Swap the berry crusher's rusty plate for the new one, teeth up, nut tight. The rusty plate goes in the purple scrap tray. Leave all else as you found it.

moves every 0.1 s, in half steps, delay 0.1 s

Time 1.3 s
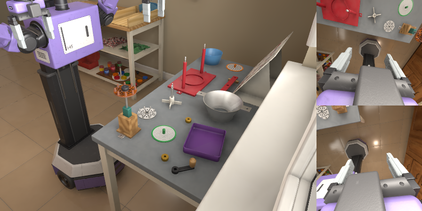C535 R400571441500600500444500417094e327556444 L496570511500600500445500417094e460533585

hold
B504500497
B513500491
B527500481
B540499471
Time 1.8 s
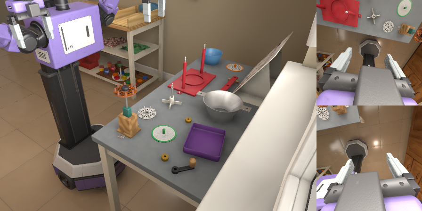C535 R400570439500600500443500418094e327556443 L497570508501600500443500418094e462533583

R507504491 L507506491 B552498462
B560498456
R499502496 B566497454
B568497452
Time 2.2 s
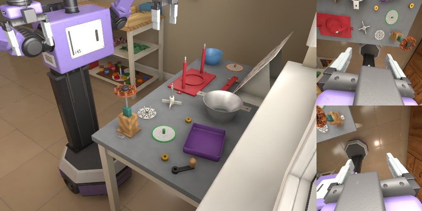C535 R405571423500600500434500424094e331556437 L508570481500600500435500424094e479533563

B567497452
L498500498 B562497457
B554498461
B544498469
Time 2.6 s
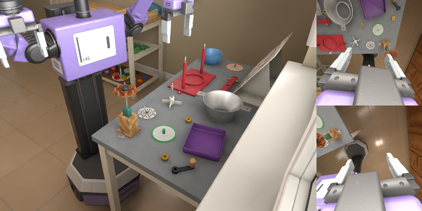C535 R407571406500600500426500433094e336556427 L517571451500600500426500432094e499533532

B533499478
R497496508 L497494508 B519499487
R499496506 L499496508
hold
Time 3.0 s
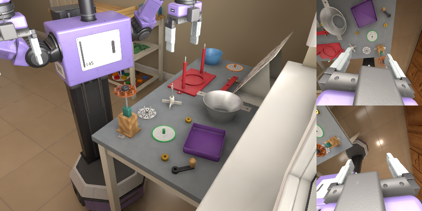C535 R407571394500600500421500438094e338556422 L520571432500600500422500438094e508533514

hold
R500500502
hold
L503502496
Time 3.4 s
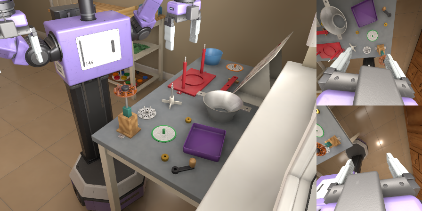C535 R407571396500600500421500438094e338556422 L520570434500600500422500438094e508533514

hold
hold
hold
hold
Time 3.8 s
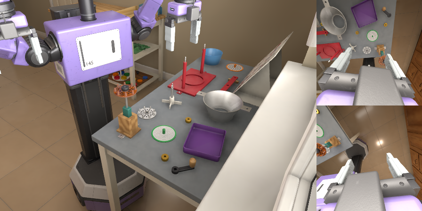C535 R407571396500600500421500438094e338556422 L520570433500600500422500438094e508533514

hold
R511506508500508500500 L503512517 B500500500
R524510518500518500493 L506524537
R540518530500528500500 L510540564
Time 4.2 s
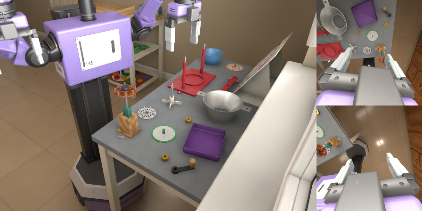C535 R407571395500600500421500439094e338556422 L520571433500600500422500438094e508533515

R551522538500536500495e520496487 L515552583
R558526543500542500500e525498482 L518560594
R560528542500544500495e530498478 L517564596
R560528542500544500500e531488485 L517564596
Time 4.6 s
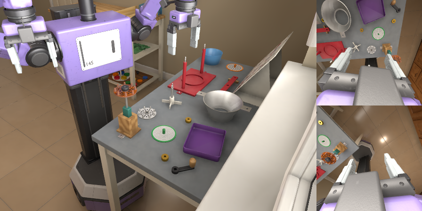C535 R417576403500600500408500460077e341555420 L523581449500600499422500438094e514530530

R558530541500544498495 L515564596e548526596
R558528543500544498500 L514558589e559544588
R560528544500544498495 L512552579e563558577
R560528544500544500500 L511540560e554556557
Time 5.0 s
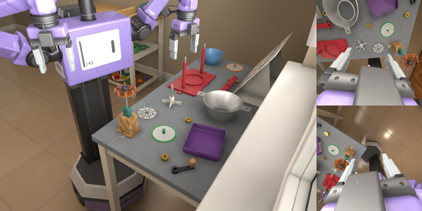C535 R428581410500600500401500487067e347552418 L525592466500600499422500438094e523534548

R560530542500544500496 L508528542e541546539
R558528541500544498500 L505514521e523528520
R556528541500544498495
R556528543500544498500 L500500502
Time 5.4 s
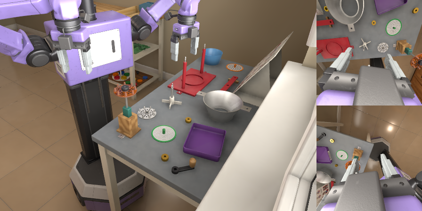C535 R439586418499600500401500515058e355545418 L527597473500600500422500438094e531543557

R558528541500544498495
R560528544500544498500e555468513
R560528542502544498495e557472513
R558528541502544500500e560472515
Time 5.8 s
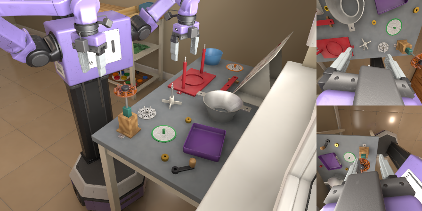C535 R448591425500600500408500538053e364539421 L527597473500600500422500438094e531543557

R558528541500544500495e561472522
R558528543500544500500
R558528543500542498497 L500500500
R554526541500540498500e559464550
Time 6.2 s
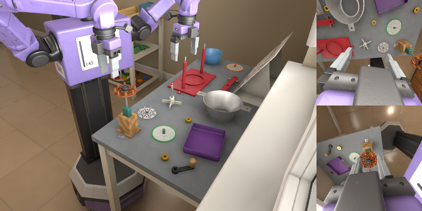C535 R459596432499600500422499562043e376534424 L527597473500600500422500438094e531543557

R551522536500536498500e556458567
R538516526500530498500e546462568
R527510518500520498500e532474552
R515506508500512498500
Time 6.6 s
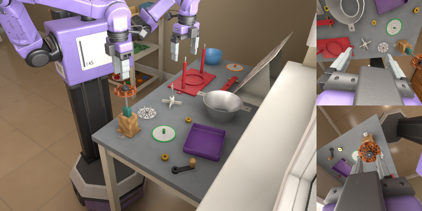C535 R469601440499600500440500580040e386527435 L527597473500600500422500438094e531543557

R506502503500504500497
R500500498500502500497
hold
hold
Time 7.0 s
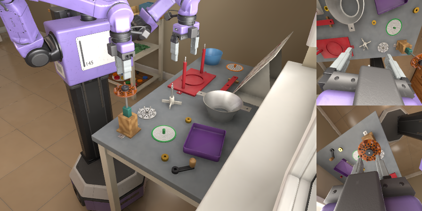C535 R470601440500600500442500582037e389525438 L527597473500600500422500438094e531543557

hold
hold
hold
R498518502
R500534502500500500497
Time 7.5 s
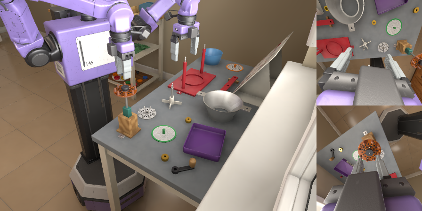C535 R470601440500600500442500582037e389525438 L527597473500600500422500438094e531543557

R500550502
R500550500
R498544500
R498536500e508508489
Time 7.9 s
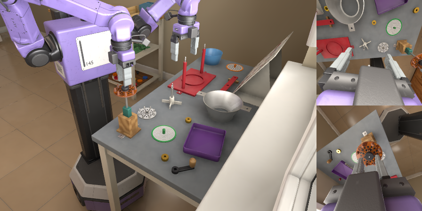C535 R470610440499600500442500582034e391526438 L527597473500600500422500438094e531543557

R500530500
R500526502
R500516500
hold
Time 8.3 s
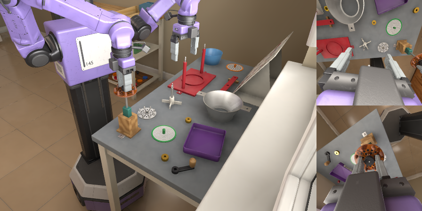C535 R470615440500600500442500582034e393527436 L527597473500600500422500438094e531543557

hold
R500500500500500500482
hold
R500500500
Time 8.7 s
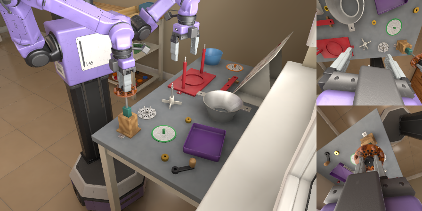C535 R470616440500600500442500582026e393527436 L527597473500600500422500438094e531543557

hold
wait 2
R500500500500454498500
R500500500500406498500e490530446
R500500500500372500500
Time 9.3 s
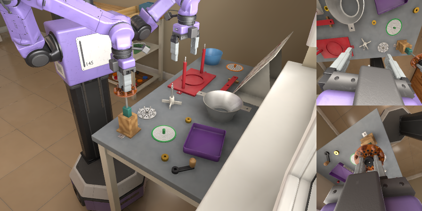C535 R470616440500600500438500578026e393528435 L527597473500600500422500438094e531543557

R500500500500368500500e493552426
R500500500500368500500
R500500500502368500500e496556435
R500500500502368500500
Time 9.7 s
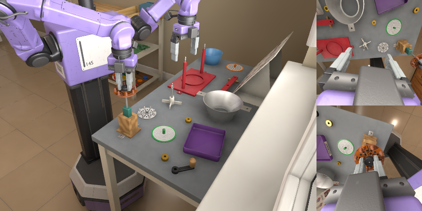C535 R470616440500600499402500519026e391536423 L527597473500600500422500438094e531543557

R500500500502368500500e500558445
R500500500500368500500
R500498500500368500500e503560454
R500498500500368500500
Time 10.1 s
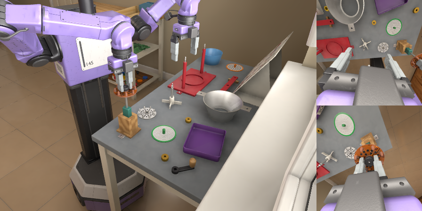C535 R470616440500600500426500432026e392545414 L527597473500600500422500438094e531543557

R500498500500366500500e506560460
R500500500500366500500
R500500500500368500500e509558469
R500500500500368500500
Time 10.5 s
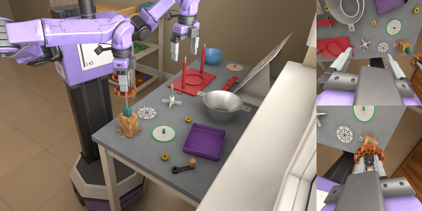C535 R470616440500600500501500400026e393556407 L527597473500600500422500438094e531543557

R498500500500368500500e510558477
R500498500500368500500
R498498500500368500500e513558482
R500498500500368500500
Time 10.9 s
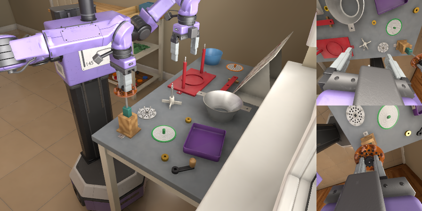C535 R470616440500600500574500433026e395566403 L527597473500600500422500438094e531543557

R500500500500366500500e516562486
R500500500500366500500
R500500500500368500500e517562493
R500498500500368500500
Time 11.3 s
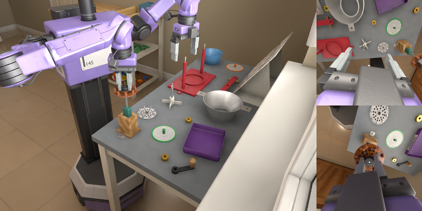C535 R470616440500600500599500510026e398576400 L527597473500600500422500438094e531543557

R498500500500368500500e520558499
R498500500500368500500
R498500500500368500500
R500498500500368500500e508524501
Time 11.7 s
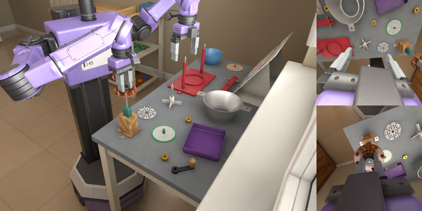C535 R470616440500600500560500580026e401587400 L527597473500600500422500438094e531543557

R500498500500366500500e500500500
R500498500500366500500e498490500
R498498500498368500500e498494500
R498498500498376500500e500500500
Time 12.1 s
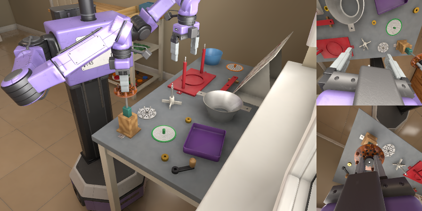C535 R470616440500600501481499598026e402589400 L527597473500600500422500438094e531543557

R498500500498390500500
R498500500498412500500
R500500500498436500510
R500498500500464500506
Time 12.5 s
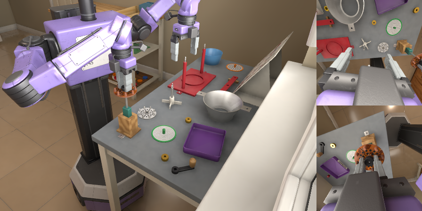C535 R470616440500600500422500562026e402591400 L527597473500600500422500438094e531543557

hold
hold
R500500500500508500500
R500500500500546502500
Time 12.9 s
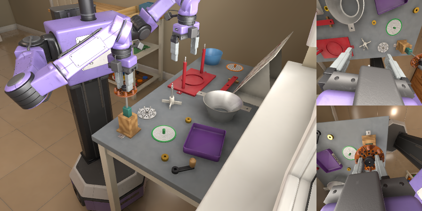C535 R470615440500600501413500549032e403593400 L527597473500600500422500438094e531543557

R500500500500592502500
R500500500500622500500e484448498
R500500500500632500500
R498500500500632500500e484448501
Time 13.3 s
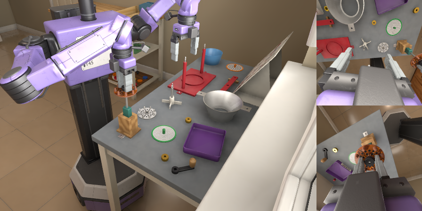C535 R470615440500600500443500582032e401586400 L527597473500600500422500438094e531543557

R498498500500634500500
R500498500500632500500e481444505
R500498500500632500500
R500500500500632500500e484446510
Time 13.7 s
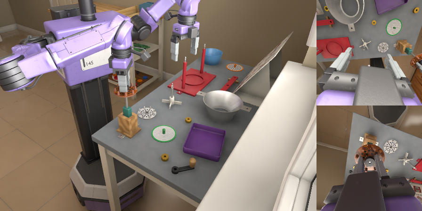C535 R470615440500600500523500597032e398576400 L527597473500600500422500438094e531543557

R500500500500632500500
R500500502500632500500e486448514
R500500500500632500500
R500498500500632500500e487448520
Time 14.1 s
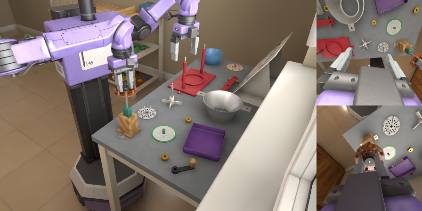C535 R470615440500600500587500549032e395566403 L527597473500600500422500438094e531543557

R500498500500632500500
R500498502500632500500e490448525
R500500502500632500500
R500500500500632500500
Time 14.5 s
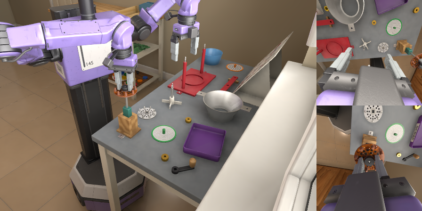C535 R470615440500600500595500469032e393556407 L527597473500600500422500438094e531543557

R500500500500632500500e492446535
R500498500502634500500
R500500500502632500500e496450540
R500500500500632500500
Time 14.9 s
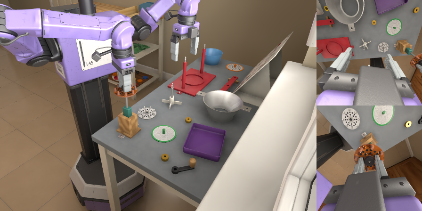C535 R470615440500600500541500409032e392546413 L527597473500600500422500438094e531543557

R500500502500632500500e498448550
R498500502500632500500
R498500500500632500500e501454557
R498500500500632500500
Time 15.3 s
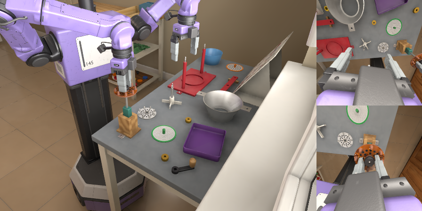C535 R470615441500600500460500408032e391536422 L527597473500600500422500438094e531543557

R500500500500632500500e508456568
R500498500500632500500
R500498500500632500500e513464573
R500498500500632500500e509474556
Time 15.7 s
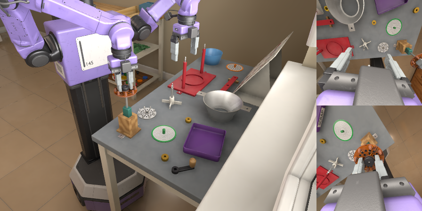C535 R470616440500600500405500468032e392528435 L527597473500600500422500438094e531543557

R500500500502632500500e510480550
R500502500502624500500
R500500500500612500500e514482563
R500500500500586500500
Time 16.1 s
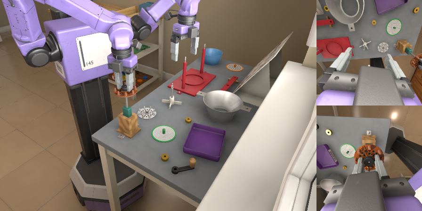C535 R470615440500600501412500548032e394523446 L527597473500600500422500438094e531543557

R500500502500562500500
R500500500500534500500
hold
hold
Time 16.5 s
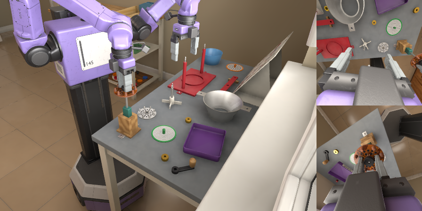C535 R470615441500600500441500581032e396521454 L527597473500600500422500438094e531543557

R498500500500500500484
hold
hold
R500500500
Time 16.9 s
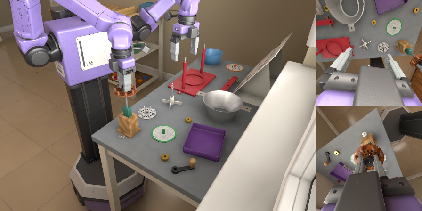C535 R470615440500600500443500582026e396521454 L527597473500600500422500438094e531543557

hold
hold
R500500500500452500500
R500500500500406500500e485514441
R500500500500372500500
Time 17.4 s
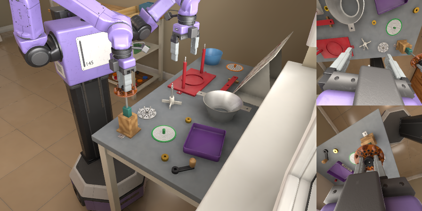C535 R470615441500600500431500572026e396522453 L527597473500600500422500438094e531543557

R500500498500368500500e481528414
R500500500502368500500
R500498500502368498500
R500498500502368498500e486542421
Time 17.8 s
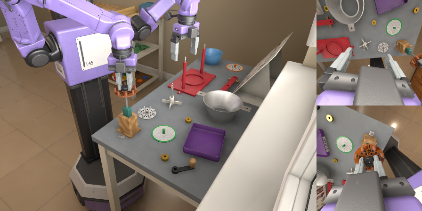C535 R470615440500600500400500498026e393526439 L527597473500600500422500438094e531543557

R500498500500368498500
R500498500500368498500e493552428
R500498500500368500500
R500500500502368500500e498556437
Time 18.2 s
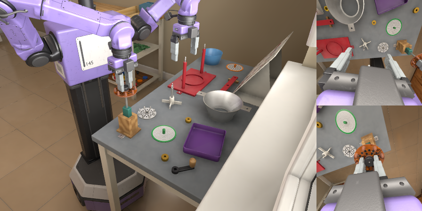C535 R470615440500600500434500425026e391534426 L527597473500600500422500438094e531543557

R500500500502368500500
R500500500500368500500e502558446
R500498502500368500500
R498498500500368500500e505558456
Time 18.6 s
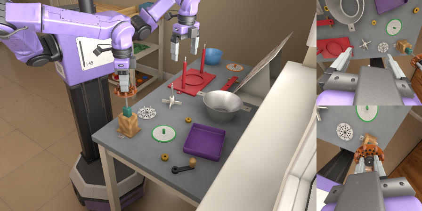C535 R470615440500600500511500401026e391543415 L527597473500600500422500438094e531543557

R500498500500368500500
R500498500500368500500e506558464
R500500500500368500500
R500500500500368500500e509558471
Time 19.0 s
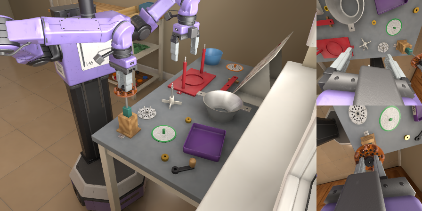C535 R470615440500600500581500441026e393553408 L527597473500600500422500438094e531543557

R500500500500366500500
R498498500500366500500e514558478
R498498500500368500500
R498498500500368500500e513560482
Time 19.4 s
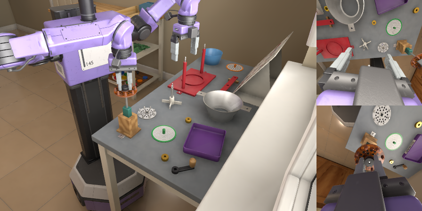C535 R470615440500600500598500520026e394563404 L527597473500600500422500438094e531543557

R498500502500368500500
R500500502500366500500e518558489
R500500500500368500500
R500500500500368502500e517558493
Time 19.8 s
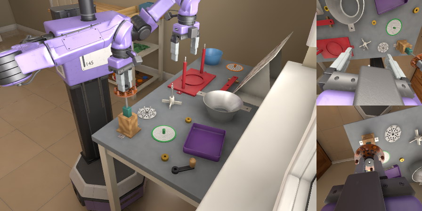C535 R470615440501600500551500586026e397574401 L527597473500600500422500438094e531543557

R498498500500368500500
R498498500500366500500e520560499
R500498500500368500500
R500500500498376500500e516538502
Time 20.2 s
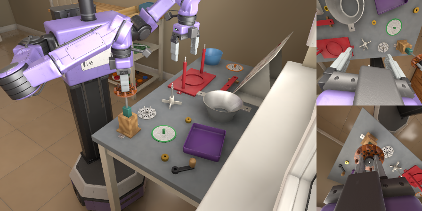C535 R470615440500600500481500598026e400584400 L527597473500600500422500438094e531543557

R500500500500390500500
R500500500500414500500
R500500500500438500510
R500498500500466500506
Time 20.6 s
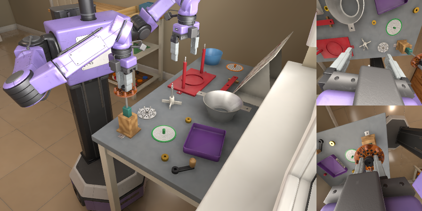C535 R470615440500600500419500558026e402591400 L527597473500600500422500438094e531543557

hold
R500498502500496500500
R500500502500506500500
R500500500500546500500
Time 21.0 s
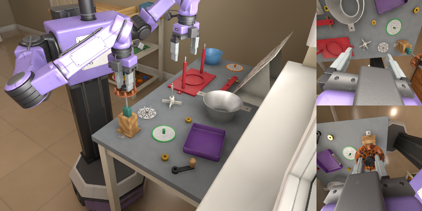C535 R470615440500600500413500549032e403592400 L527597473500600500422500438094e531543557

R498500500500592500500
R498500500500624500500e479452495
R498500500500632500500
R500500500500632500500
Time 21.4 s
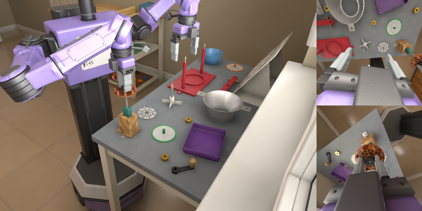C535 R470615440500600500443500582032e401586400 L527597473500600500422500438094e531543557

R500498500500632500500e481442503
R500498500500632500500
R500500500500632500500e485448508
R500500500500632500500
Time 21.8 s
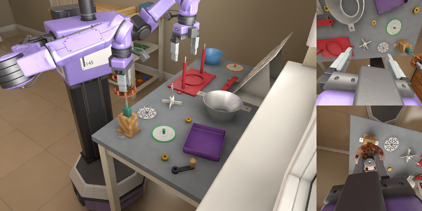C535 R470615440500600500532500595032e398576400 L527597473500600500422500438094e531543557

R500500500500632500500e482448511
R500498500500632500500
R500498500500632500500e487446518
R500498500500632500500
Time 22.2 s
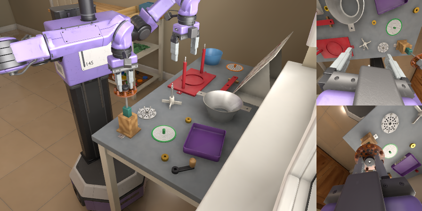C535 R470615440500600500587500549032e395566403 L527597473500600500422500438094e531543557

R500500502500632500500e488448522
R500500502500632500500
R500500502500632500500e491448529
R500498500500632500500
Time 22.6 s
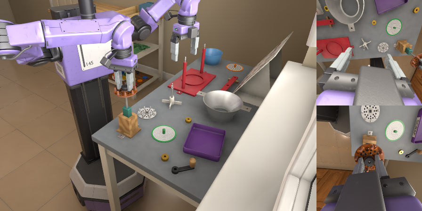C535 R470615440500600500591500459032e393556407 L527597473500600500422500438094e531543557

R500500500500632500500e492446535
R500500500500634500500
R500500500500634500500e496448542
R500498500500632500500
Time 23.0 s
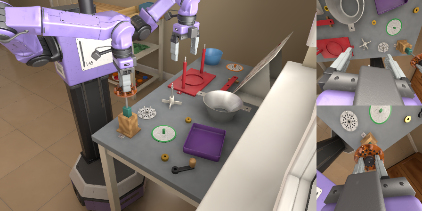C535 R470615440500600500531500405032e392546414 L527597473500600500422500438094e531543557

R500498500502632500500
R500500500500632500500e500450555
R500500502500632500500
R498500502500632500500
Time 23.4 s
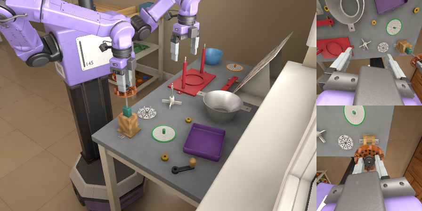C535 R470615440500600500460500409032e391536423 L527597473500600500422500438094e531543557

R500500500500632500500e506454568
R500500500500632500500
R500500500500632500500e510466566
R500498500500632500500e506478550
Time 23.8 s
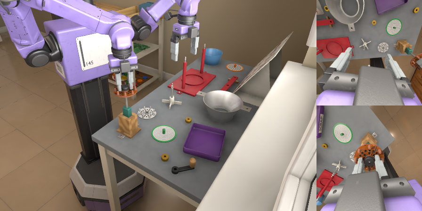C535 R470615440500600500405500468032e393528435 L527597473500600500422500438094e531543557

R500500500500630500500e503488531
R500500500500622500500
R498500500500612500500e511484548
R500500500500588500500
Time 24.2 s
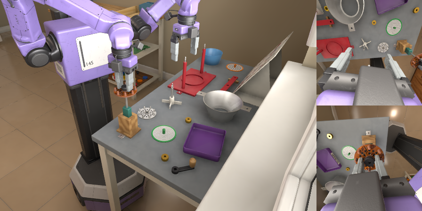C535 R470615440500600500416500555032e394524443 L527597473500600500422500438094e531543557

R500500502500562500500
R500500500500534500500
hold
hold
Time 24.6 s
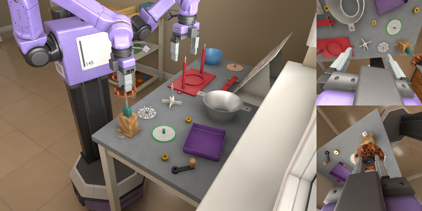C535 R470615440500600500442500581032e396522451 L527597473500600500422500438094e531543557

R500500500500500500484
hold
hold
hold
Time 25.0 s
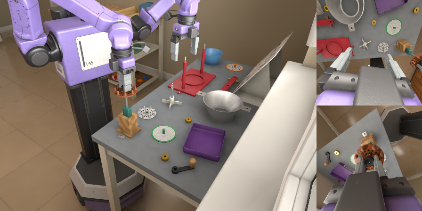C535 R470615440500600500442500582027e396522451 L527597473500600500422500438094e531543557

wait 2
R500500500500454500500
R500500500500406500500e485518439
R500500500500372500500
R498500500502368500500e481534412
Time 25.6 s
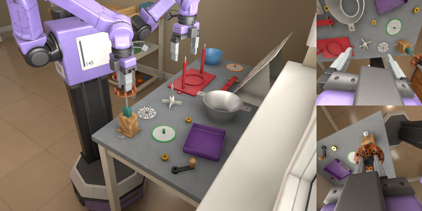C535 R470615440500600499431500573027e395523447 L527597473500600500422500438094e531543557

R498500500502368500500
R500498500502368500500e486542419
R500498500500368500500
R500498500500368500500e493548428
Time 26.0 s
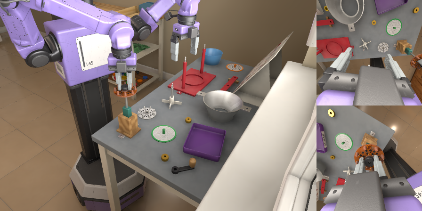C535 R470615440500600500401500488027e392529433 L527597473500600500422500438094e531543557

R500498500500368500500
R500500500500368500500e498554437
R500500500502368500500
R500498500500368500500e502556448
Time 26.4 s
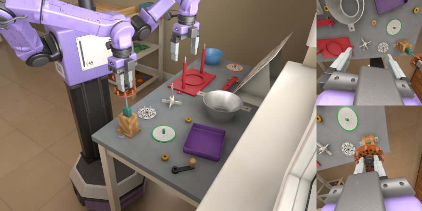C535 R470615440500600500434500425027e391538420 L527597473500600500422500438094e531543557

R500498500500368500500
R500498500500368500500e505556456
R498498500500368500500
R500500500500368500500e508558465
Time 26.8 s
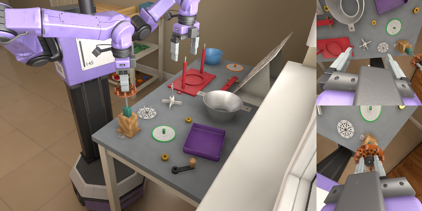C535 R470615440500600500511500401027e392548412 L527597473500600500422500438094e531543557

R498500500500368500500
R500500500500366500500e511558471
R500498500500366500500
R500498500500368500500e514558476
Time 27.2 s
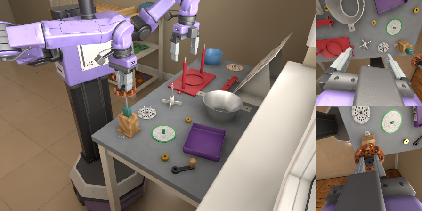C535 R470615440500600500586500450027e393558406 L527597473500600500422500438094e531543557

R500498500500368500500
R498500500498368498500e513558482
R498500500498368498500
R498500500498368500500e516558488
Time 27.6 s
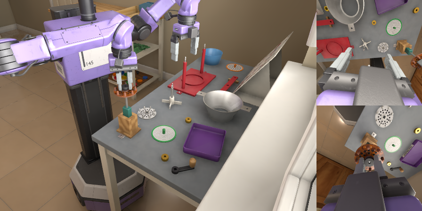C535 R470615440500600500595500530027e395568402 L527597473500600500422500438094e531543557

R500498500500368500500
R500498500500366500500e519560493
R500498500500366500500
R500500500498368500500e522556499
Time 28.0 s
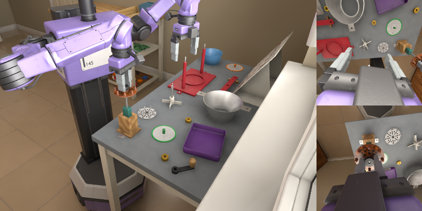C535 R470615440500600500551500586027e398578400 L527597473500600500422500438094e531543557

R500500500498368500500
R500500500498370500500
R500498500500376500500e508522501
R500498500500388500500
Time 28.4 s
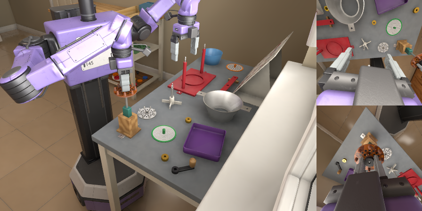C535 R470615440500600500471500596027e402588400 L527597473500600500422500438094e531543557

R500498500500412500500
R500498500500438500510
R500498500498466500506
hold
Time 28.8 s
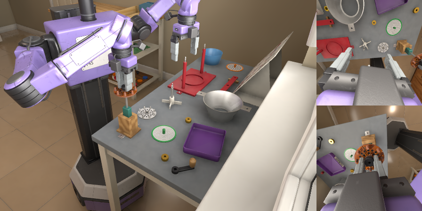C535 R470615440500600500416500555035e403591400 L527597473500600500422500438094e531543557

hold
R498502500500508500500
R498500500502546500500
R500500500502590500500
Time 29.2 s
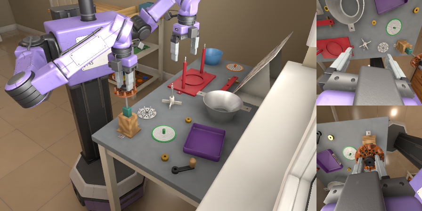C535 R470615440500600500413500550033e403592400 L527597473500600500422500438094e531543557

R500498500500622500500
R500500500500632500500e482444499
R500500500500632500500
R500500500500632500500e483448503
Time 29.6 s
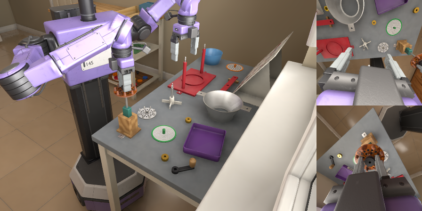C535 R470615440500600500452500588033e400583400 L527597473500600500422500438094e531543557

R500498500500632500500
R500498502500632500500e484442510
R500498500500632498500
R500500500500632500500e484444514
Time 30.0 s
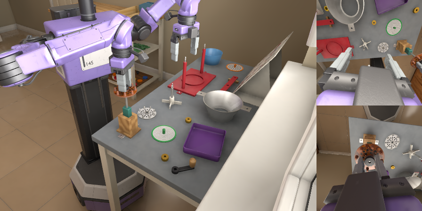C535 R470615440500600500542500591033e397573401 L527597473500600500422500438094e531543557

R498500500500634500500
R500500500500634500500e487448518
R500498500500632500500
R500500502500632500500e490450523
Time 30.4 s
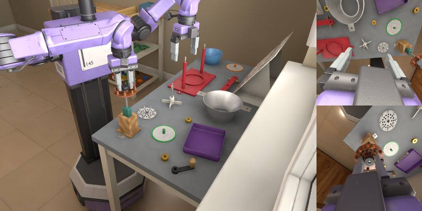C535 R470615440500600500592500539033e394562404 L527597473500600500422500438094e531543557

R500498500500632500500
R500500502502632500500e491446529
R500498500502632500500
R500500500502632500500e492448535
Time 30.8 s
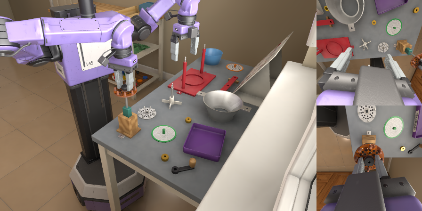C535 R470615440500600500591500459033e392553409 L527597473500600500422500438094e531543557

R500500500500632500500
R500500500500632500500e497450542
R500498502500632502500
R498500500500632502500e500450551
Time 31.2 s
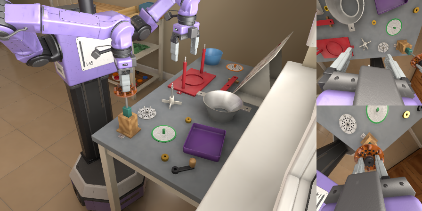C535 R470615440500600500521500402033e391543416 L527597473500600500422500438094e531543557

R498500500500632500500
R500500500500632500500e501452559
R500498502500632500500
R500500502500632500500e508456568
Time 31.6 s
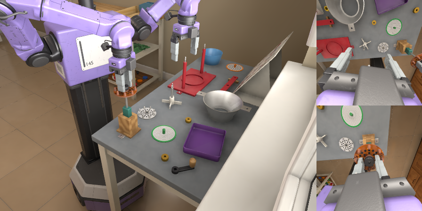C535 R470615440500600500442500419033e391533426 L527597473500600500422500438094e531543557

R500500500500632500500
R500500500500632500500e510468566
R500498498500632500500e506482541
R500500500500632500500e504488529
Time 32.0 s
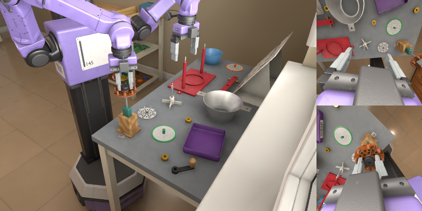C535 R470615440500600500401500488033e393526439 L527597473500600500422500438094e531543557

R500500500500624500500
R498500500500612500500
R500500502500586500500e510484550
R500500502500562500500
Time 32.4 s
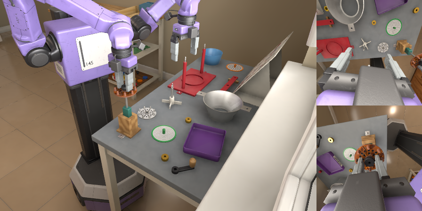C535 R470615440500600500421500562033e395523447 L527597473500600500422500438094e531543557

R500500500500534500500
hold
hold
R500500500500500500483
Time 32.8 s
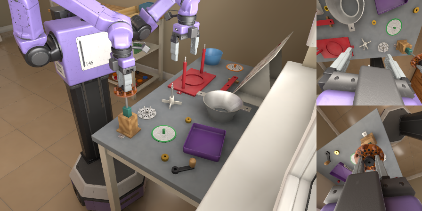C535 R470615440500600500442500582033e396522452 L527597473500600500422500438094e531543557

hold
hold
hold
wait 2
R500500502500454500500
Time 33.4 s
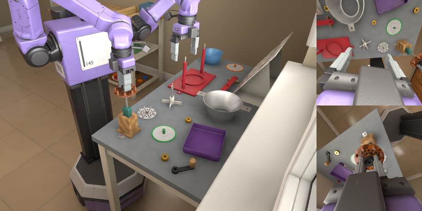C535 R470615440500600500442500582026e396522452 L527597473500600500422500438094e531543557

R500500500500406500500e485516439
R500500500500372500500
R500500498502368500500e481534412
R500500500502368500500
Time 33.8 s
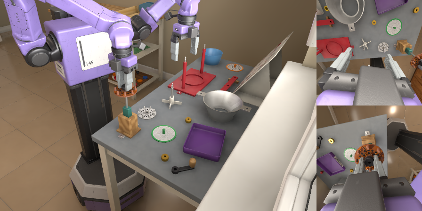C535 R470615441500600499418500557026e394524444 L527597473500600500422500438094e531543557

R500500500500368500500e486542419
R500500502500368500500
R500500500500368500500
R500498500502368500500e494550434
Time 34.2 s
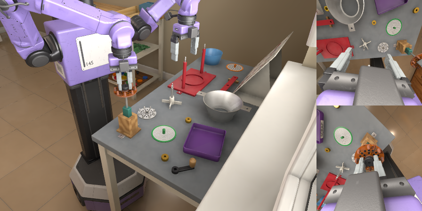C535 R470615440500600499403500478026e392531430 L527597473500600500422500438094e531543557

R500498500502368500500
R500498500500368500500e499558439
R500500500500368500500
R500500500500368500500
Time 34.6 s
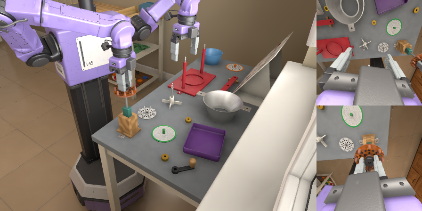C535 R470615440500600500460500408026e391540418 L527597473500600500422500438094e531543557

R498498500500368500500e505554456
R498498500500368500500
R498498500500366500500e508558463
R500500500500366500500
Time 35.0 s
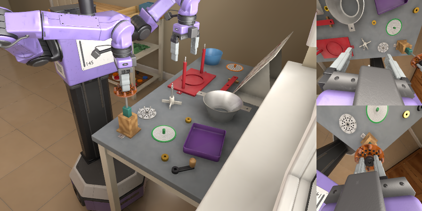C535 R470615440500600500541500409026e392550410 L527597473500600500422500438094e531543557

R500500500500368500500e511558471
R500500500500368500500
R500498500500368500500e512558476
R500498500500368498500
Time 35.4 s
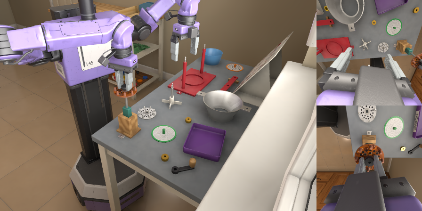C535 R470615440500600500595500469026e394560405 L527597473500600500422500438094e531543557

R500498500500368498500e513558482
R500500500500368498500
R500500502498366500500e516560486
R500500502498366500500
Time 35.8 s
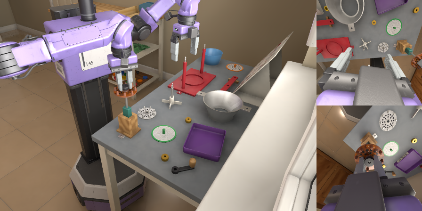C535 R470615440500600500587500549026e396570401 L527597473500600500422500438094e531543557

R500498500500368500500e519558493
R498498500500368500500
R498498500500368500500e517560497
R498500500500368500500
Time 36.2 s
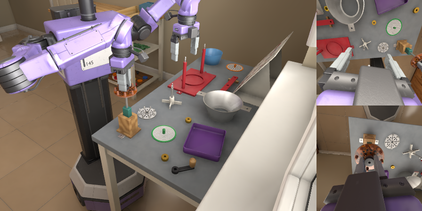C535 R470615440500600500532500595026e399581400 L527597473500600500422500438094e531543557

R500502500500370500500e518544503
R502502500500376500500e508522501
R502500500500388500500
R500498500500412500500
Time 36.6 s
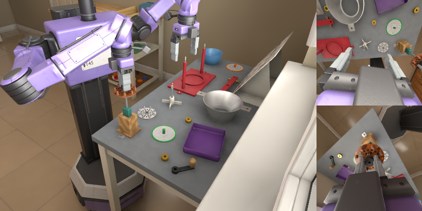C535 R470615440500600500452500588026e402589400 L527597473500600500422500438094e531543557

R498498500500438500500
R498494500500466500500
R500490500
R500486500
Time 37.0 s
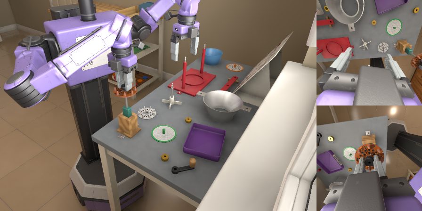C535 R470614440500600500414500551026e403591400 L527597473500600500422500438094e531543557

R500486500
R500490502
hold
hold
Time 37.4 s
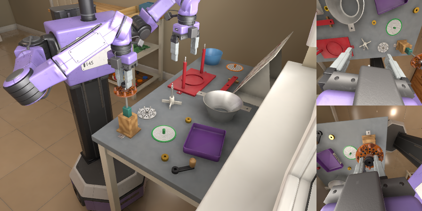C535 R470612440500600500413500550026e403589400 L527597473500600500422500438094e531543557

hold
R496476497500506500500 L479502489
R487454492500514500500 L457506475
R460444473498524500500 L426512458
R430456453500534500500 L403514446e476468435
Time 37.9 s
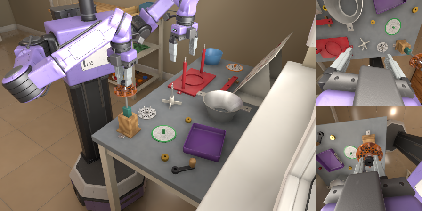C535 R469608440500600500415500552026e402585400 L524597471500600500422500438094e530542555

R405472437500538500500 L388516438e469468424
R394484429502540500500 L385516435e464470418
R390490426500540500500 L387518436e457472414
R392492427500540502500 L389518436e453476414
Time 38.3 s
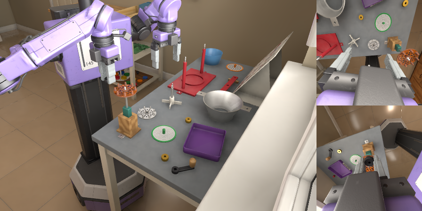C535 R455602430501600500428500570026e384579398 L506600461501600501422501438094e524536542

R392492428500538502500 L389518436e449482413
R392492428500538502500 L389516436e445488414
R397492431500536502500 L394516439e444494420
R407494437500534502500 L403514446e444498429
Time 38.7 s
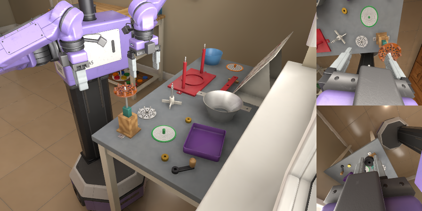C535 R435600417501600500447500585026e360580400 L486603449501600501422501438094e515532526

R428496452500526502500 L426512458e456502447
R451498466500518502500 L450508472
R474498482500510502500 L474504486
L491500495
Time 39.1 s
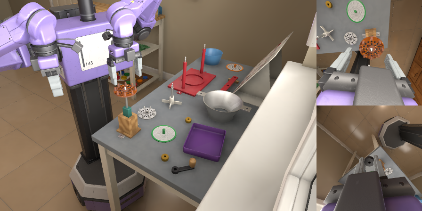C535 R421600408501600501463500593026e345581406 L471606441501600501422501438094e506532515

hold
hold
hold
L500520502
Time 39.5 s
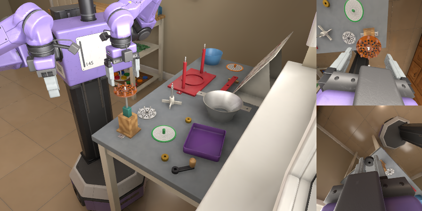C535 R420599407500600500465500594026e344581407 L470606440500600500422500438094e505532514

L502540502
L501552504
R500500500 L502546502
L500538502
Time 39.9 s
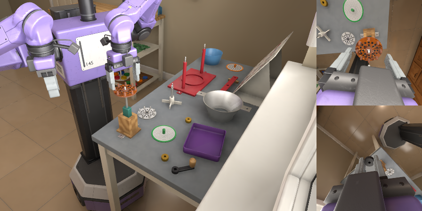C535 R420599407500600500465500594026e344581407 L470611440500600500422500438094e505533513

L500532500e510510489
L500520500e509508491
L500510500e507504497
hold
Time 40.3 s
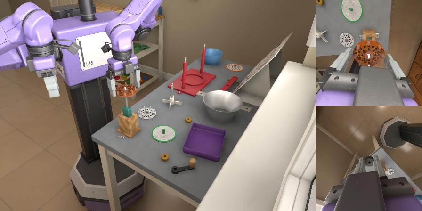C535 R420599407500600500465500594026e344581407 L470617441500600500422500438094e507534511

L500500502500500500484
hold
hold
hold
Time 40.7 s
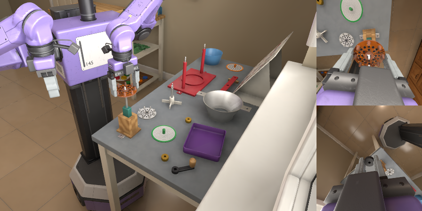C535 R420600407500600500465500594026e344581407 L470618441500600500422500438086e507534511

hold
L500500500500500500490
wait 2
L500486500
L500468500
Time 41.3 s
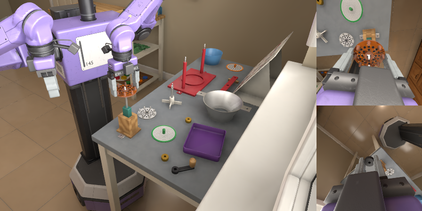C535 R420600407500600500465500594026e344581407 L470618441500600500422500438086e507534511

L504444499
L515432496
R500500502 L552444488
L592468478e541514512
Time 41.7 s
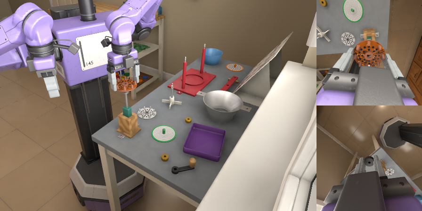C535 R420600407500600500465500594026e344581407 L471610440500600500422500438086e506532513

L622492470e554528506
L633502468e553532500
L631506468e545532499
L628504469e541534494
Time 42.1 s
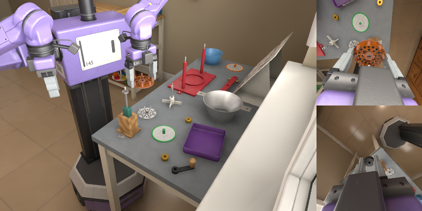C535 R420600407500600500465500594026e344581407 L489606436499600500422500438086e514536515

L628504469
L630504470
L631508468
L629512467
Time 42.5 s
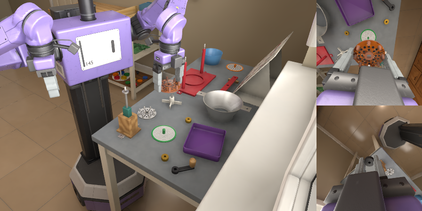C535 R420600407500600500465500594026e344581407 L510607431500600500422500438086e521542513

L624526469e525554469
L618544470
L603572476
L584594479
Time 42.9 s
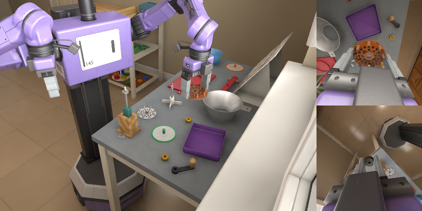C535 R420600407500600500465500594026e344581407 L535611425499600501422500438086e525552507

L555614484
L532622489e519562481
L513624494498500500500
L503614496
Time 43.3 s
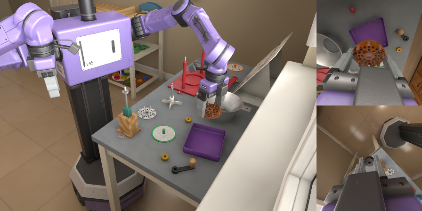C535 R420600407500600500465500594026e344581407 L547627422500600501422500438086e528563502

L498590500
L496562499
L498532500
hold
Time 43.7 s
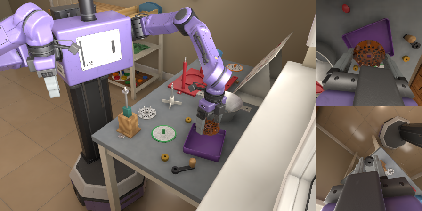C535 R420600407500600500465500594026e344581407 L548647421500600500422500438086e530570500

hold
hold
L498520500
L498542500
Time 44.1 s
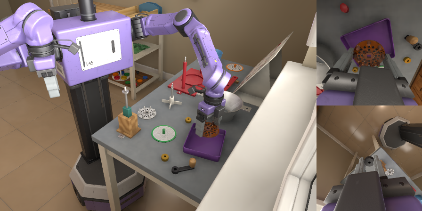C535 R420600407500600500465500594026e344581407 L548649421500600500422500438086e530571500

L498564502
L500566500
L500558502e503532492
L500544502e503528492
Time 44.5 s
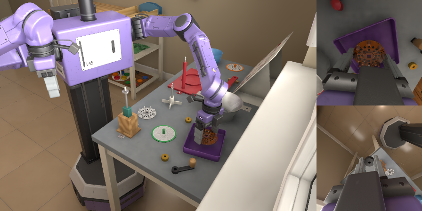C535 R420600407500600500465500594026e344581407 L548660421499600500422500438086e530575498

L500530500e502520498
L500524500500500500510
L500514500
hold
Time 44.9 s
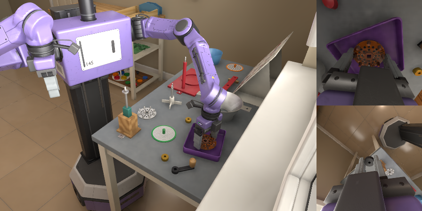C535 R420600407500600500465500594026e344581407 L548666421499600500422500438094e530580497

hold
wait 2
L500478500
L500452500
L500420500
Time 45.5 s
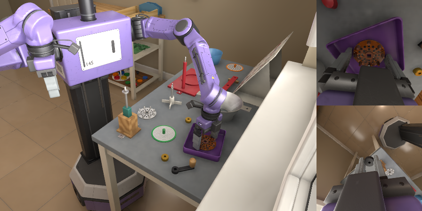C535 R420600407500600500465500594026e344581407 L548664421500600500422500438094e530580497

L495404505
L472402522e508430542
L442416546e513420557
L417444568e513418571
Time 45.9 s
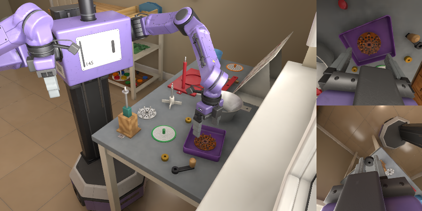C535 R420600407500600501465499594026e344581407 L545648423500600500422500438094e530570501

L403470580e507426570
L396490585e504438565
L395498587e499446559
L393500587e494452552
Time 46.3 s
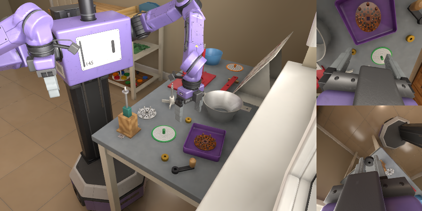C535 R420600407500600500465500594026e344581407 L528642437500600499422500438094e532556514

L393500589e491456547
L393500589e486458540
L393502589e482458536
L395510587e478462525
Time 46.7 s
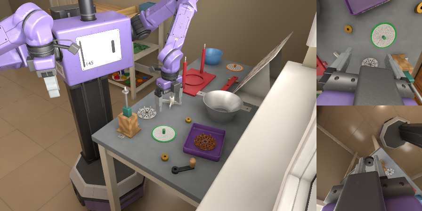C535 R420600407500600501465499594026e344581407 L509642453500600499422500438094e531548523

L398518583e476468512
L410540573e477480492
L426558559e478492472
L454562537e486504461
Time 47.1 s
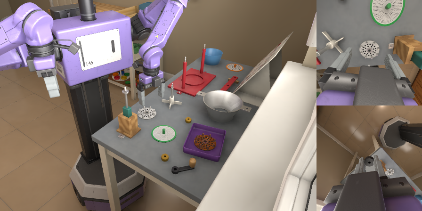C535 R420600407500600500465500594026e344581407 L492647467500600500422500438094e526541526

L477552519e493510465
L493532505e499510478
L500514502500500500500e500506490
hold
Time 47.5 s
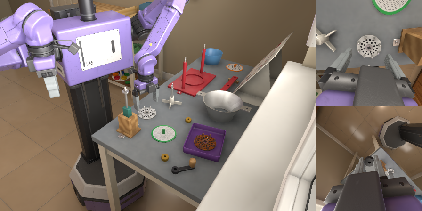C535 R420600407500600500465499594026e344581407 L488655470500600500422500438094e524542519

hold
L500500500
L500504500
L500522500
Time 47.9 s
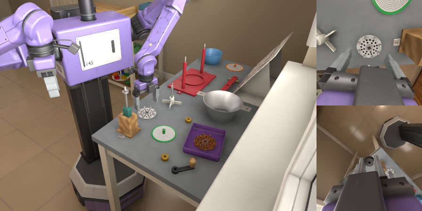C535 R420600407500600500465500594026e344581407 L488655470500600500422500438094e524542519

L500540500
L500548500
L500546500
L500540500e498518471
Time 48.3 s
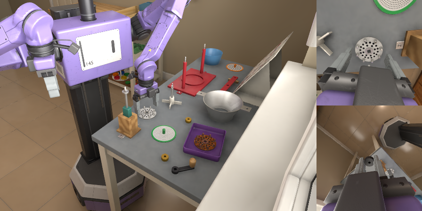C535 R420600407500600500465500594026e344581407 L488662470500600500422500438094e523544515

L500534502e500518476
L500520502e502512486
hold
hold
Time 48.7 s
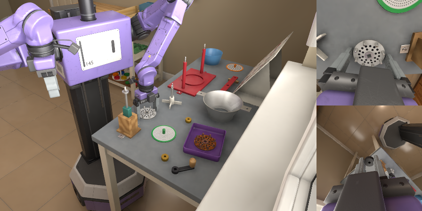C535 R420600407500600500465500594026e344581407 L488667471500600500422500438094e523547510

L500500500500500500484
hold
hold
hold
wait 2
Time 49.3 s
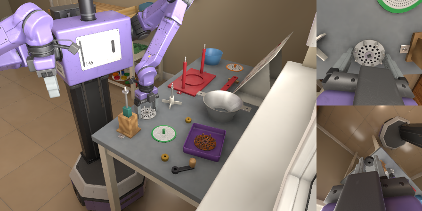C535 R420600407500600500465500594026e344581407 L488667471500600500422500438087e523547510

L500484500
L498464498
L499440496
L497424495500502500500e506472552
L497404495500506500500e508470566
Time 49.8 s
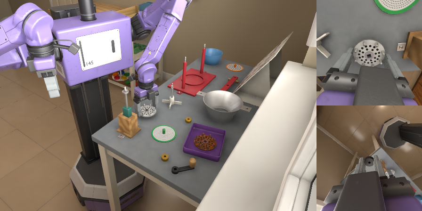C535 R420600407500600501465499594026e344581407 L488662470500600500422500438087e523545514

L495386493500506500500e505470574
L495374491500506500500e499468573
L493370491500506500500e495472568
L494370489500508500500e491474559
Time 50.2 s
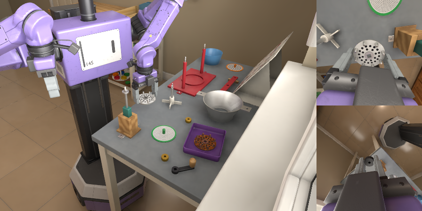C535 R420600407500600500465500594026e344581407 L487643469500600499420500440087e524539526

L492372489502508500500e486476550
L489374480502508500500e479476533
L481380467502506500500e472478510
L467402442500508500500e462478470
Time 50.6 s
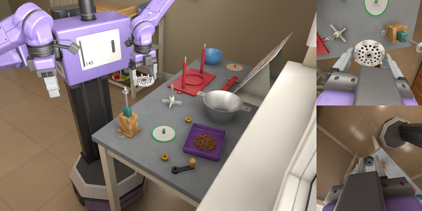C535 R420600407500600500465500594026e344581407 L486622467500600500417500444087e522534536

L452428420500510500500e454482434
L440462402500510500500e448492407
L439488397500508500500e449504401
L449512413498506500500
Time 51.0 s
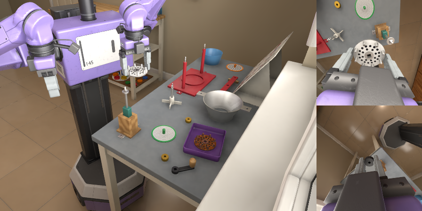C535 R420600407500600500465500594026e344581407 L478605455500600500414500449087e514531527

L461526435498506500500
L478534462
L489534480
L497524493
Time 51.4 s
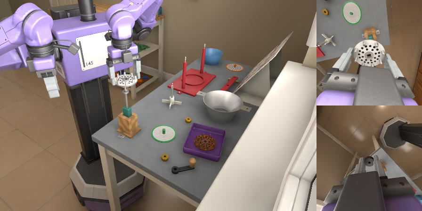C535 R420600407500600500465500594026e344581407 L471607442501600501412501452087e507533514

L500512498
hold
hold
hold
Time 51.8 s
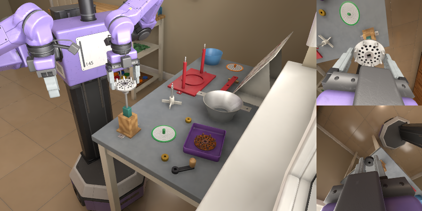C535 R420600407500600500465500594026e344581407 L470611441500600500412500452087e507534512

L500502500
L500506502
L500510502
L500512502
L500512502
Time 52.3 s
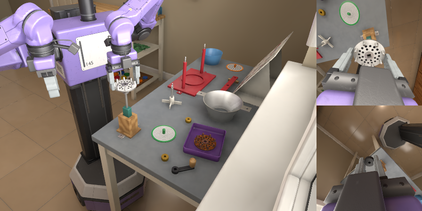C535 R420600407500600500465500594026e344581407 L470612441500600500412500452087e507534512

L500512500
L500512500
L500512500
L500512500
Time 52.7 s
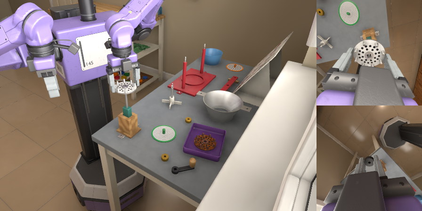C535 R420600407500600500465500594026e344581407 L470615441500600500412500452087e507534511

L500512500
L500512500
L500512502e509506495
L500508502
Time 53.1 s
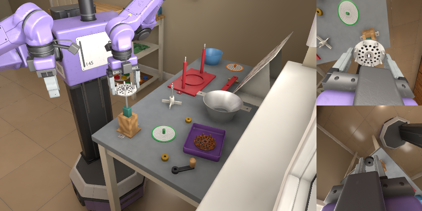C535 R420600407500600500465500594026e344581407 L470617441500600500412500452087e507535511

hold
L500502500
L500502500
hold
hold
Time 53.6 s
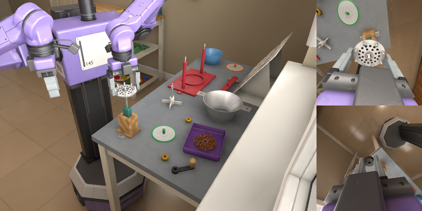C535 R420600407500600500465500594026e344581407 L470618441500600500412500452087e508535510

L500502500500500502510
hold
L500502500500500500500
hold
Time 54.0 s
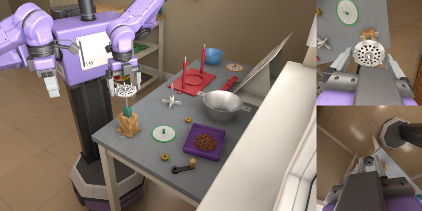C535 R420600407500600500465500594026e344581407 L470618441500600500412500452094e509536510

L500488500
L500466500
R509500505500496500500 L507440505
R526500518500490500500 L520418513500498500500
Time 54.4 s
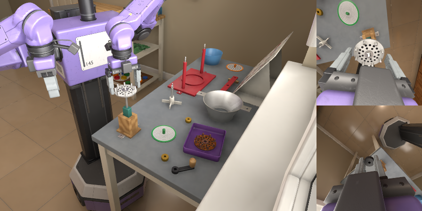C535 R420600407500600500465500594026e344581407 L470615441500600500412500452094e508535511

R549502534498480500500 L546422527500496500500e522484554
R575502550498472500500 L580446545500492500500e544494570
R594504561500464500500 L604476559502490502500e560504580
R603504567500460500500 L617490565502490500500e561510588
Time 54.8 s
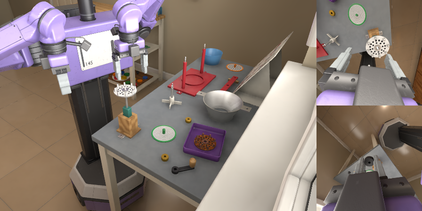C535 R429600413500600500453500588026e351580404 L479603446500600499414500449094e511532520

R601504568502460498500 L617494567502490500500e557516588
R599504568500460498500 L615494567500490498500e553520589
R597504568500460498500 L615494567500490500500e547524588
R599506568500460498500 L615494567502490500500e541530585
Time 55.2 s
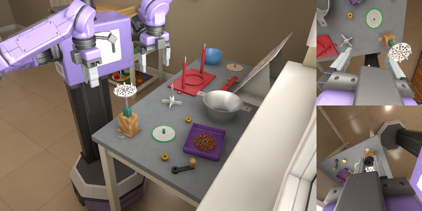C535 R447601425500600500433500574026e372578398 L500601458500600499417499444094e522535536

R597508566500462498500 L613494564502490500500e536534581
R590510561500462498500 L606496561502490498500e529534571
R574518548500468498500 L589496550e521530558
R549530534500478498500 L565498536502494498500e520528542
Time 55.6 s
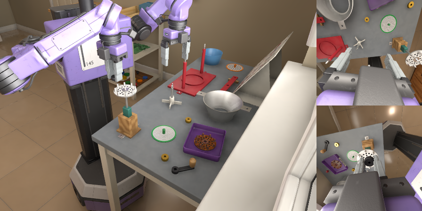C535 R464602437500600500417500555026e394579399 L520600469499600500421499439094e529540551

R529538519 L541498523e516522525
R513540508 L519498509
R504532503
R500518500
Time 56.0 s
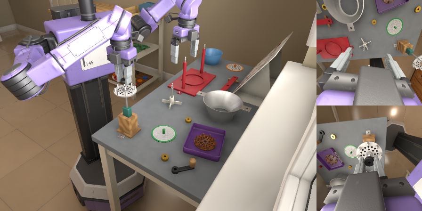C535 R470609440500600500413500550026e403585401 L527600473499600500422499438094e532545557

hold
hold
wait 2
R500504500
R500508500
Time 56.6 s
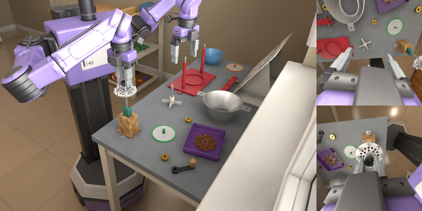C535 R470610440500600500413500550026e403587400 L527600473500600500422500438094e532545557

R500512500
R500512500
R500512500
R498512500
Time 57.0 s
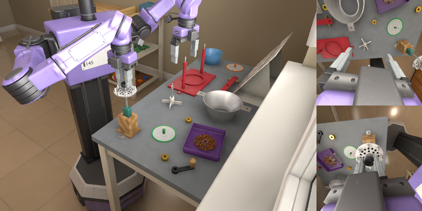C535 R470612440500600500413500550026e403589400 L527600473500600500422500438094e532544557

R498514500e504518503
R500512500
R500508500
hold
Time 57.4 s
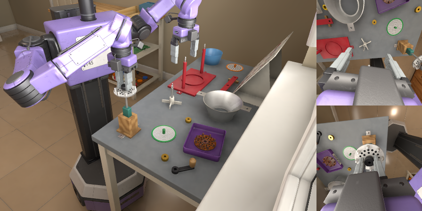C535 R470615440500600500413500550026e403591400 L527600473500600500422500438094e532545557

hold
R500502500500544500500
R500502500500592500500
R500502500500626500500e482446497
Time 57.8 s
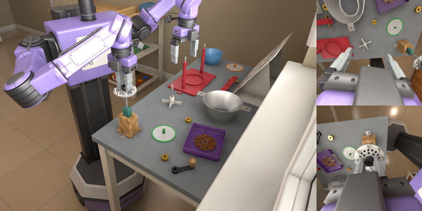C535 R470615440500600500416500554026e403591400 L527600473500600500422500438094e532545557

R500502500500632500500
R500502502500632500500e484448501
R500502500500632500500
R500502500502632500500
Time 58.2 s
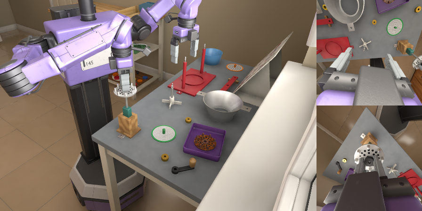C535 R470615441500600500481500598026e399581400 L527600473500600500422500438094e532545557

R500502500502632500500e481446507
R500502500500634500500 L500500500
R500502502500634500500e486448512
R500502500500632500500
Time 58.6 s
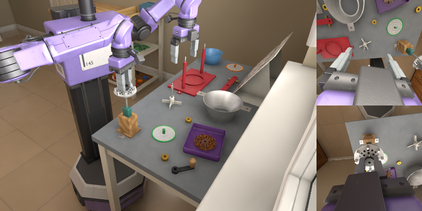C535 R470615440500600500551500586026e396570401 L527600473500600500422500438094e532545557

R500502500500632500500e487448518
R500502500500632500500
R500502502500632500500e488448522
R500502500500632500500
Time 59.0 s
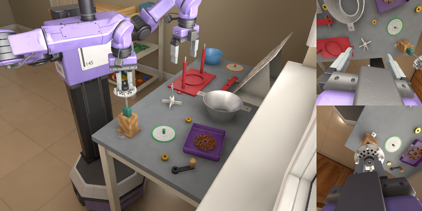C535 R470615441500600500600500510026e394560405 L527600473500600500422500438094e532545557

R500502500502632500500e492450527
R500502500502632500500
R500502502500632500500e494448536
R500502502500632500500
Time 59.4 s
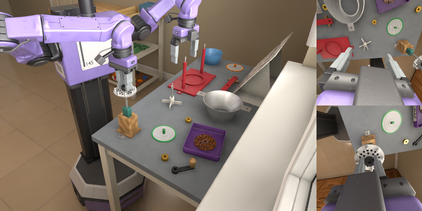C535 R470615440500600500574500433026e392550410 L527600473500600500422500438094e532545557

R500502502500634500500
R500502500502634500500e499448548
R500502500502632500500
R500502500502632500500e502454553
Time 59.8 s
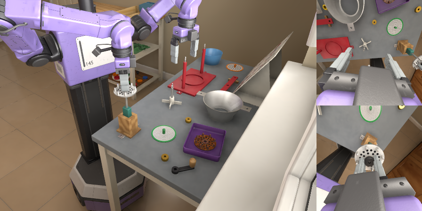C535 R470615441500600500510500401026e391540418 L527600473500600500422500438094e532545557

R500502502502632500500
R500502502500632500500e506454564
R500502502500632500500
R500502502500632500500
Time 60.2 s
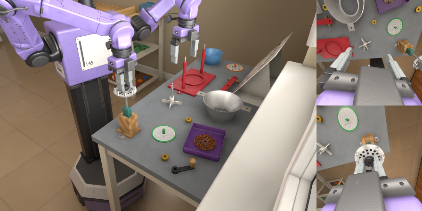C535 R470615440500600500434500425026e392531429 L527600473500600500422500438094e532545557

R500502500500632500500e512466569
R500502500500632500500e509480546
R500502500500632500500e506490527
R498502500502624500500
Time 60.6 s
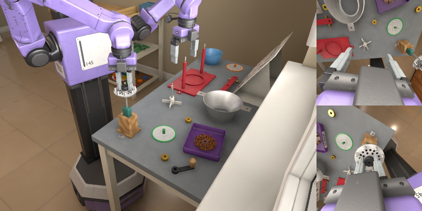C535 R470615441500600500400500509026e393525441 L527600473500600500422500438094e532545557

R498502500502610500500
R500502502500586500500e513486549
R500504502500562502510
R500502502500534502506
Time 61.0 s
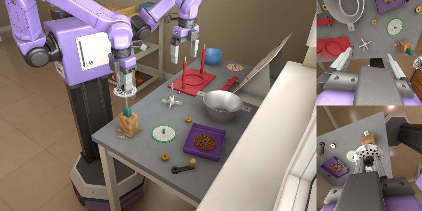C535 R470615440501600500430500572026e395522449 L527600473500600500422500438094e532545557

hold
R500500500500502500500
R500500500500492500500
R500500500500454500500
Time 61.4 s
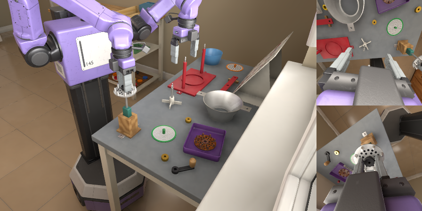C535 R470615440500600500442500582032e396522451 L527600473500600500422500438094e532545557

R500500500500410500500
R500500500500378500500e482524422
R500500500500368500500
R500500500500366500500
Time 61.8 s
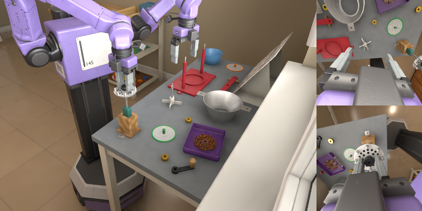C535 R470615441500600500418500557032e394524444 L527600473500600500422500438094e532545557

R500500500500368500500e488542421
R500500500500368500500
R500500500500368500500
R498500498500368500500e494550434
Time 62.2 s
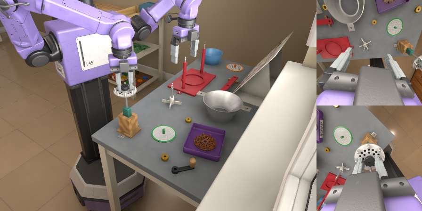C535 R470615441500600500405500468032e392531429 L527600473500600500422500438094e532545557

R500500500500368500500
R500500500500368500500e499556439
R500500500500368500500
R500500500500368500500e504558450
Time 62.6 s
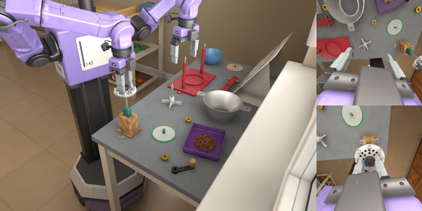C535 R470615441500600500451500413032e391540418 L527600473500600500422500438094e532545557

R500500500500368500500
R500500500500368500500e506558460
R500500500500368500500
R500500500500368500500e509558467
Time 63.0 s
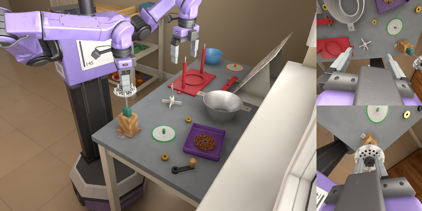C535 R470615441500600500541500409032e392550410 L527600473500600500422500438094e532545557

R500500500500368500500
R500500500500368500500e512558474
R500500500500368500500
R500500500498368500500e510558477
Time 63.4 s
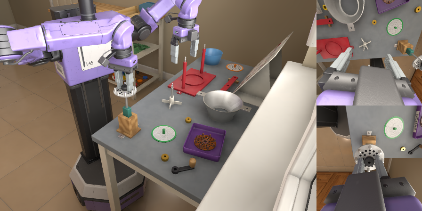C535 R470615441500600500595500469032e394560405 L527600473500600500422500438094e532545557

R500500500498368498500
R498502500500368500500e515560484
R498500500500368500500
R500500500500366500500e520560491
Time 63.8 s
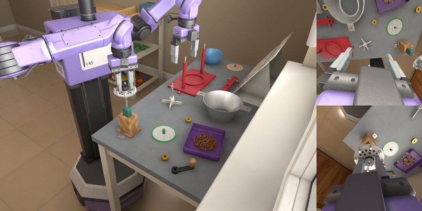C535 R470615440500600500587500549032e396570401 L527600473500600500422500438094e532545557

R502500500500366500500
R500502500500368500500
R500500500498368500500e517558497
R500500500500368498500
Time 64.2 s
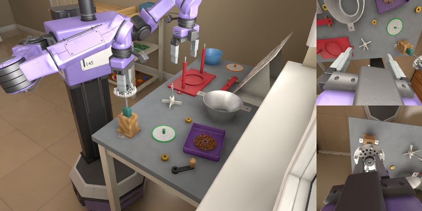C535 R470615440500600500522500598032e399580400 L527600473500600500422500438094e532545557

R500500500500370500500e514546500
R500502500500378500500e506520501
R500500502498390500500
R500500502498412500500
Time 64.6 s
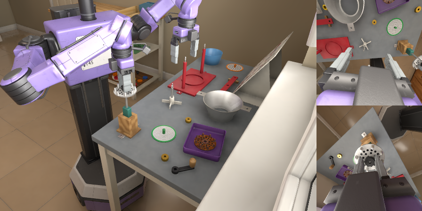C535 R470615440500600501452500588032e402589400 L527600473500600500422500438094e532544557

R500498500500436500500
R500500500500464500500
hold
hold
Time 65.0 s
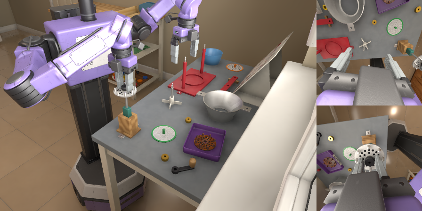C535 R470615440500600500414500550032e403591400 L527600473500600500422500438094e532545557

R498500500500502500484
hold
hold
R500500500
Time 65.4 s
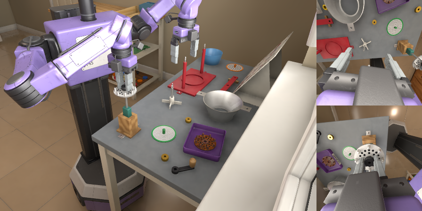C535 R470615441500600500413500549027e403592400 L527600473500600500422500438094e532545557

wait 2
R500500500500546500500
R500500500500592500500
R498500500502626500500e480446497
R500500500502632500500
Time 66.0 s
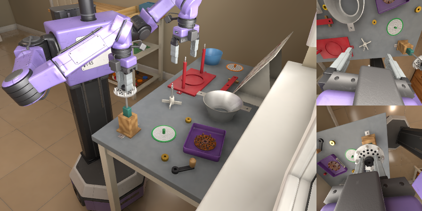C535 R470615441500600500421500562027e402588400 L527600473500600500422500438094e532545557

R500500500502632500500e482446501
R500500500502632500500
R500500500502632500500e483448505
R500500500502632500500
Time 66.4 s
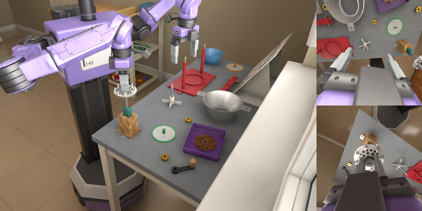C535 R470615440500600500502500600027e398578400 L527600473500600500422500438094e532545557

R500500500502632500500e486446512
R500500500502632500500
R500500502500634500500e487448516
R500500502500634500500
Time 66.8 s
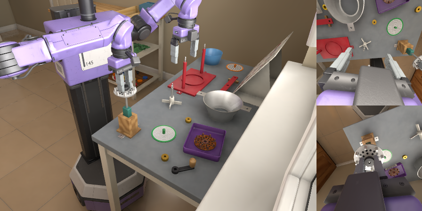C535 R470615440500600500575500566027e395568402 L527600473500600500422500438094e532545557

R500500500500632500500
R500500500502632500500e488446522
R500500500502632500500
R500500500500632500500e492450527
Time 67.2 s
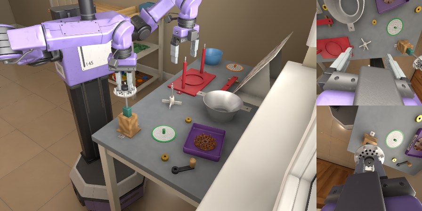C535 R470615440500600500599500489027e393557406 L527600473500600500422500438094e532545557

R500500500500632500500
R500500500500632500500e492448535
R500500500500634500500
R500500500500632500500e495448544
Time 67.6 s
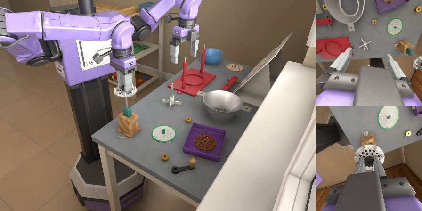C535 R470615441500600500567500426027e392548412 L527600473500600500422500438094e532545557

R500500500500632500500
R500500502500632500500e498450550
R500500502500634500500
R500502502500632500500
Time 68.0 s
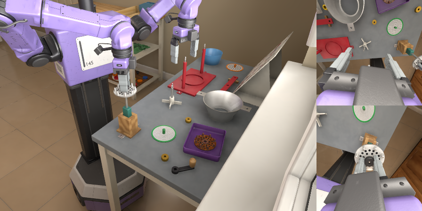C535 R470615440500600500480500402027e391538421 L527600473500600500422500438094e532545557

R500502500500632500500e506454566
R500502500502632500500
R500502500502632500500
R500502500500632500500e511466571
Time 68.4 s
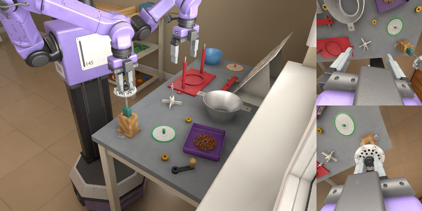C535 R470615440500600500414500449027e392529432 L527600473500600500422500438094e532545557

R500502500500632500500e508478550
R500502500500632502500e507488531
R500502500500624502500e508488538
R500502502500610502500
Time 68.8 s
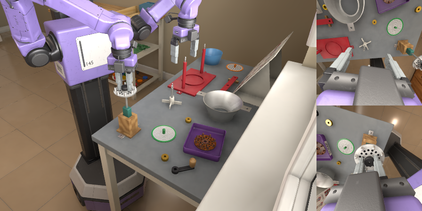C535 R470615440500600500404500529027e394524442 L527600473500600500422500438094e532545557

R498502502500586502500
R498502502500562502510
R500502502500534502506
R500500500500508500500e502498500
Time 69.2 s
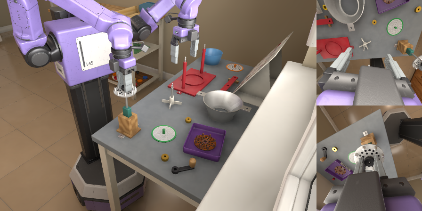C535 R470615440501600500434500575028e395522451 L527600473500600500422500438094e532545557

R500500500500456500500e493506467
R498500500500410500500
R498500500500376500500e484524423
R500498498500368500500
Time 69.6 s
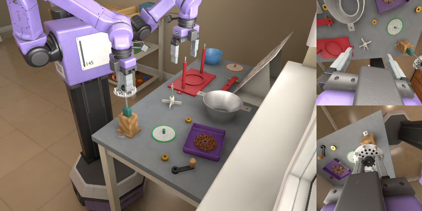C535 R470616441500600500424500565033e395523448 L527600473500600500422500438094e532545557

R500500498500366500500e487536417
R500500498500368500500
R500500500500368498500e490546423
R500500500500368498500
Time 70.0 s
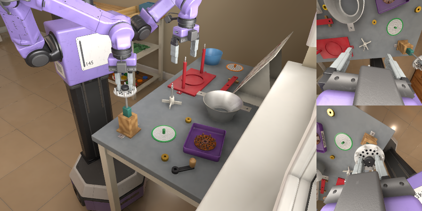C535 R470616440500600500401500488033e392529433 L527600473500600500422500438094e532545557

R500500500500368500500e494552432
R500500500500368500500
R500500500500368500500e501556441
R500500500500368500500
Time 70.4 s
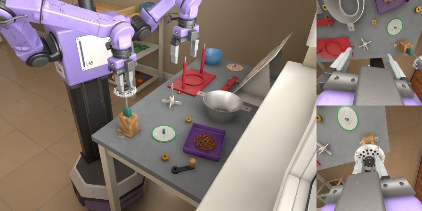C535 R470616440500600500434500425033e391538421 L527600473500600500422500438094e532545557

R500500500498368500500e503556452
R500500500498368500500
R500500500500368500500e506558459
R500500500500368500500
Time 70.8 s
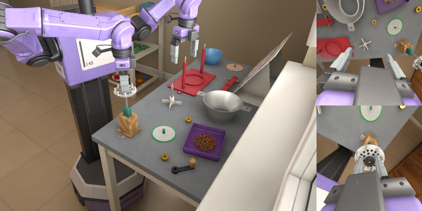C535 R470615441500600500521500402033e392547412 L527600473500600500422500438094e532545557

R500500500500368500500e508558465
R500500500500368500500
R500500500500368500500e510558473
R500500500500368500500
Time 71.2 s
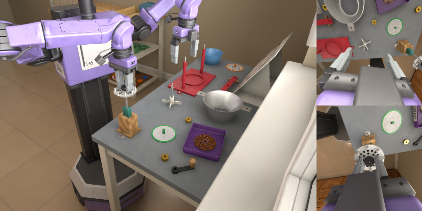C535 R470615441500600500587500450033e393558406 L527600473500600500422500438094e532545557

R500502500500368500500e512560478
R500500500500368500500
R500500500500368500500e517558484
R500500500500368498500
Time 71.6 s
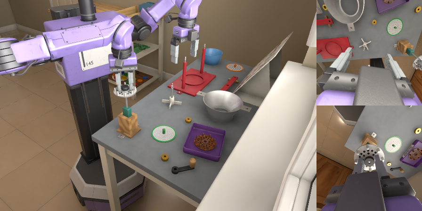C535 R470616441500600500595500530033e395568402 L527600473500600500422500438094e532545557

R500500500500368498500e512560488
R500500500500368498500
R498500500498368500500e519560495
R500502500498368500500
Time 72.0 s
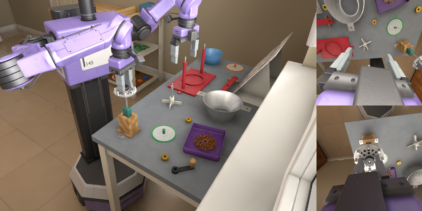C535 R470615440500600501542499591033e398578400 L527600473500600500422500438094e532545557

R500502500498366500500
R500500500500368500500
R500500500500376500500e510532502
R500500502500390500500e510516504
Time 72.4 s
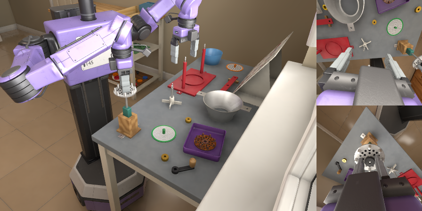C535 R470615440500600500461500592033e401588400 L527600473500600500422500438094e532545557

R500500502500414500500
R500500500500438500500
R500500500500466500500
hold
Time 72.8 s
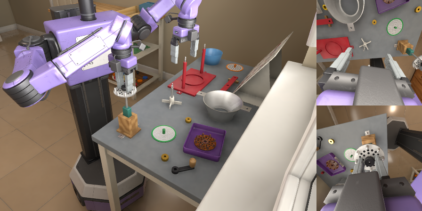C535 R470615441500600500419500558033e402591400 L527600473500600500422500438094e532544557

hold
R498500500500500500483
hold
hold
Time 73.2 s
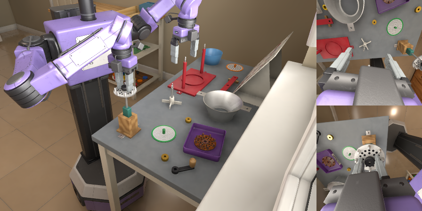C535 R470616441500600500413500550026e403592400 L527600473500600500422500438094e532544557

R500500500
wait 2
R500500500500546500500
R500500500500592500500
R500500500500626500500e480442497
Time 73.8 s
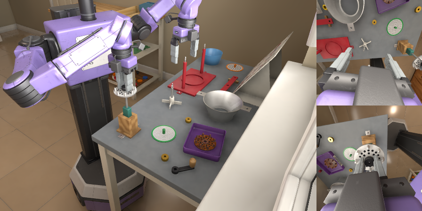C535 R470616441500600500416500554026e402591400 L527600473500600500422500438094e532544557

R500500500500632502500
R500500500500632502500e484446501
R500500500500632500500
R500500500500632500500
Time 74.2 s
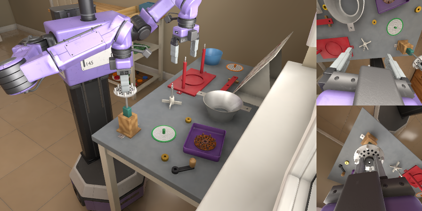C535 R470616441500600500481500598026e399580400 L527600473500600500422500438094e532545557

R500500500500634500500e482442509
R500500500502634500500
R500500500502632500500e486448514
R500500500502632500500
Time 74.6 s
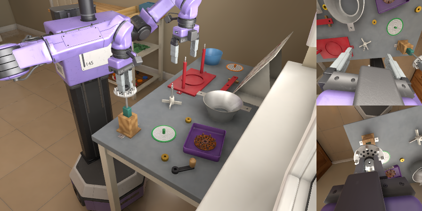C535 R470616441500600500568500573026e396570401 L527600473500600500422500438094e532545557

R500500500500632500500e489446519
R500500500500632500500
R500500500500632500500e490448523
R500500500500632500500
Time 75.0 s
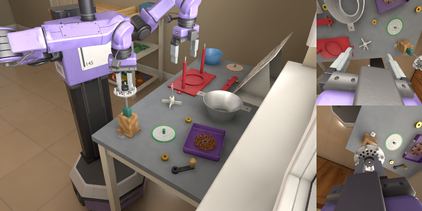C535 R470616441500600500600500499026e394560405 L527600473500600500422500438094e532545557

R500500500500632500500e491448529
R500500500502632500500
R500500500502632500500
R500500500500634502500e496444542
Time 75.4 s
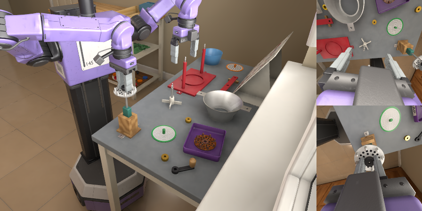C535 R470616441500600500574500433026e392550410 L527600473500600500422500438094e532545557

R498500500500634502500
R498500500500632502500e501448549
R500500502500632500500
R500500502500632500500e503450557
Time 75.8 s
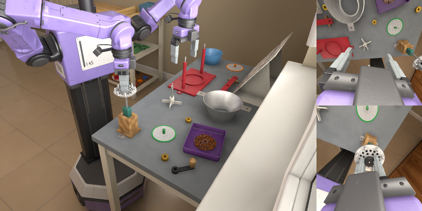C535 R470616440500600500490500400026e391540418 L527600473500600500422500438094e532545557

R500500502500632500500
R500500500502632500500
R500500500502632500500e509458570
R500500502500632500500
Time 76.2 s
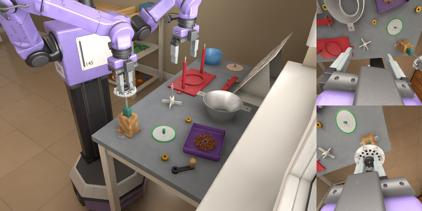C535 R470616440500600500420500440026e392531430 L527600473500600501422500438094e532545557

R500502502500632500500e512468569
R500500500500634500500e511478548
R500502500500632502500e508488530
R500502500500624502500
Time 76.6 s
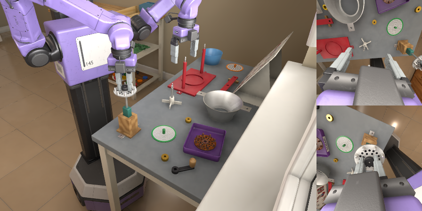C535 R470616440501600500402501520026e394525442 L527600473500600500422500438094e532545557

R500502500500610502500e512486551
R498502500500586500500
R500502502500562500510
R500502502500534500506
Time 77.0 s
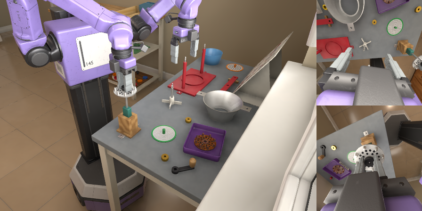C535 R470616440501600500434500575029e395522449 L527600473500600500422500438094e532545557

R500500500500508502500
R500498500500458500500
R500500500500410500500e487514439
R498500500500376500500
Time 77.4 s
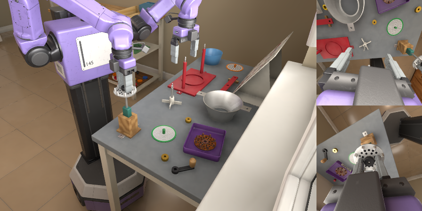C535 R470616441500600500431500572032e396522451 L527600473500600500422500438094e532545557

R498500498500368500500e483532412
R500500498500366500500
R502500500500368500500
R500500500500368500500e491544426
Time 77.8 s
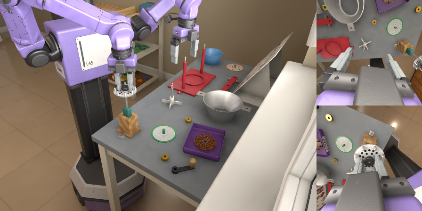C535 R470616441500600500400500509032e393527437 L527600473500600500422500438094e532545557

R500498500500368500500
R500498498500368498500e493552430
R500500498500368500500
R500500500500368500500e499554441
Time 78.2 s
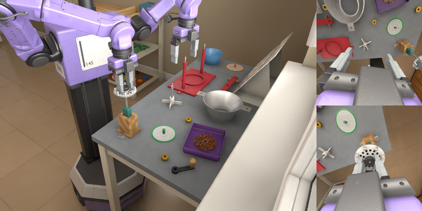C535 R470616441500600500427500432032e391535424 L527600473500600500422500438094e532545557

R500500502500368500500
R500500500500368500500e502558450
R498502500500368500500
R500502500500368500500e506558459
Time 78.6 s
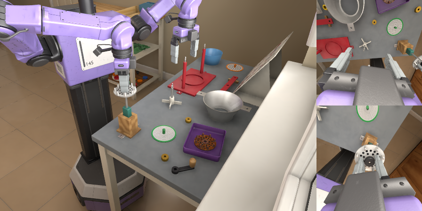C535 R470616441500600500501500400032e391545414 L527600473500600500422500438094e532545557

R500500500500368500500
R500500500500368500500e508558465
R500500500500368500500
R500500500500368500500e510558473
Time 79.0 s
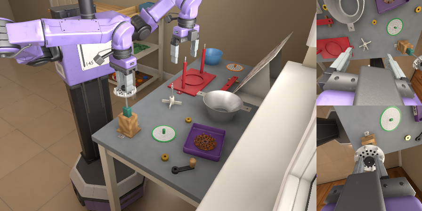C535 R470616441500600500581500441032e393555407 L527600473500600500422500438094e532545557

R500500500500368498500
R500500500500368498500e510560477
R500500500498368498500
R500500500498368500500e515556484
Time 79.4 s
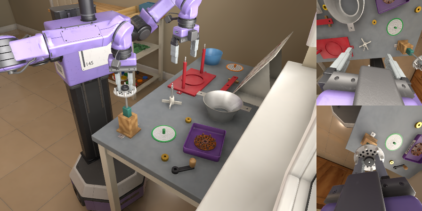C535 R470616441500600501600500510032e394565403 L527600473500600500422500438094e532545557

R500500500498366500500
R500500500500366500500e516562488
R500500500500368500500
R498502500500368500500e519562495
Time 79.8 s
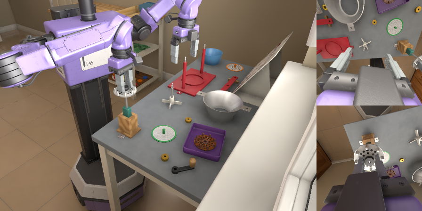C535 R470616440500600500551500586032e397575400 L527600473500600500422500438094e532545557

R500502500498368500500
R500500500500368500500
R500500500500370500500
R500500500500378500500
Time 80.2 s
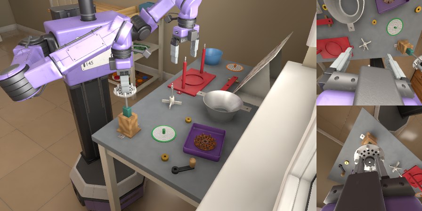C535 R470616440500600500471500596032e400585400 L527600473500600500422500438094e532545557

R500500500498388500500
R500500500498412500500
R500500500500438500500
R500500502500466500500
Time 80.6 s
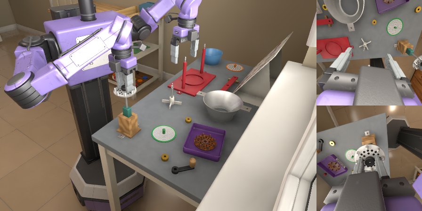C535 R470616440500600500418500558032e403592400 L527600473500600500422500438094e532545557

hold
hold
R498500500500500500484
hold
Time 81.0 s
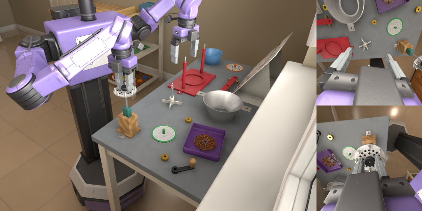C535 R470616441500600500413500549032e403594401 L527600473500600500422500438094e532545557

hold
R500500500
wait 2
R500500500500546500500
R500500500500590500500
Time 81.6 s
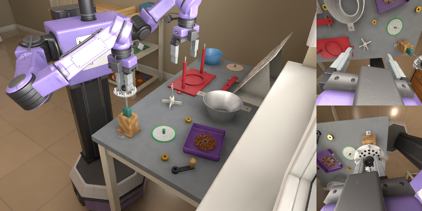C535 R470616441500600500413500549026e403594401 L527600473500600500422500438094e532545557

R500500500502624500500
R498500500502630500500e480446497
R500500500502630502500
R500500500502630502500e484448501
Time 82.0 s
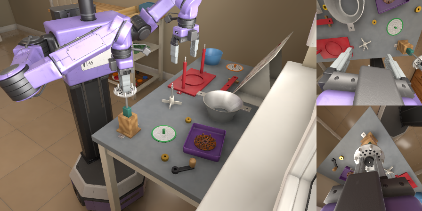C535 R470616441501600500460500592026e400585400 L527600473500600500422500438094e532545557

R500500500502630502500
R498500500500630500500
R498500500500630500500e484444510
R500500500500628500500
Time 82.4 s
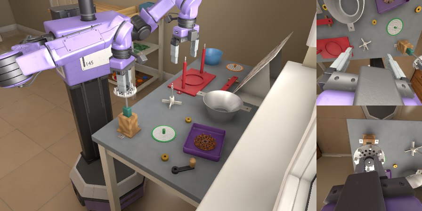C535 R470616441500600500549500587026e397575400 L527600473500600500422500438094e532545557

R500500500500628500500e490448515
R500500500502630500500
R500500500500630500500e489448519
R500500500500630500500
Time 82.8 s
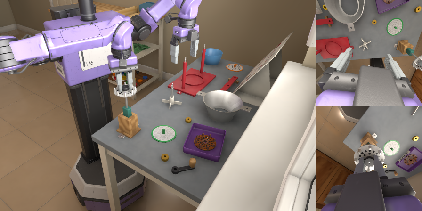C535 R470616441500600500597500525026e395565403 L527600473500600500422500438094e532545557

R500500500500630500500e492448523
R500500500502630500500
R500500500500630500500e493448529
R500500500500630502500
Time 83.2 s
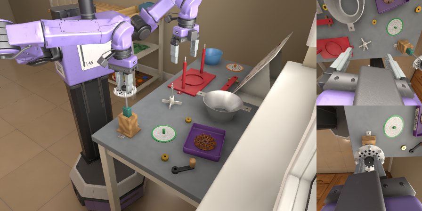C535 R470616441501600500584500447026e393555407 L527600473500600500422500438094e532544557

R500500500500630502500e496448536
R500500500502630502500
R500500502502628500500
R500502502500628500500e497448546
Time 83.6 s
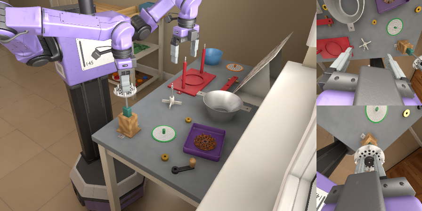C535 R470616440500600500519500402026e392546413 L527600473500600500422500438094e532545557

R500502502500630500500
R500500500502624500500
R500500500502598500500e501464543
R500500500500568500500
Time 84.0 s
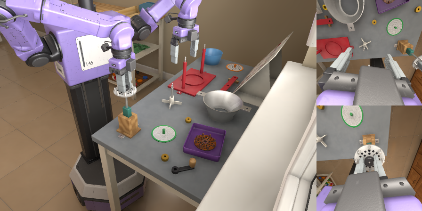C535 R470616440500600500444500417026e391536423 L527600473500600500422500438094e532545557

R500500500500546500500
R500500500500540500500
R500500500500538500500
R500500502500538500500e503490517
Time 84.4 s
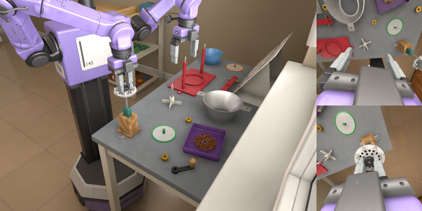C535 R470616440500600500422500437026e392532428 L527600473500600500422500438094e532545557

R500500502500538500500
R500500500500538500500
R500500500500540500500
R500500502500540500500
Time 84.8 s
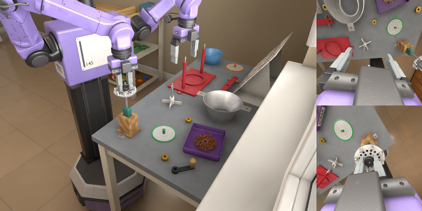C535 R470616440500600500409500460026e392530431 L527600473500600500422500438094e532545557

R500500502500540500500
R500500502500538500500
R500502500500532500500e504494513
R500502500500524500500
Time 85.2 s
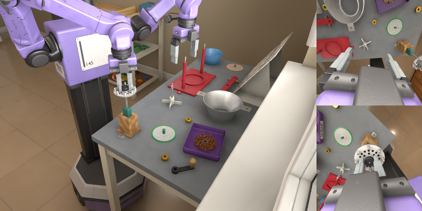C535 R470616440501600500402500479026e392527436 L527600473500600500422500438094e532545557

R500502500500518500500
R500500500500496500500
hold
hold
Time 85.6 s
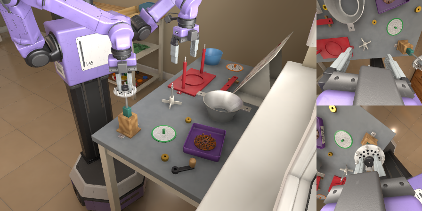C535 R470616440501600500401500487026e393527437 L527600473500600500422500438094e532545557

hold
hold
R500500500500500500510
R500500500500500500506
hold
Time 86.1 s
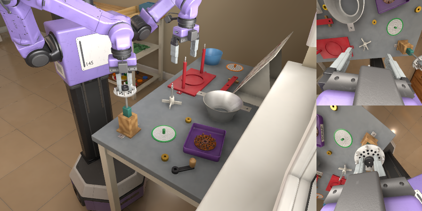C535 R470616440501600500401500485026e393527436 L527600473500600500422500438094e532545557

hold
R500494500
R500480500
R500460500500500500520
R500442500
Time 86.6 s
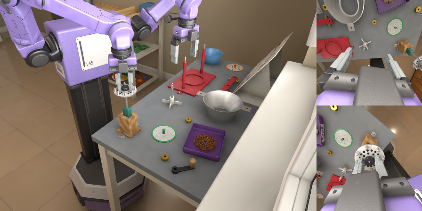C535 R470615440500600500401500485032e392527436 L527600473500600500422500438094e532545557

R500430500500500500535e476498496
R498424500e477506480
R498428500500500500512e481508479
R500442498e488506486
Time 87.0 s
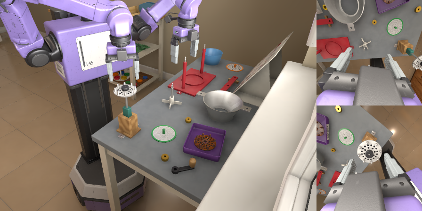C535 R470605441501600500401501485082e388526436 L527600473500600500422500438094e532545557

R500460500e495504493
hold
hold
hold
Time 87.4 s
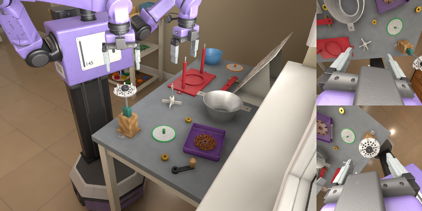C535 R470595440501600500401501485093e386527434 L527600473500600500422500438094e532545557

hold
hold
hold
hold
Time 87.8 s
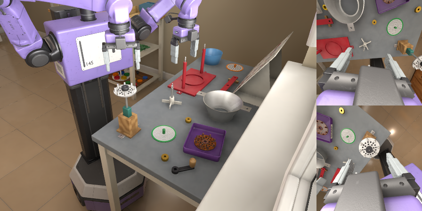C535 R470595440501600500401501485093e386527434 L527600473500600500422500438094e532545557

hold
hold
hold
hold
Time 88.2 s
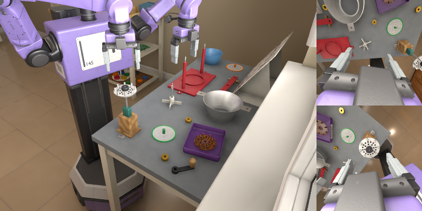C535 R470595441501600500401501485093e386527434 L527600473500600500422500438094e532545557

done
